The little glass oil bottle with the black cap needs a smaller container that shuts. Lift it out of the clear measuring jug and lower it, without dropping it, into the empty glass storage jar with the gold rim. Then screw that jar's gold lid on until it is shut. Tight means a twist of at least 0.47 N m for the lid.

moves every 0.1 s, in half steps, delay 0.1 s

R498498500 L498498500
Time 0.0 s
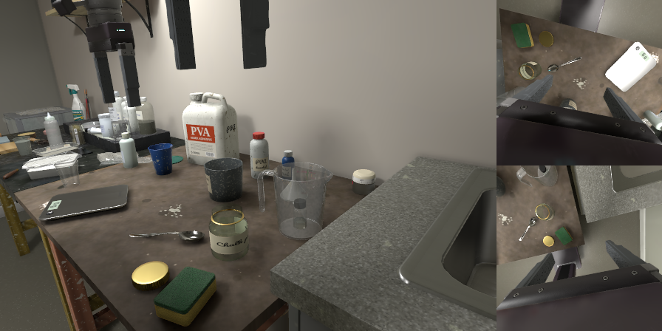C519 R491500346500600500571500430110e436418318 L432519421500600500429500570110e380427392

R496502499 L498502500
R496514499e500516500 L496514499e500516500
R498528500e500534500 L496530499e498532500
R498542500e500544500 L498542500e500544500
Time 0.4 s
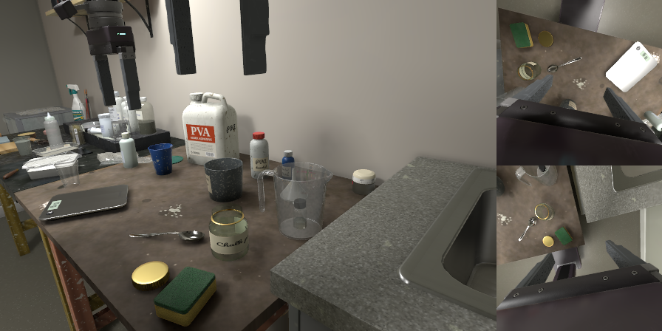C519 R491504346500600500571500430110e436422318 L432522421500600500429500570110e380430392

R498552500e502544500 L498552500e504546503
R496550499e502542500 L498550500e504544501
R498542500e500540500 L498542500e500542500
R498536500e500540500 L498536498e500540500
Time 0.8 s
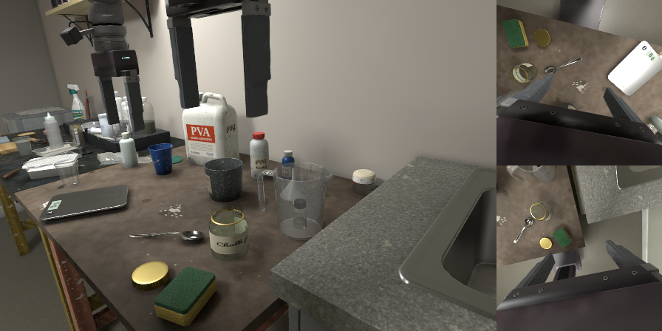C519 R491516346500600500571500430110e436431318 L432534421500600500429500570110e381440392

R496534499e500540500 L496536497e500540500
R496536499e500540500 L496536499e500540500
R498538500e500542500 L498538500e500542500
R498538500e500542500 L498538500e500542500
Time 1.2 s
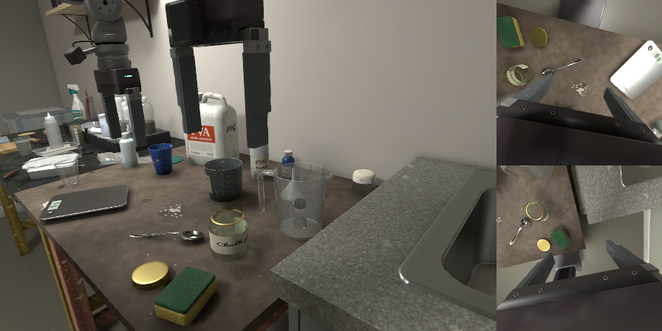C519 R491523346500600500571500430110e436440318 L432541421500600500429500570110e381448392

R498532500e498542500 L498532500e498540500
R498518500e498532500 L498520500e496530499
L498506500
hold
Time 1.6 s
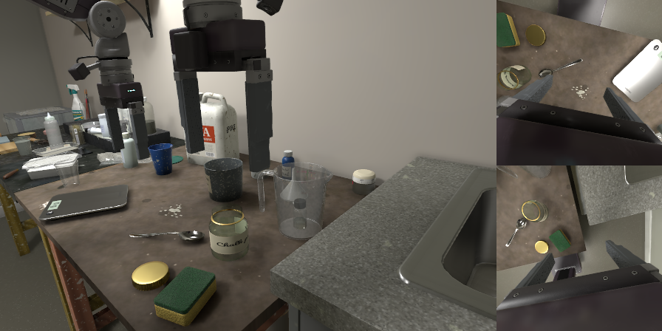C519 R491528346500600500571500430110e436446318 L432546421500600500429500570110e380455392

hold
hold
hold
R501502506500500498500
R505506517503498496460
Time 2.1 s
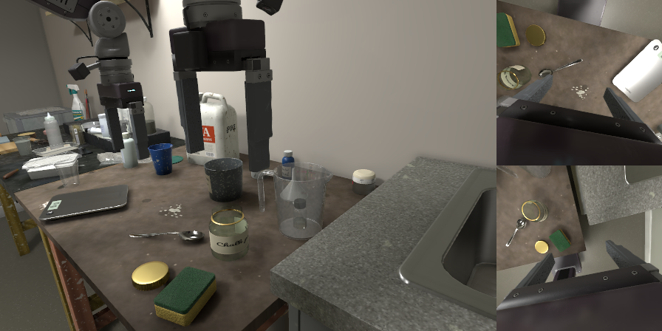C519 R491528346500600500571500430110e436446318 L432546421500600500429500570110e380454392

R515516541505498493460
R525526563506498487460
R533532581509498485460
R537534590511498484460
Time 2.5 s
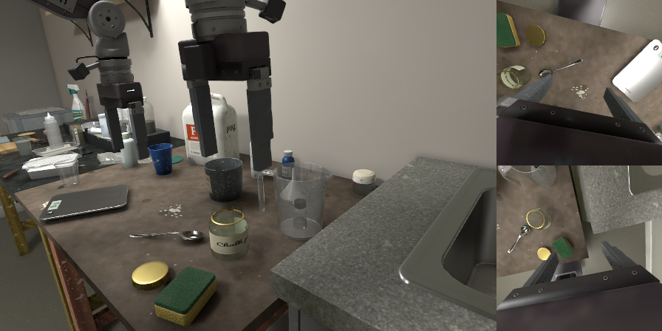C519 R496532356506600503572498431070e439449323 L432546421500600500429500570110e380455392

R539536592513498484462
R539536590515500484500
R539536590517502485500
R539536592517502485500
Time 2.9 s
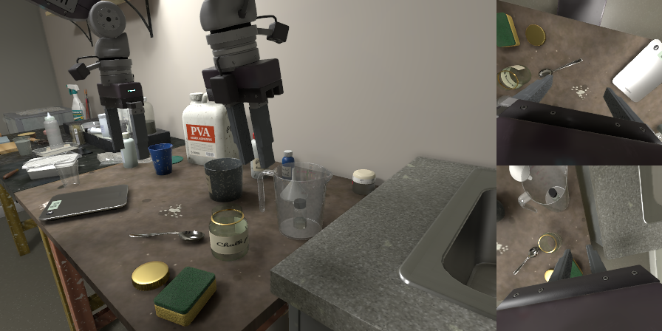C519 R504541375516598512572496431032e445456332 L432546421500600500429500570110e380454392

R539536592517502485500
R539534592517504487500
R537534590518504489500
R536532583518504489500
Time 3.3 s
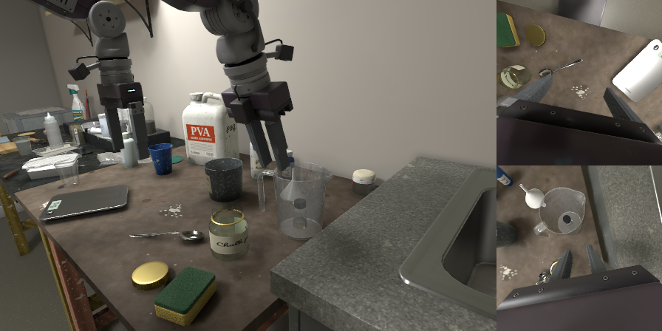C519 R514550397526594523570498428032e450467341 L432546421500600500429500570110e380454392

R527524564514502490500
R517514540509502494500
R507504519
hold
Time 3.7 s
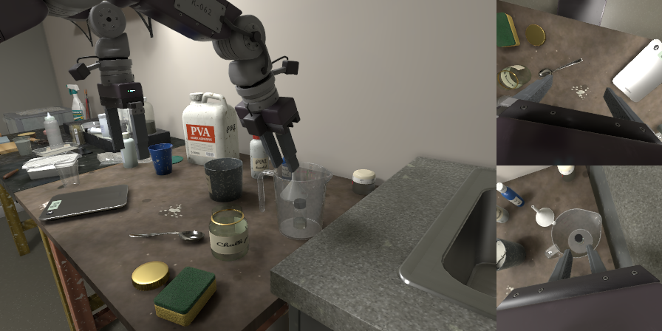C519 R518554407530591528568500427032e452474346 L432546421500600500429500570110e380454391

hold
hold
hold
hold
hold
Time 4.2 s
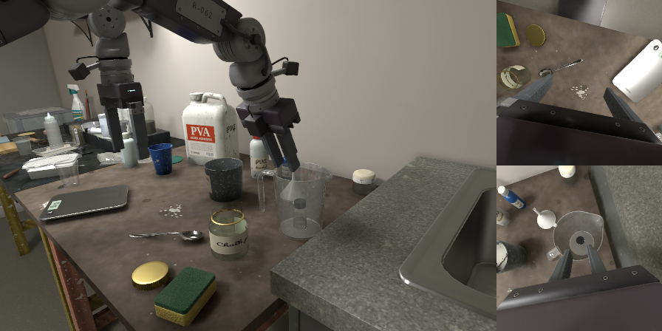C519 R518554407531591529568500427032e452474346 L432546421500600500429500570110e380454392

R496496497
hold
hold
hold
R502504502
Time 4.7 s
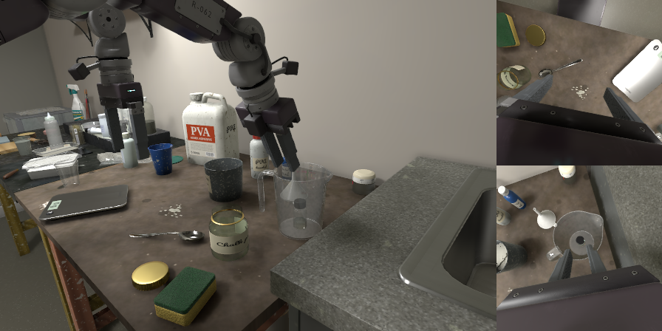C519 R518553407531591529568500427032e452473345 L432546421500600500429500570110e380454392

R505512507
R512528512
R519544518500500498500
R521558518
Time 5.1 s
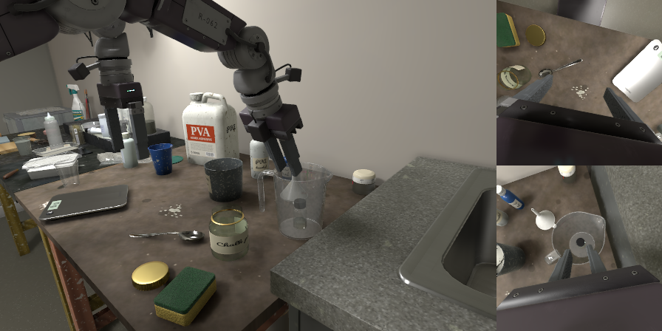C519 R522561410531591529568500427032e455480348 L432546421500600500429500570110e380454392

R521562518
R520564516
R516560515
R512548510
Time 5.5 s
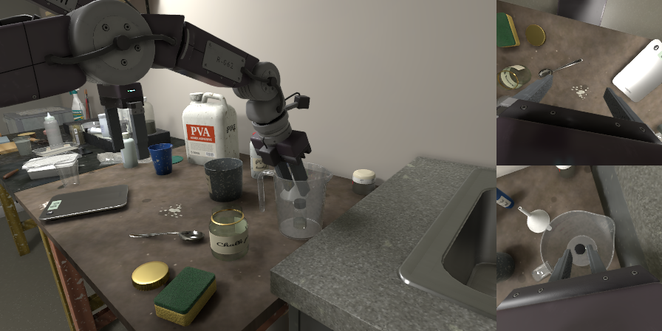C519 R525573414531591529568500427032e459496351 L432546421500600500429500570110e380454391

R509532508
R503516505
hold
hold
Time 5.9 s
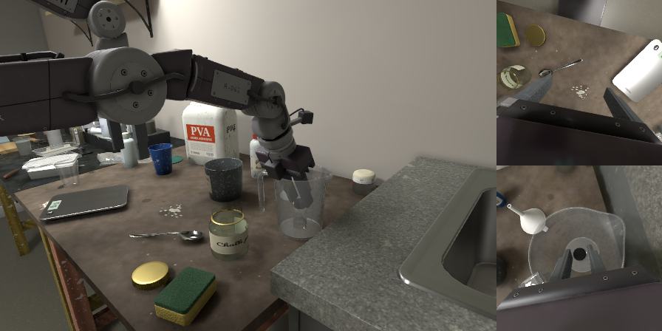C519 R527578415531590529568500427032e460504352 L432546421500600500429500570110e380454391

R498498498500500500468
hold
hold
hold
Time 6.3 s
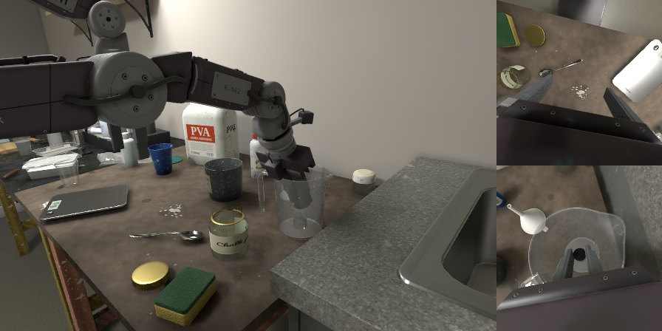C519 R527578415531591529568500427025e460505352 L432546421500600500429500570110e380454392

hold
hold
R496496497
R496490497
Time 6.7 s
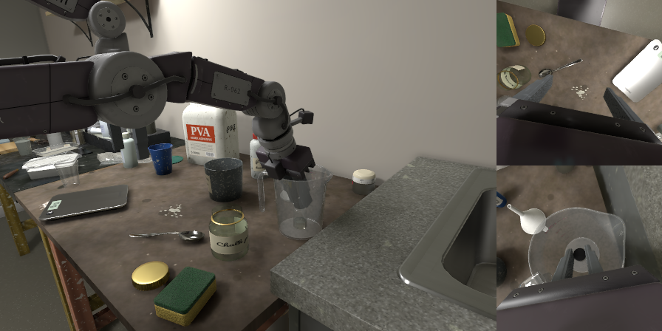C519 R527578415531591529568500427025e460505352 L432546421500600500429500570110e380454392

R494480497
R491454492
R488426490
R484408487
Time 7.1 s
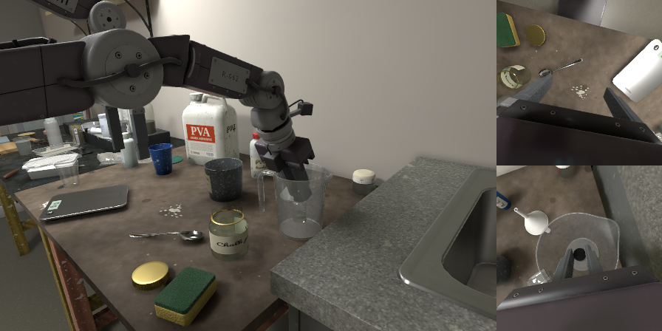C519 R526569414531590529568500427025e459495351 L432546421500600500429500570110e380454392

R484402487
R484402487
R484406487
R482420487
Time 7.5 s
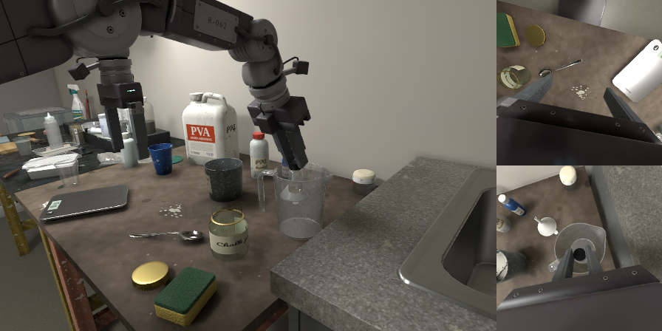C519 R523546411531590529568500427025e455481348 L432546421500600500429500570110e380454392

R478440486
R460466483500498500500
R437486475500494500500
R419494465500494500500
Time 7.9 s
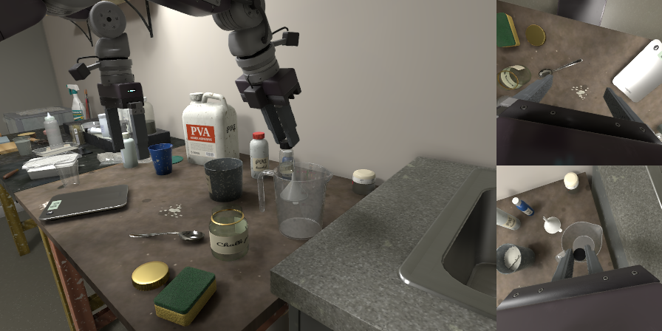C519 R515541408531590530570500428025e449467344 L432546421500600500429500570110e380454392

R408498459500494502500
R404506459498492502500
R407514461498490502500
R417528465498492502500
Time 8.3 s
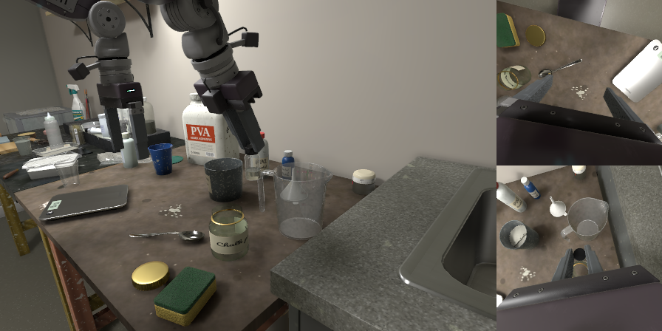C519 R494542399530590532574499433025e437453335 L432546421500600500429500570110e380454392

R432542470500494502500
R456542482500496502500
R479534490
R492520497498498502500
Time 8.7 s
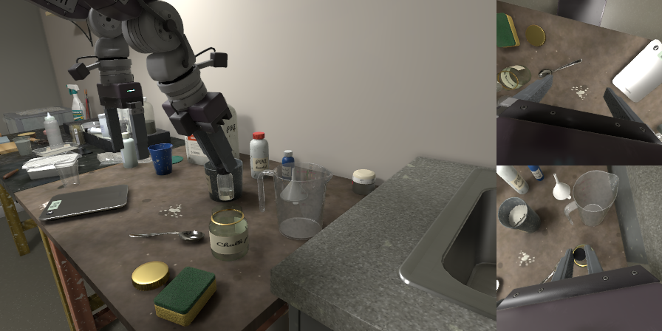C519 R486550396528590533576500435025e433451334 L432546421500600500429500570110e380455392

hold
hold
R498498498
hold
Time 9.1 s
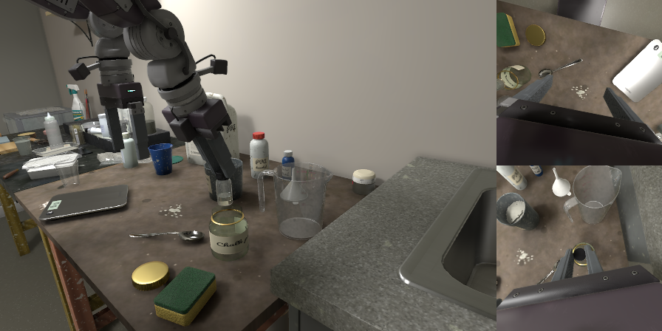C519 R486551396528591532576500435025e434451334 L432546421500600500429500570110e380454392

hold
R500504500
R500512500
R500530500
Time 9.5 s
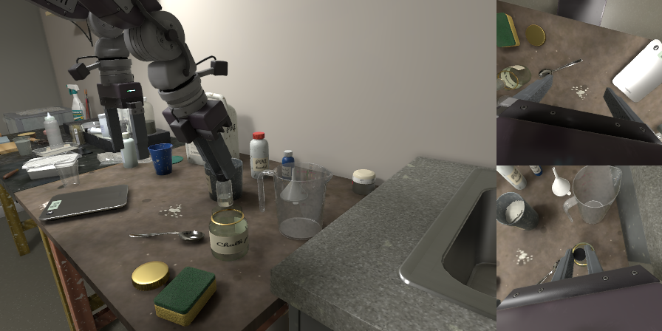C519 R486553396528590532576500435025e434452335 L432546421500600500429500570110e380454392

R500548498
R500558498
R500558498
R498544498495500503500
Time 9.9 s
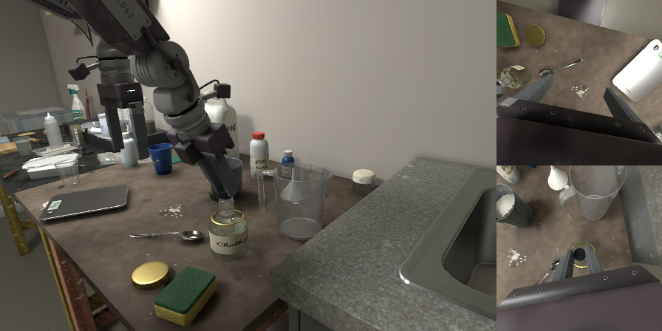C519 R487564396528591532576500435025e439457340 L432546421500600500429500570110e380454392

R495530495490500510500
R493522493483500515500
R493520493481500517500
R497520495486500512500
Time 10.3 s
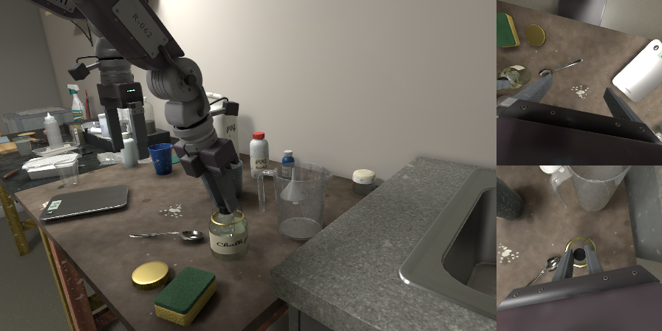C519 R486570395518596522576500435025e442462344 L432546421500600500429500570110e380454392

R498520500493500507500
R500524502495500503500
R501526504496500501500
R503524505498500502500
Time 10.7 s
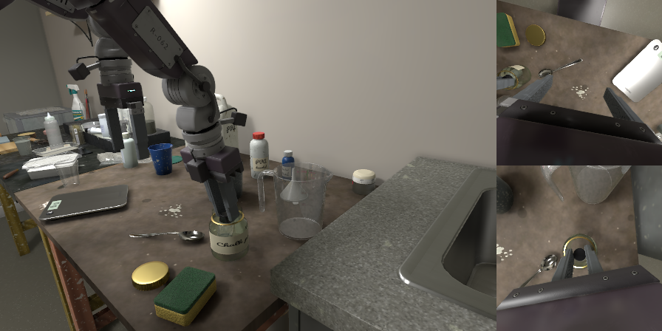C519 R486576395515597517576500435025e445467347 L432546421500600500429500570110e380454392

R502518502
R500508500
hold
R498502498
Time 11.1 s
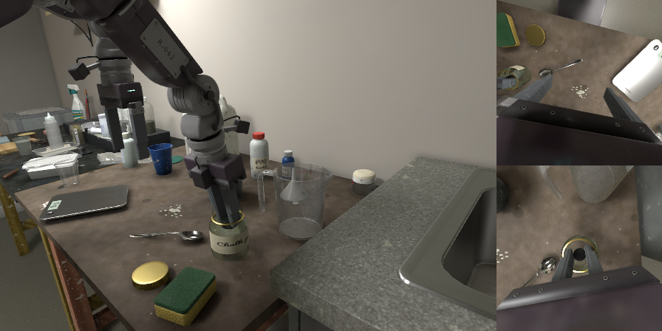C519 R487578396514598517576500435025e446469348 L432546421500600500429500570110e380454392

hold
hold
R498502500500502502510
hold
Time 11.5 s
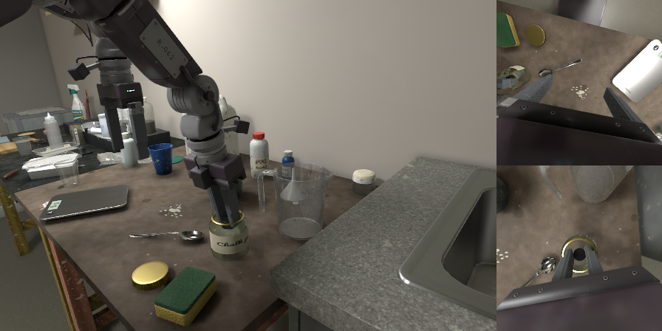C519 R487578396514598517576500435025e446470348 L432546421500600500429500570110e380454392

R498502498500500500500
R498502498498500500497
hold
hold
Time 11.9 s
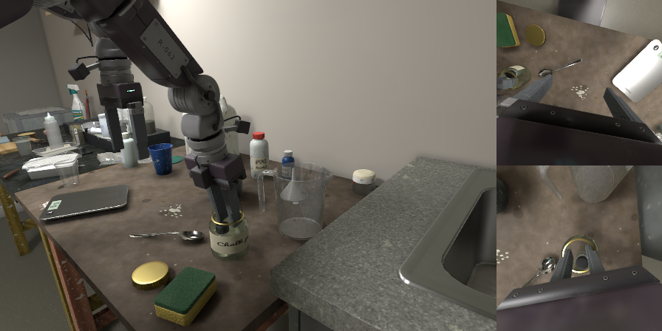C519 R487579396514598516576500435025e446470348 L432546421500600500429500570110e380454392

hold
hold
hold
hold
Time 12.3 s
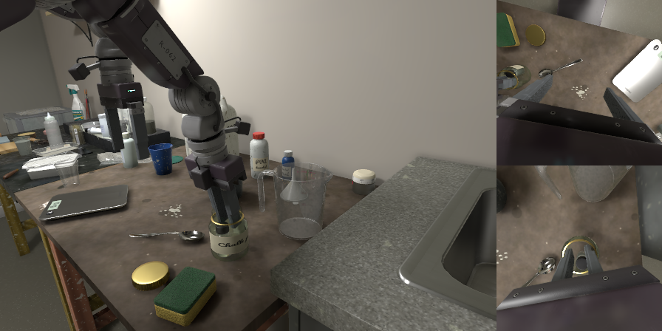C519 R487579396514598516576500435025e446470348 L432546421500600500429500570110e380454392

R498498500500500500503
hold
hold
R498490498 L502500498501496496500
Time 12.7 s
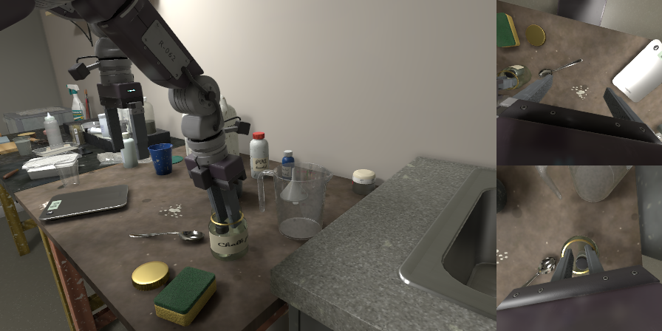C519 R487579396514598516576500435027e446470348 L432546421500600500429500570110e380454392

R497482495 L507502495499490494500
R495466493 L520506487487476492500
R492452490 L533510484473462491494
R490446490 L542514481464454498500
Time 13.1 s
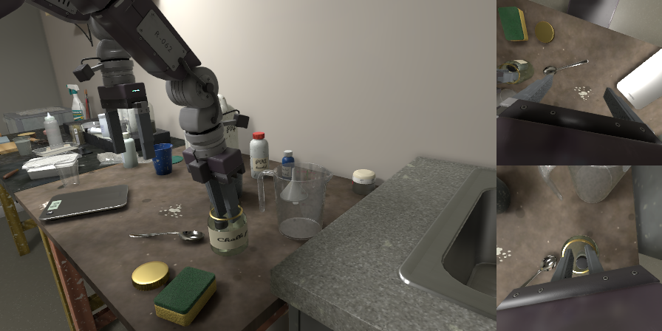C519 R486572395514598516576500435027e444466346 L436548419506599491418510557110e382457394

R489450492 L549516478460450505500
R482466489500498502500 L550516478461448503500
R471480483498494502540 L551516476462448497500
R446488470491484503540 L549516476462448495500
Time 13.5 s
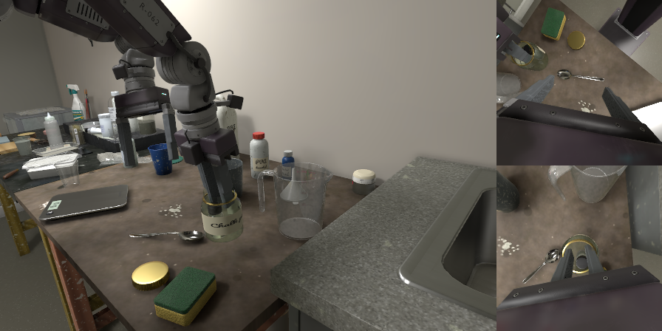C519 R481565391513598515578500437027e440460342 L449552414514592463403520513104e389469403

R423490462487468504540 L547514476462448495500
R408490455483440505540 L549514478462448495500
R403494452481414505540 L550516478462450495500
R405506451481398503540 L551516476461452493500
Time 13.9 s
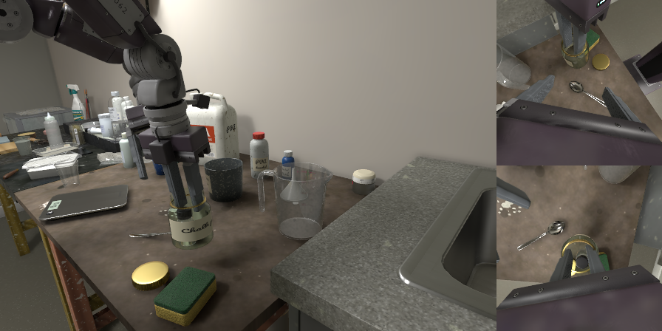C519 R465564383506600508596497473030e433453339 L458555410530581449405520476104e391476408

R411522454483392503540 L550516478461452493500
R429548465487394504540 L550520478461452493500
R453566478491396505540 L550532478461454493500
R476562486493400503540 L549554478461458491500
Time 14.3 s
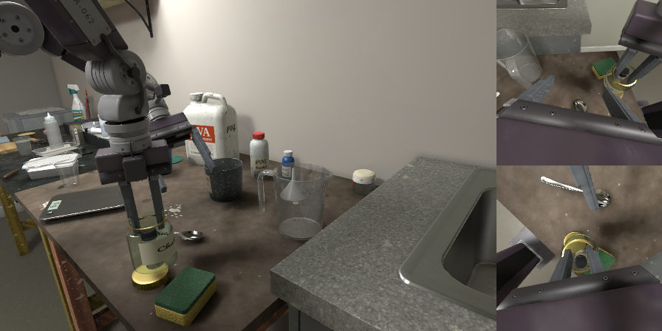C519 R449574376500600501582499557029e430454342 L471561404555560441423509437104e392483411

R491544494498404500540 L544574481465462492500
R495540493498406500540 L531574487475472494500
R496540489494408501540 L519562493485482495500
R502540490494414499540 L511536498
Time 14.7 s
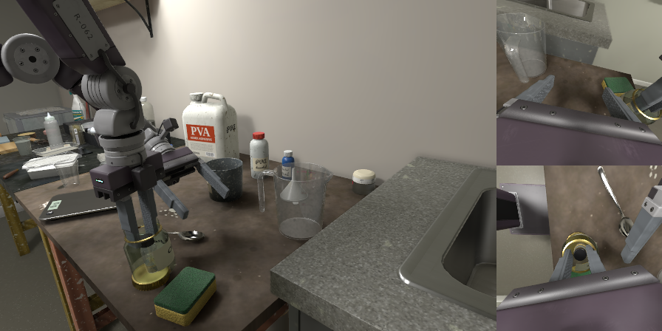C519 R448575376500600502527498596030e431455343 L476575402568547443436500424104e396497413

R502540490494422499540 L508514499
R502540490494444497540 L504504499500500500500
R504540489494468497540
R504538489496486497540 L504500501
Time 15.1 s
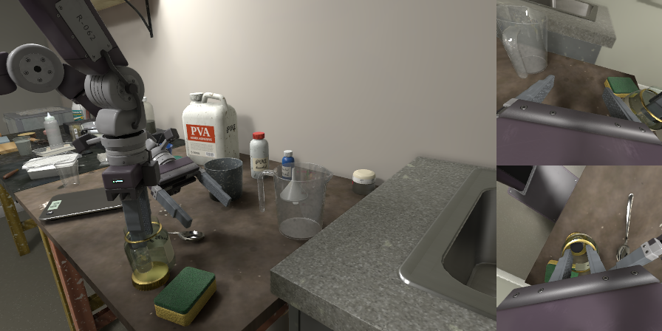C519 R448575377499600502492498600031e431455343 L476576402568547443436500423104e396498413

R504538487496496497540
R504538487497500495540
R504538489497502495540
R504538489496502497540
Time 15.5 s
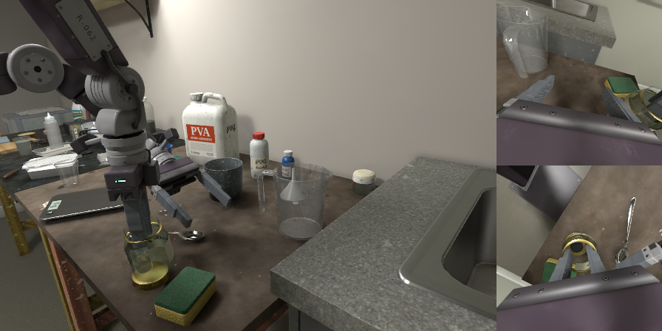C519 R448575377499600502491498600031e431455343 L476576402568547443436500423104e396498413

R504538489496500497540
R504538489496500497540
R504538489496500497540
R502538488496502497540
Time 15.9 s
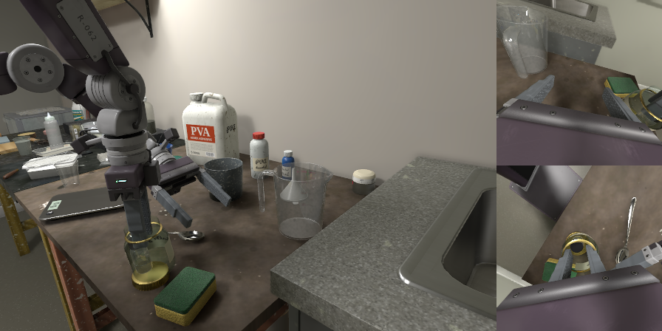C519 R448575376498600501491499600031e431456343 L476575402568547443436500423104e396498413

R502538488497502495540
R502538488497500495540 L506502499
R502538490496500497540
R504538490496502497540
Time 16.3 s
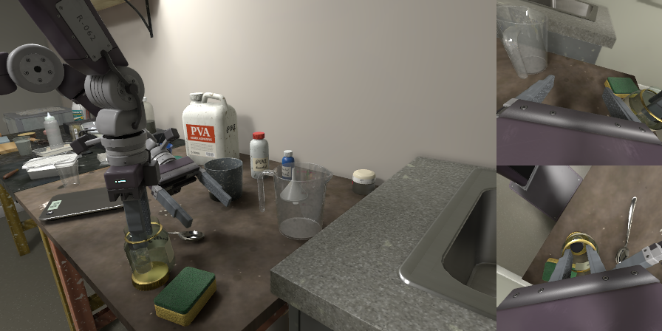C519 R448575376499600501491499600031e431455343 L477576402568547443436500423104e396498413

R502538490496502497540
R502538490496500497540
R502538490496500497540
R502538490496502497540
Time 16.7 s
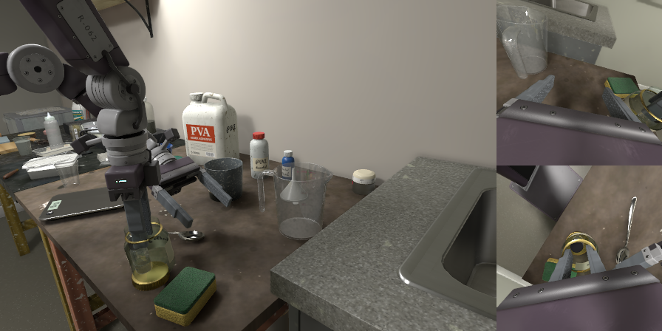C519 R448575376499600501491499600031e431456343 L477576402568547443436500423104e396498413

R502538490497502495540
R502538490497500495540
R502538490496500497540
R504538490496502497540
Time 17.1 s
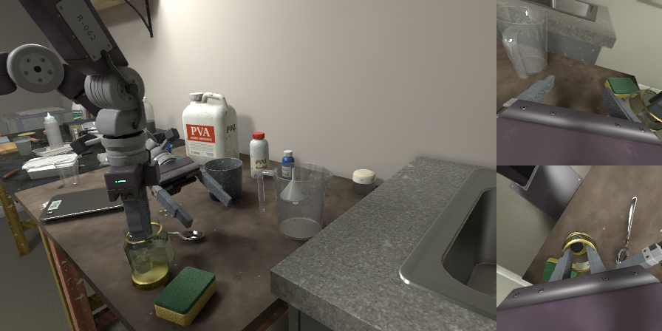C519 R448575376499600501490499600031e431456343 L477576402568547443436500423104e396498413

R502538490496502497540
R502538490498502498540
R502538490497500495540
R501538492497500495540
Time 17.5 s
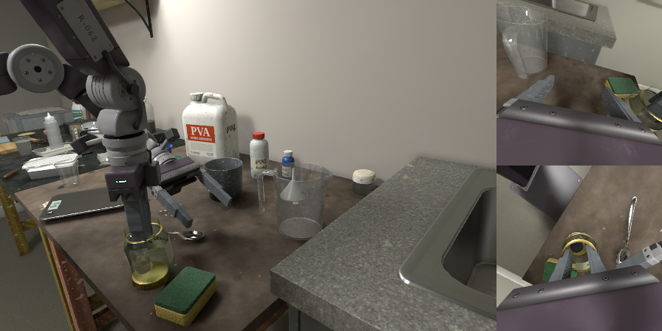C519 R448575376499600501491499600031e431456343 L477576402568547443436500423104e396498413

R501538492498502498540
R504538490498502498540
R501538492498502498540
R501538492496500497540
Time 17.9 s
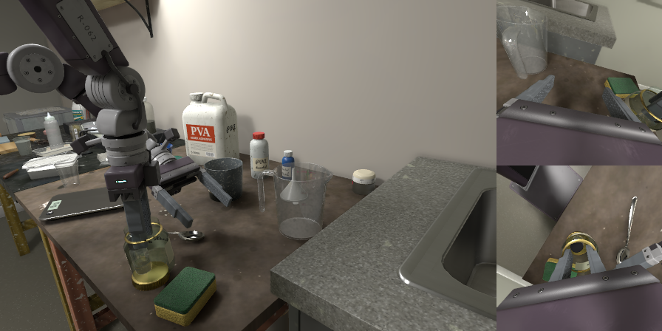C519 R448575376499600501491499600031e431456343 L477576402568547443436500423104e396498413

R501538492496500497540
R501538492498502498540
R502538490499502496540
R501538492499502496540
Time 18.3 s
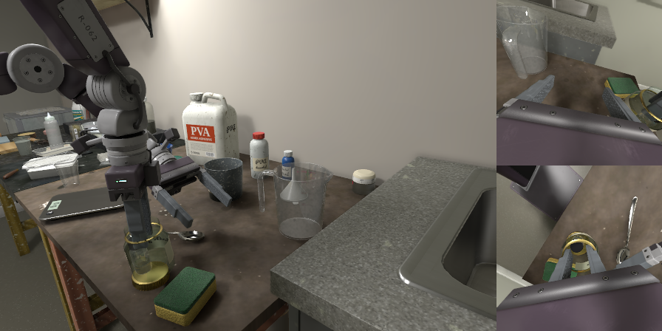C519 R448575376499600501491499600031e431456343 L477576402568547443436500423104e396498413

R501538492498500498540
R503538492498500498540
R503538492498502498540
R501538492498502498540
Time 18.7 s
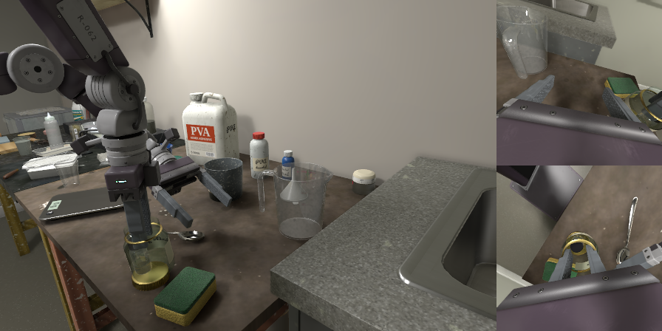C519 R448575376499600501491499600031e431456343 L477575402568547443436500423104e396498413

R501538492499502496540
R501538492499502496540
R501538492498502498540
R503538492498500498540
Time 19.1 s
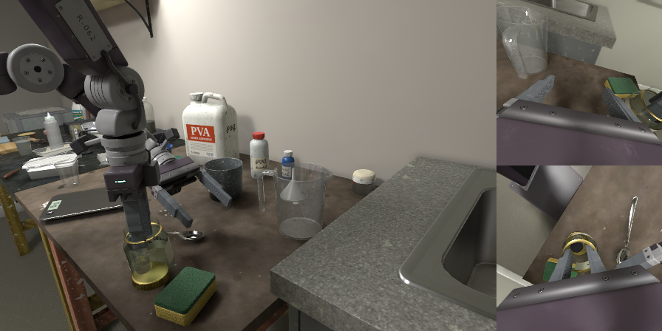C519 R448575376499600501491499600031e431455343 L477575402568547443436500423104e396498413

R503538492498500498540
R501538492498502498540
R501538492499502496540
R501538494497502495540
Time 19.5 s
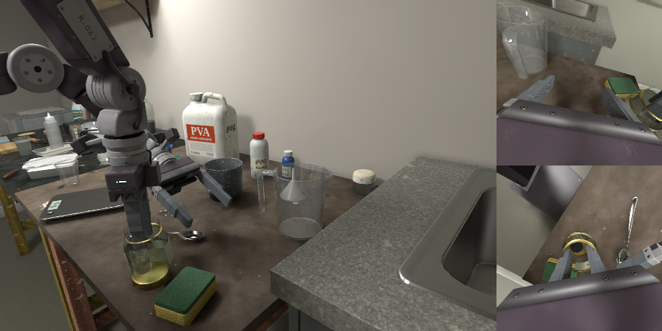C519 R448575376499600501491499600031e431455343 L477575402568547443436500423104e396498413

R503538494496502497540
R503538492498502498540
R501538492499502496540
R501538492499500496540
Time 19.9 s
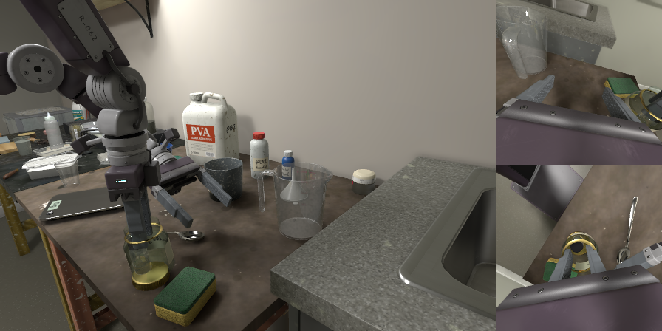C519 R448575376499600501491499600031e431456343 L477575402568547443436500423104e396498413

R503538494498500498540
R503538494498502498540
R503538494499502496540
R501538494499502496540
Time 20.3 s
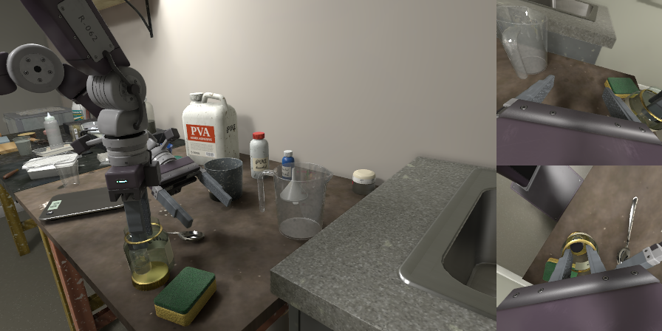C519 R448575376498600501491499600031e431456343 L477575402568547443436500423104e396498413

R501538494499502496540
R503538494499502496540
R503538494499500496540
R503538494498500498540
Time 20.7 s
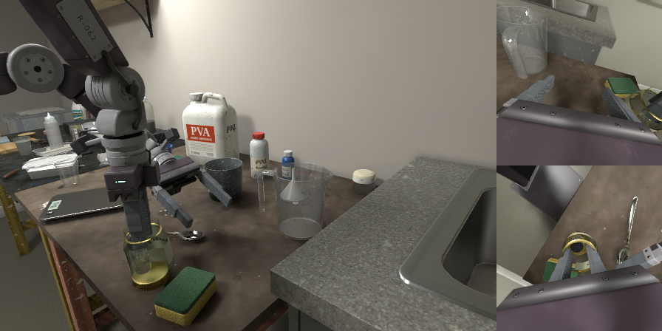C519 R448575376499600501490499600031e431456343 L477575402568547443436500423104e396498413

R503538494498502498540
R503538494499502496540
R501538494499502496540
R503538494499502496540
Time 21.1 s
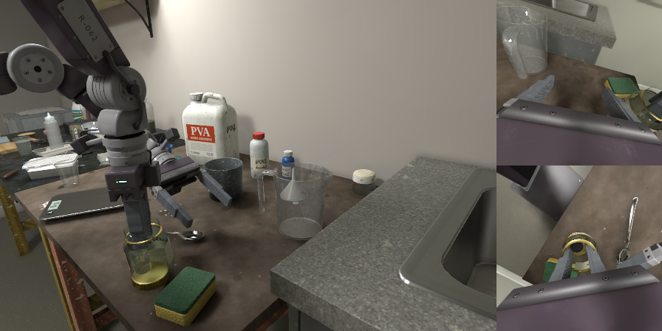C519 R448575376498600501490499600031e431456343 L477575402568547443436500423104e396498413

R503538494499502496540
R503538494499502496540
R503538494499502496540
R503538494499502496540
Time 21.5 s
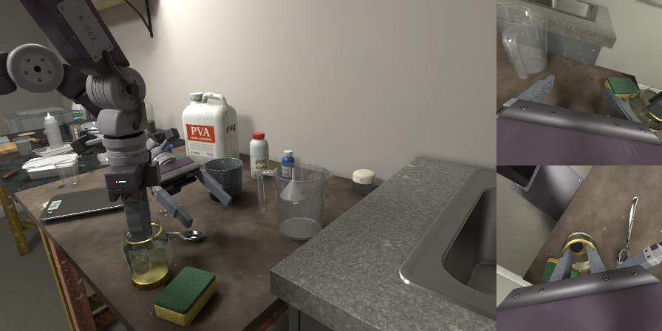C519 R448575376498600501491499600031e431456343 L477575402568547443436500423104e396498413

R503538494499500496540
R503538494499500496540
R503538494499502496540
R503538494499502496540
R503538494499502496540
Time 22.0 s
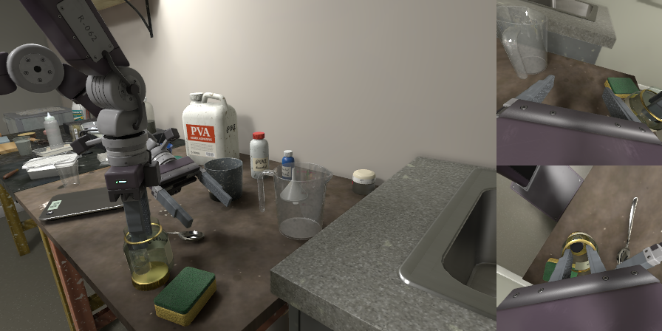C519 R448575376498600501491499600031e431456343 L477575402568547443436500423104e396498413

R503538494499502496540
R503538494499502496540 L504502503
R503538494499502496540
R503538494499502496540
R503538494499502496540
R503538494499500496540
R503538494499500496540 L504502501
R503538494499502496540
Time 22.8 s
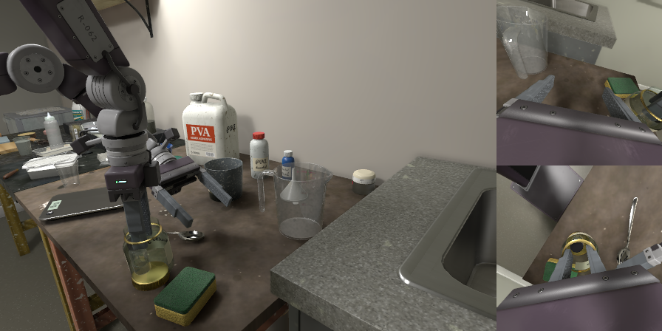C519 R448575376498600501490499600031e431456343 L477575402568547443436500423104e396498413

R503538494499502496540
R503538494499502496540
R503538494499502496540
R503538494499502496540
R503538494499502496540
R503536494499502496540
R503536494499500496540
R503538494499500496540
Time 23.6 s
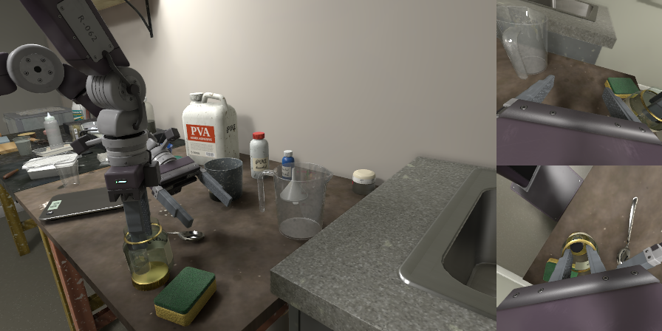C519 R448575376498600501490499600031e431456343 L477575402568547443436500423104e396498413

R503538494499502496540
R503536494499502496540
R503536494499502496540
R503538494499502496540
R503536494499502496540
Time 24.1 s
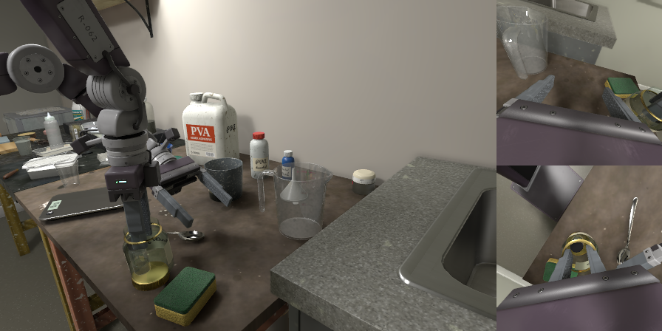C519 R448575376498600501491499600031e431456343 L477575402568547443436500423104e396498413

R503536494499502496540
R503534494499502496540
R503528494499502496540
R503514494499500496540
R503492494499500496540
R503470494499502496540
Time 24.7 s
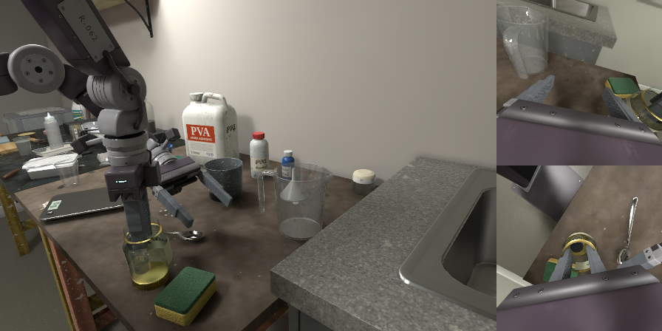C519 R448575376498600500490500600031e431455343 L477576402568547443436500423104e396498413

R503452496501506496540
R506456489501516496540
R516476478500534498540
R531492473500556500540
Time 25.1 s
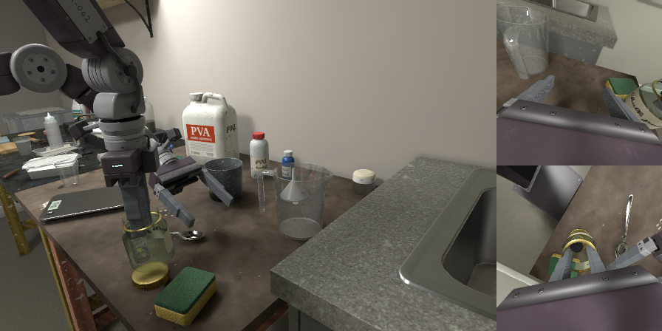C519 R451567373500600500504500600031e428451337 L477575402568547443436500423104e396498413

R548498470500576500540
R563498478500590500540
R574498495500596500540
R576500517498600500540
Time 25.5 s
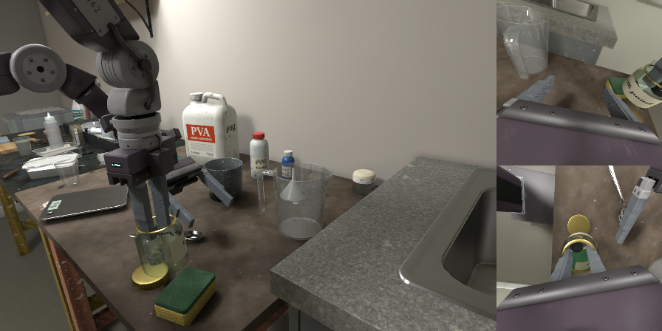C519 R461567369499600500555500584031e435452335 L478576402568547443436500423104e396498413

R573500537498600498540
R568498553500600498540
R563498560500602498540
R558498561500602498540
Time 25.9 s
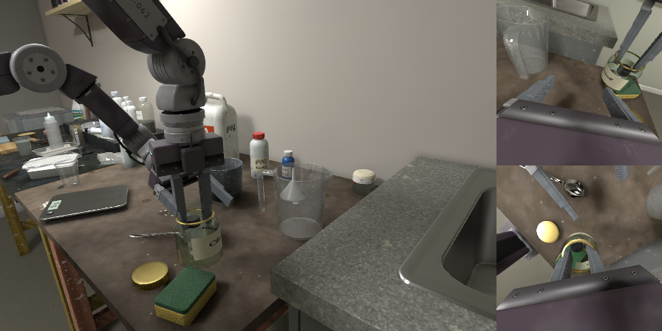C519 R479567379499600499599501515031e443461342 L478576402568547443436500423104e396498413

R552498562502602498540
R537500557502596498540
R516502549502588498540
R502508537502570498540
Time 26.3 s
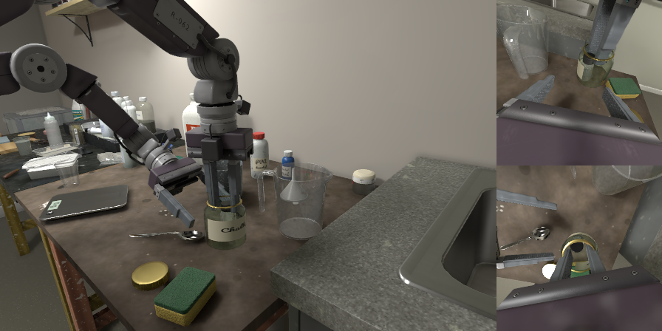C519 R487567390499600499588500453031e448472349 L478576402568547443436500423104e396498413

R492516521502546498540
R490528510500524498540
R495536503500510500540
R498536500500502500540 L501502496
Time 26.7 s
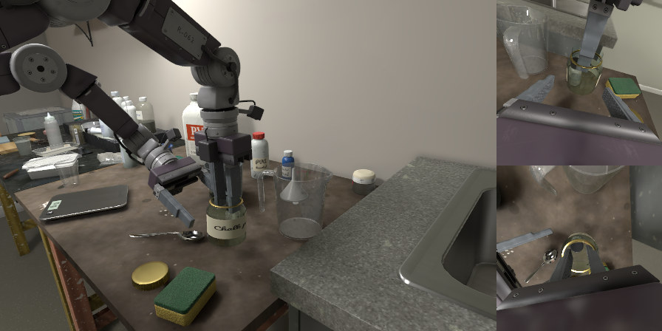C519 R486572395500600499570499429031e449477352 L478576402568547443436500423104e396498413

R498532498502500500540 L508506491
R498522498502500500540 L517512485
R498510498500500500540 L527518476
R498502498500500500540 L531526471
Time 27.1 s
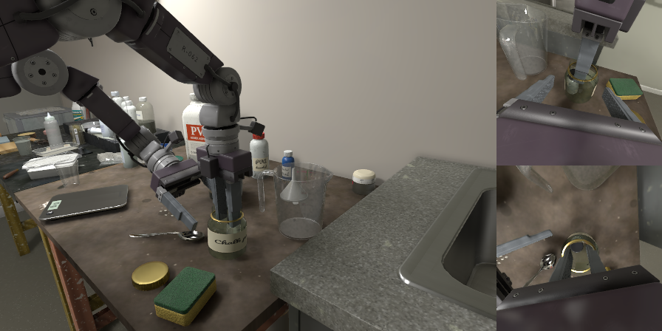C519 R486578395500600500570500428031e450479352 L481579399567547443436500424104e399501411

R498502498500500500540 L534528469
R498502500500500500496 L531522475
L521514483
L510508490500498500460
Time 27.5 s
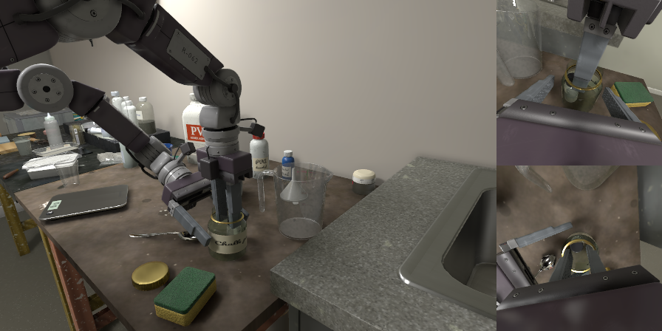C519 R486578395500600500570500428030e450479352 L487583394567547443435500424104e402509407

R498500498 L503502496500498500460
L498500500500500500460
L498498500500500500460
L498498500500500500490
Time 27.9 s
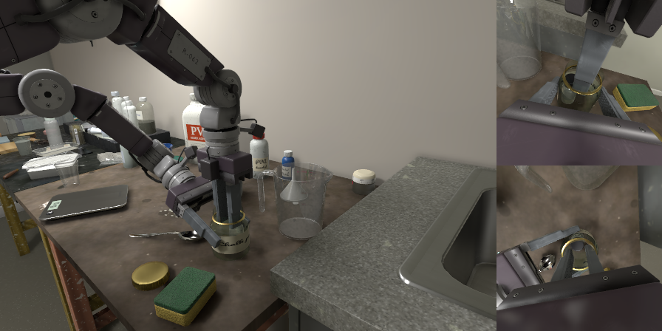C519 R486579395500600500570500428027e450479352 L489584393568547443436500423079e402509407

L498498500500500500490
L498498500500500500490
hold
hold
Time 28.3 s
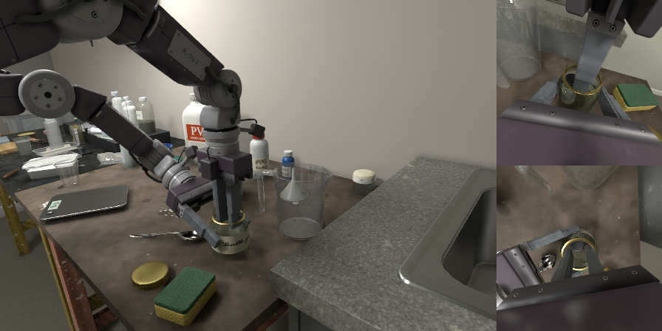C519 R486579395500600500570500428027e450479352 L489584393568547443436500423079e402509407

hold
hold
R496492499
R496482499
R498466500
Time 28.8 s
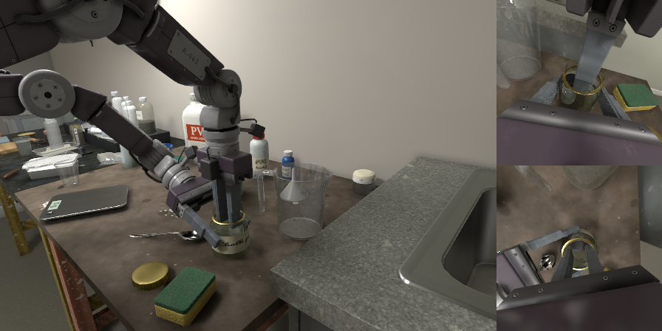C519 R486577395500600500570500428027e449479352 L489584394568547443436500423079e402509407

R498450498
R498442498
R494446497
R489462494
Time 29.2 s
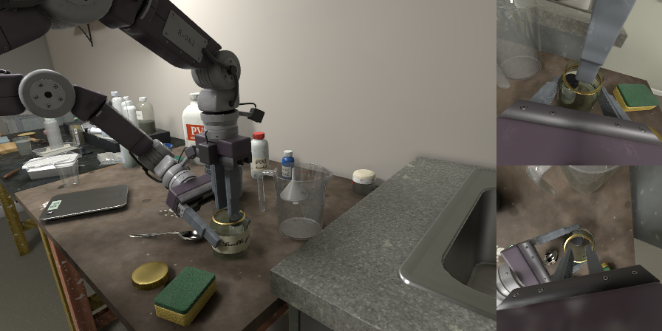C519 R486567395500600500570500428027e447473350 L489584393568547443436500423079e402509407

R478480488500496500540
R452490475500486500540
R427492463500472500540
R413494454498444500540
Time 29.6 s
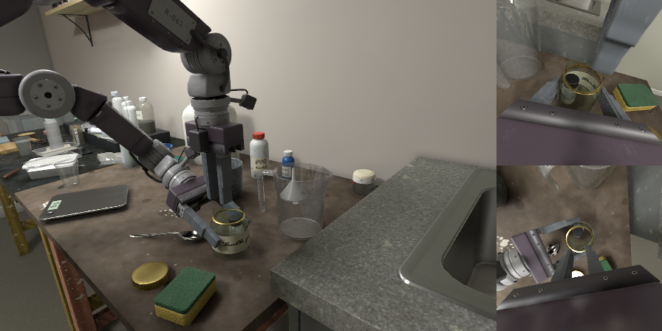C519 R479564391500600501575500434051e442464346 L489584393568547443436500423079e402509407

R407496451498420500520
R403502451498402500500
R405512451498394502500
R422538458498392502500
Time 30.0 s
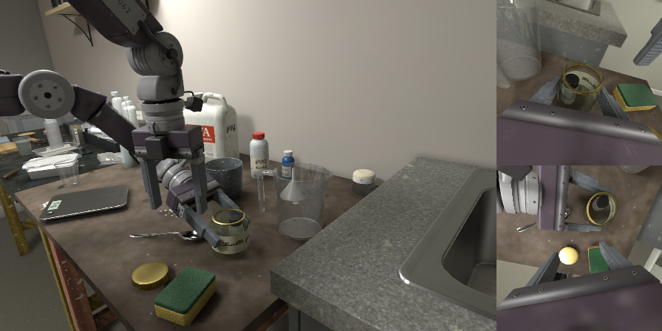C519 R457565380501600500600499498086e431453340 L489584393568547443436500423079e402510407

R440562469500394502500
R465566482500400502500
R485556493500404500500
R496534497500406500500
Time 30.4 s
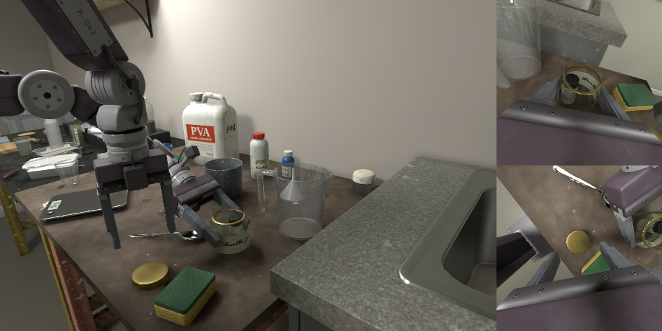C519 R449576375500600500579500561086e431456345 L489584393568547443436500423079e402509407

R498514498500406500500
R498502498500408500500
R498498500500412500500
R498498500500430498500
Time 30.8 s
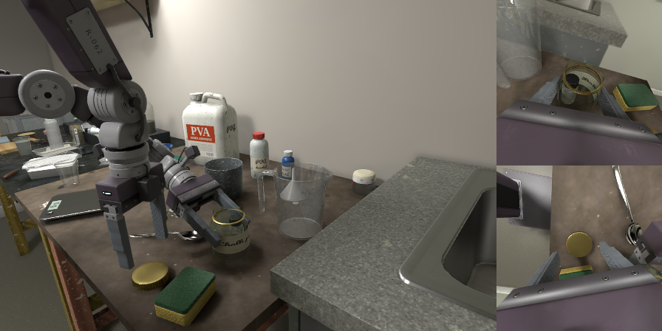C519 R449580375500600500522500597086e432458346 L489584394568547443436500423079e402509407

R498498500500452498500
R498498500500474500500
R500498500500490500500
hold
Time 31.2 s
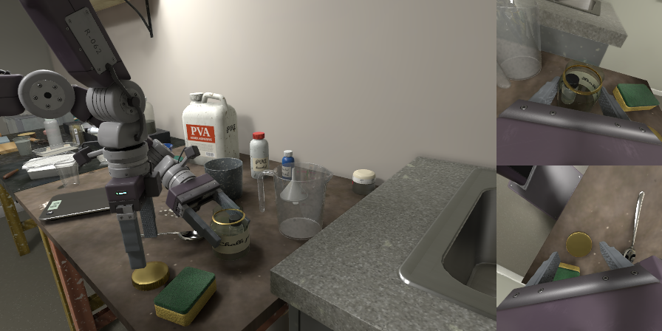C519 R449580375500600500491500600086e432458346 L489584393568547443436500423079e402509407

R498498498
hold
hold
R498504500
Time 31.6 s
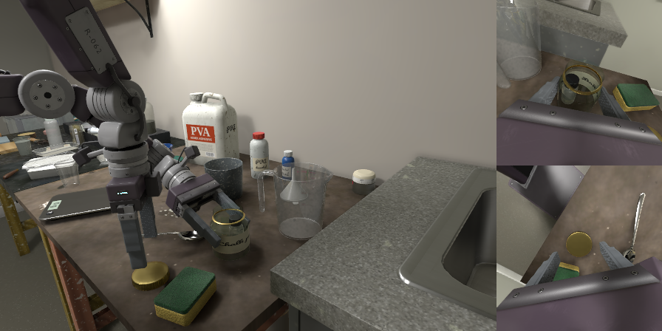C519 R449580375500600500491500600086e432458346 L489584393568547443436500423079e402509407

R498512500
R498528498
R498544498
R500552498
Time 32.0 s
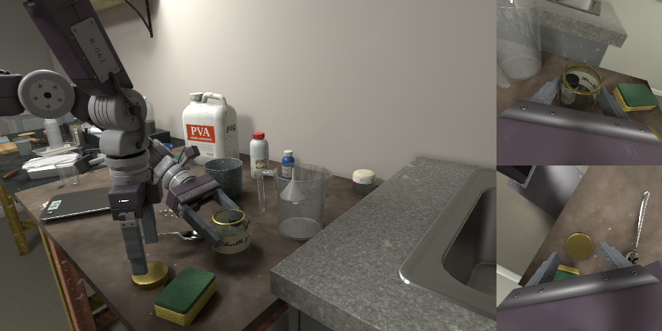C519 R449586375500600500491500600086e433461349 L489584393568547443436500423079e402509407

R500550500
R498536500
R498518500
R498506498
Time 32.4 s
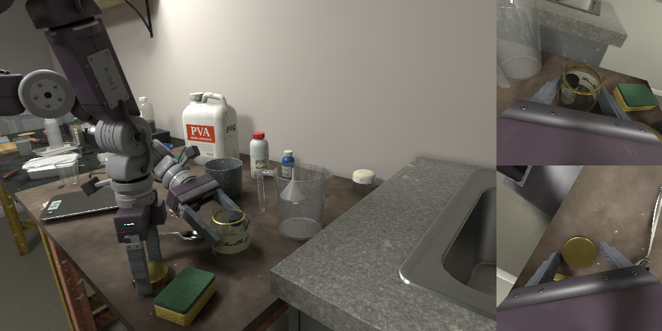C519 R449594375500600500491500600086e436467353 L489584394568547443436500423079e402509407

hold
hold
R498498500500500500460
R498498500500500500460
R498498500500500500460
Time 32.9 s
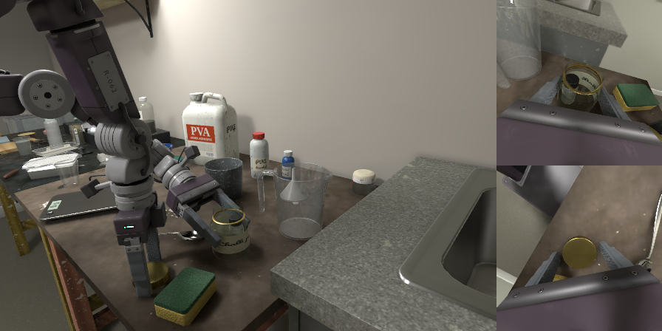C519 R449594375500600500491500600074e436467353 L489584393568547443436500423079e402509407

R498498500500500500460
R498498500500500500490
R498500498500500500490
R500498498500500500490
R500490498
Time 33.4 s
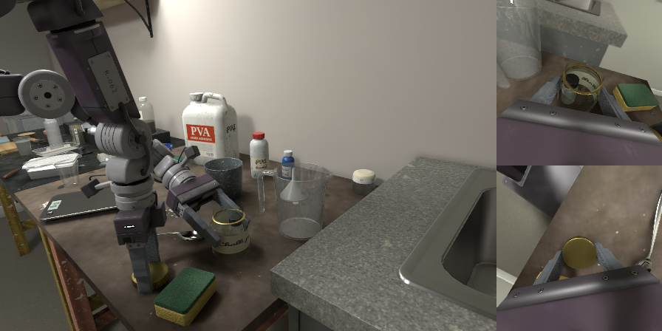C519 R449594375500600500491500600066e436467353 L489584393568547443436500423079e402509407

R498478500
R498452500
R498424500
R498404498
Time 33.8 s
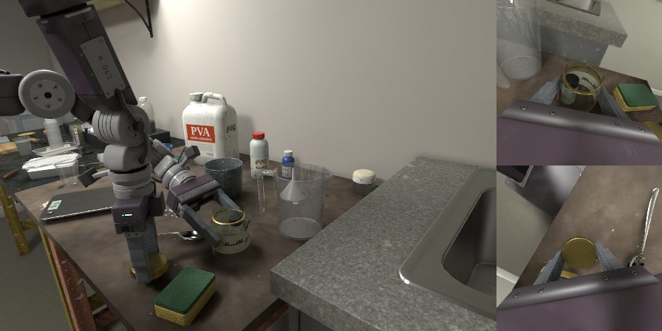C519 R449582375500600500491500600066e433460348 L489584393568547443436500423079e402509407

R498398498
R502402500
R510414504
R530440515500504500500
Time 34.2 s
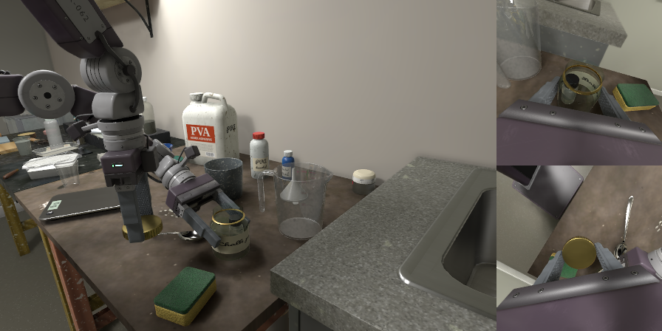C519 R450564376500600500491500600066e427450337 L489584393568547443436500423079e402510407

R554468530500508500500
R576488542500512500500
R589496548500514500500
R593498549500514498500
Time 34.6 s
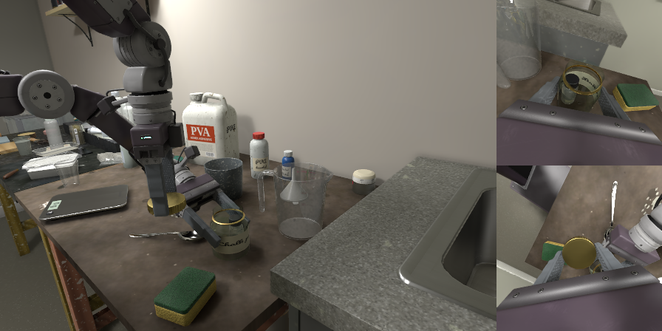C519 R467560385499600500500500600066e435456341 L489584394568547443436500423079e402509407

R591500548500512498500
R583504545500512498500
R572508539503512496500
R548508525503508496500
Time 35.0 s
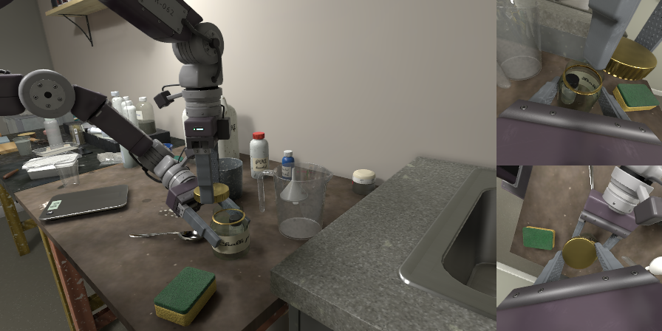C519 R483561394499600499508501600066e445469348 L489584394568547443436500423079e402509407

R524506512
hold
R500500500
hold
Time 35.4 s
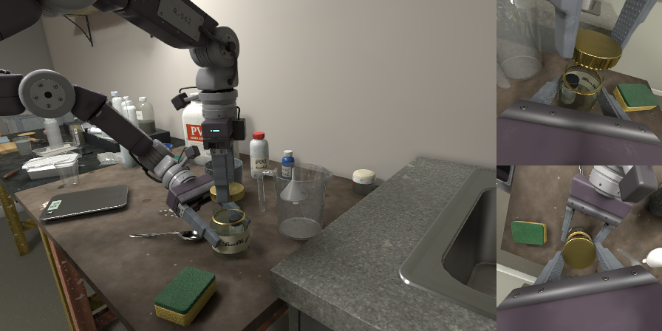C519 R486562395500600500509500600066e447472349 L489584393568547443436500423079e402509407

hold
R498506500
R498512500
R496524499
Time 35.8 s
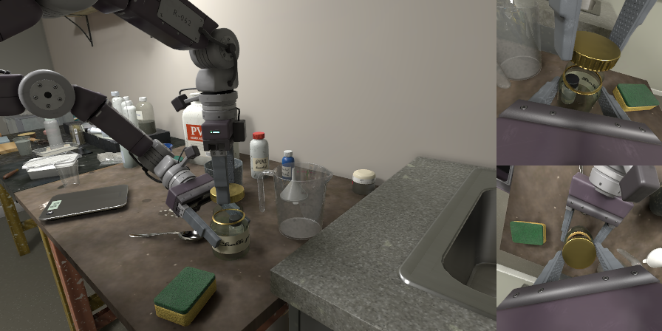C519 R486564395500600500509500600066e447473350 L489584393568547443436500423079e402509407

R496530499
R498528498
R498520498
R498516498
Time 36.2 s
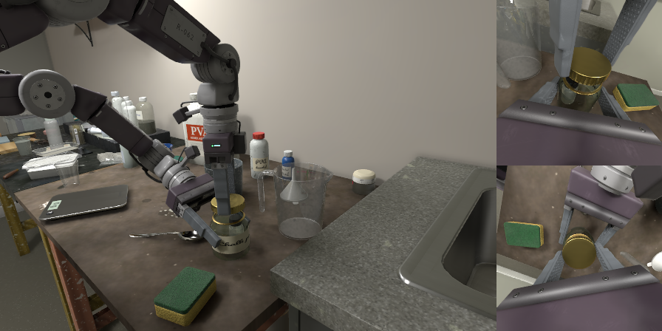C519 R486569395500600500509500600066e448475351 L489584393568547443436500423079e402509407

R498516500
R498514500
R498508500
hold
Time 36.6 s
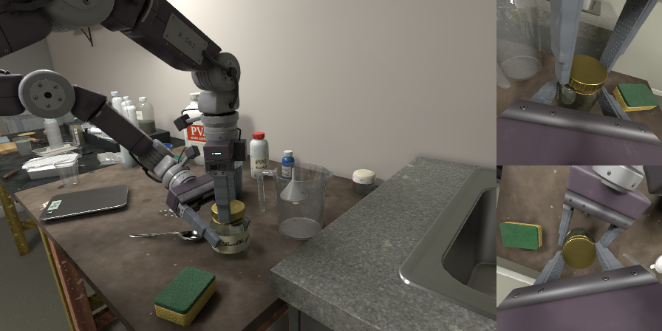C519 R486572395500600500509500600066e448476351 L489584394568547443436500423079e402510407

hold
R498504500500508500500
R498504500500522500500
R498504500502550500500
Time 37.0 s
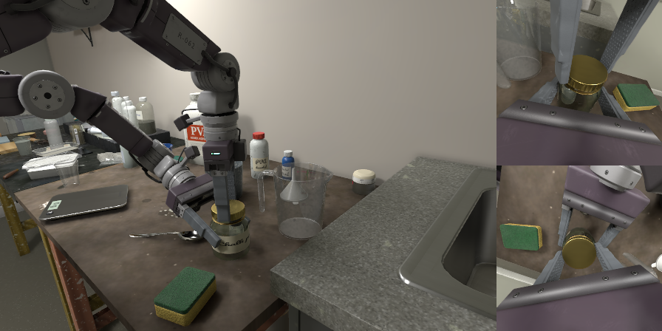C519 R486572395500600500521500598066e448476351 L489584394568547443436500423079e402510407

R498504500502578500500
R498504500502596500500
R498504500502606500500
R498504500502610500500
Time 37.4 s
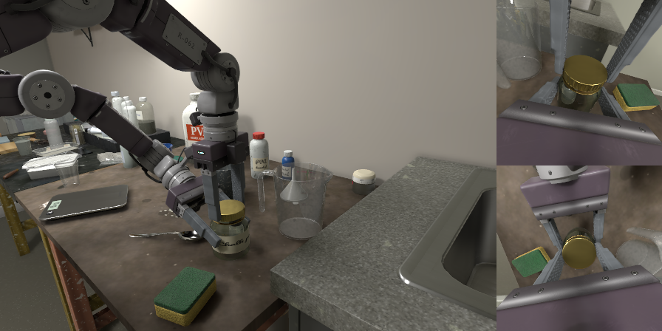C519 R486572395500600500574500568066e448476351 L489584393568547443436500423079e402509407

R498504500502612500500
R498504498502612500500
R498504498502612500500
R498504498502612500500
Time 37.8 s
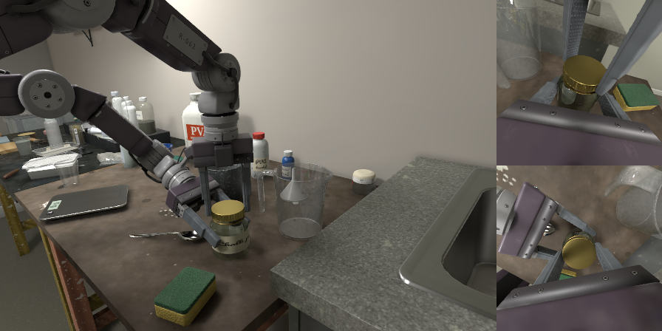C519 R486572395500600500598500482066e449477351 L489584393568547443436500423079e402509407

R498504500502612500500
R496502499500612500500
R496502499500612498500
R496502499502612498500
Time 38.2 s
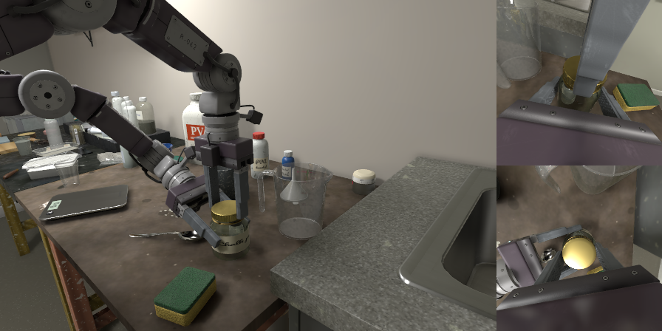C519 R486572395500600500553500415066e449477352 L489584394568546443436500423079e402510407

R496502499502612498500
R496502499500612500500
R496502499500612500500
R496502499502612500500 L498498498
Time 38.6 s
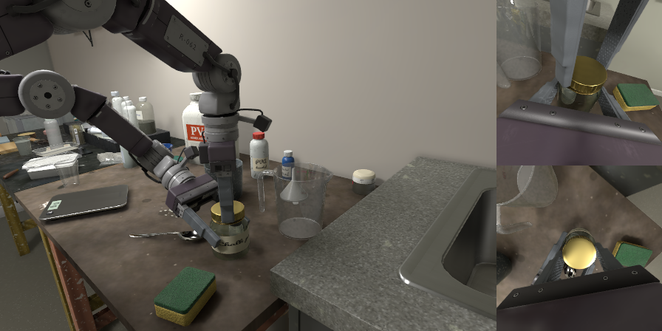C519 R486572395500600500484500401066e449477351 L488584394568546443436500423079e402510407

R496500499502612498500
R498500500500612500500
R498500500500612500500
R498500500500612498500
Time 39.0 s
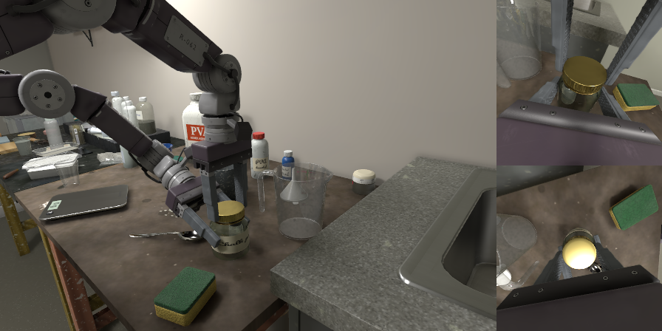C519 R486572395500600500417500445066e449477351 L489584394568547443436500423079e402509407

R496500499500608498500
R498500502500596500500
R498500502500578500500
R498500502500548498500
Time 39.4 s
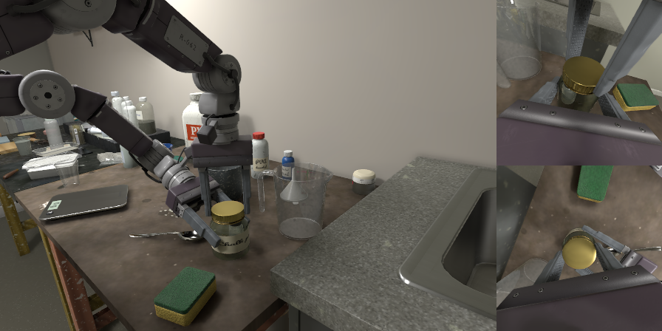C519 R486573395499600500401500511066e449477352 L488584394567547443436500424079e402510407

R498500500502524498500
hold
hold
R502500502500508498500
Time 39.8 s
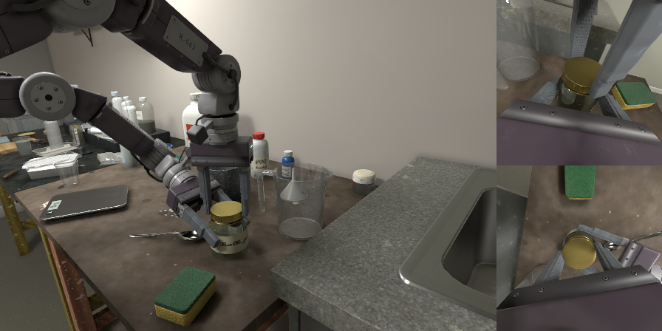C519 R486573395499600500402499519066e449476351 L488584393566547441434500425078e402511407

hold
hold
R502500502502506498512
hold
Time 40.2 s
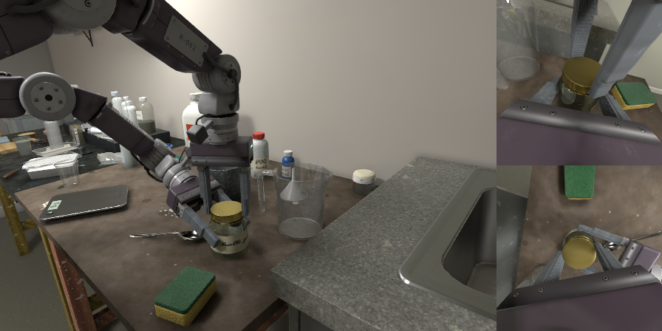C519 R486573395499600499402499519066e449477351 L488584393566547442434500425078e402510407

hold
hold
hold
hold
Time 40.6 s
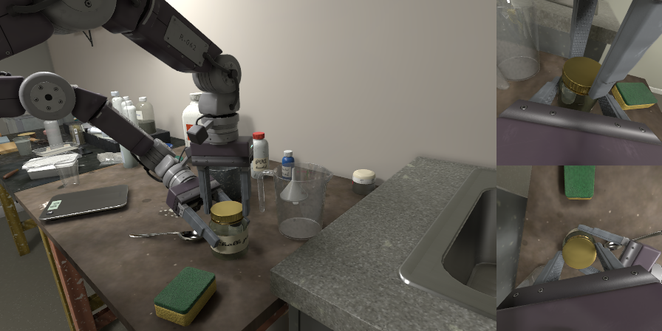C519 R486573395499600500402499520078e449477352 L489584393567547443435500424078e402510407

R498498498 L498498500500498500526
hold
hold
hold
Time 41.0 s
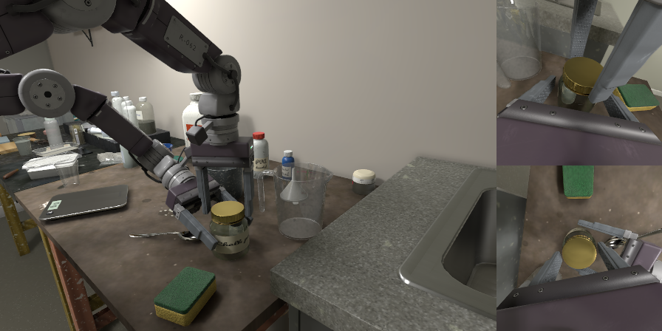C519 R486573395500600500402500522078e449477351 L489584393568547443436500423104e402509407

R498496500
R498486500
R498474500 L496498499
R498454498 L493494503
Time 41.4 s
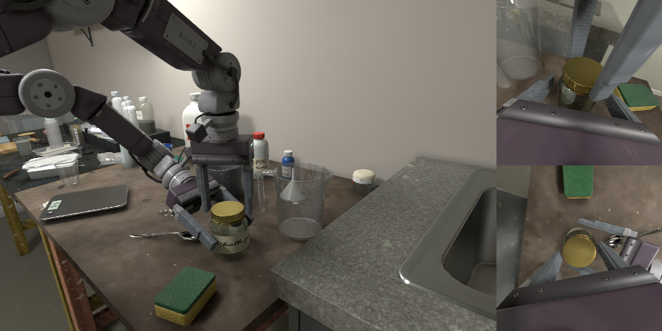C519 R486570395500600500402500522078e448475351 L488584393568547443436500423104e402509407

R498436498500500500522 L486488508
R498426498 L470476519
R496426499 L456462533
R496440499 L446452543
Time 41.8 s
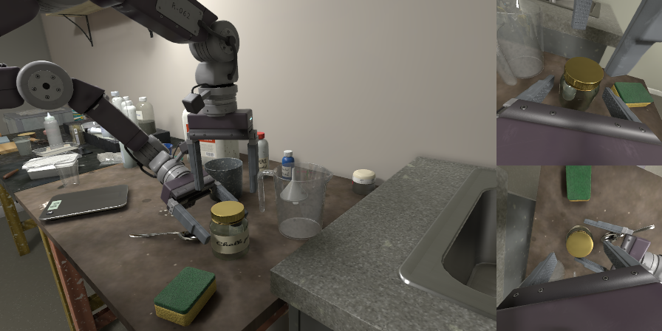C519 R486554395500600501402500522100e446470348 L482578399568547444436500423104e399502410

R496460499498500500500 L443450545
R498478500 L453458538
L463468528500502500500
L477480514
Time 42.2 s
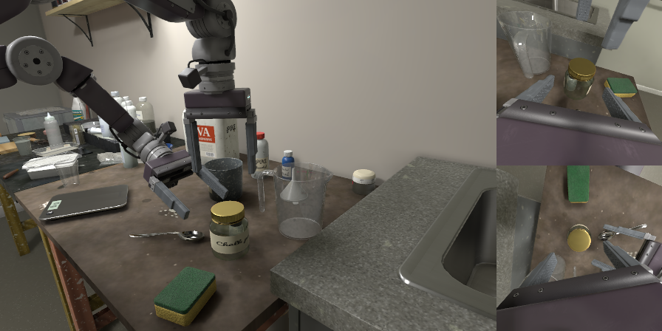C519 R486550395500600500402500522100e445469348 L473570407568547444436500423104e393493415

L491490505
hold
R498498498
hold
hold
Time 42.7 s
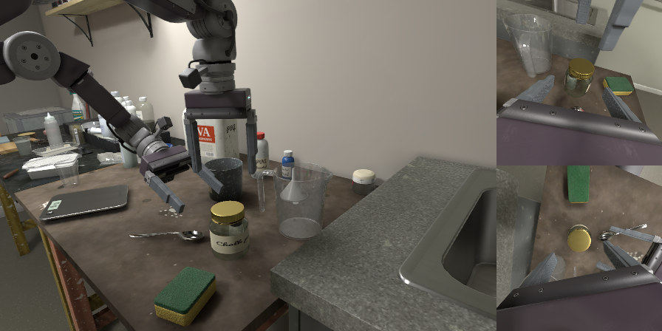C519 R486550395500600500402500522100e445469348 L472570407568547443436500423104e393492416

hold
hold
L496498499
L494496497
L494496497
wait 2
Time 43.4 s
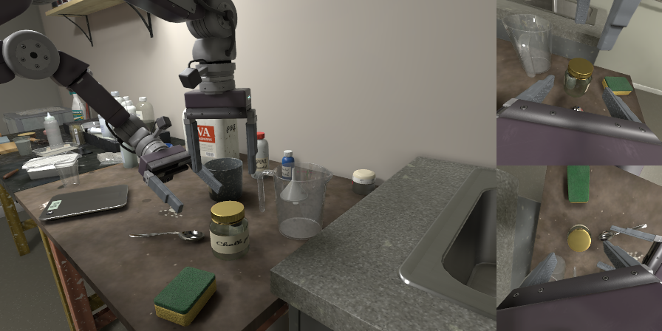C519 R486550395500600500402500522100e445469348 L472570407568547443436500423104e392492416

hold
hold
hold
hold
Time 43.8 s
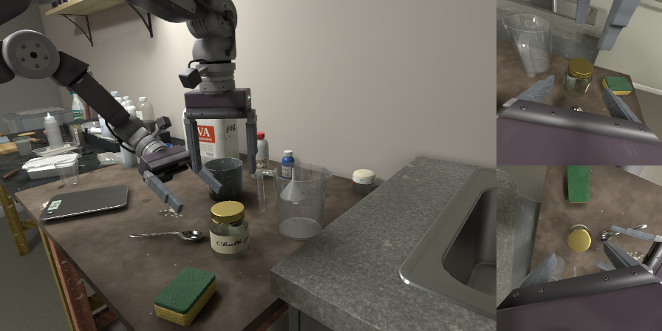C519 R486550395500600500402500522100e445469348 L472570407568547443436500423104e392492416

hold
hold
hold
hold
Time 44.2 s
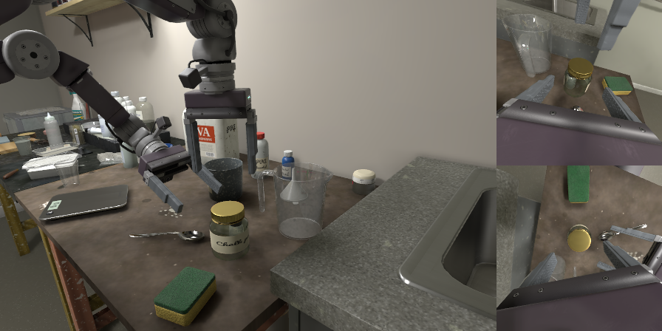C519 R486550395500600500402500522100e445469348 L472570407568547443436500423104e392492416

done
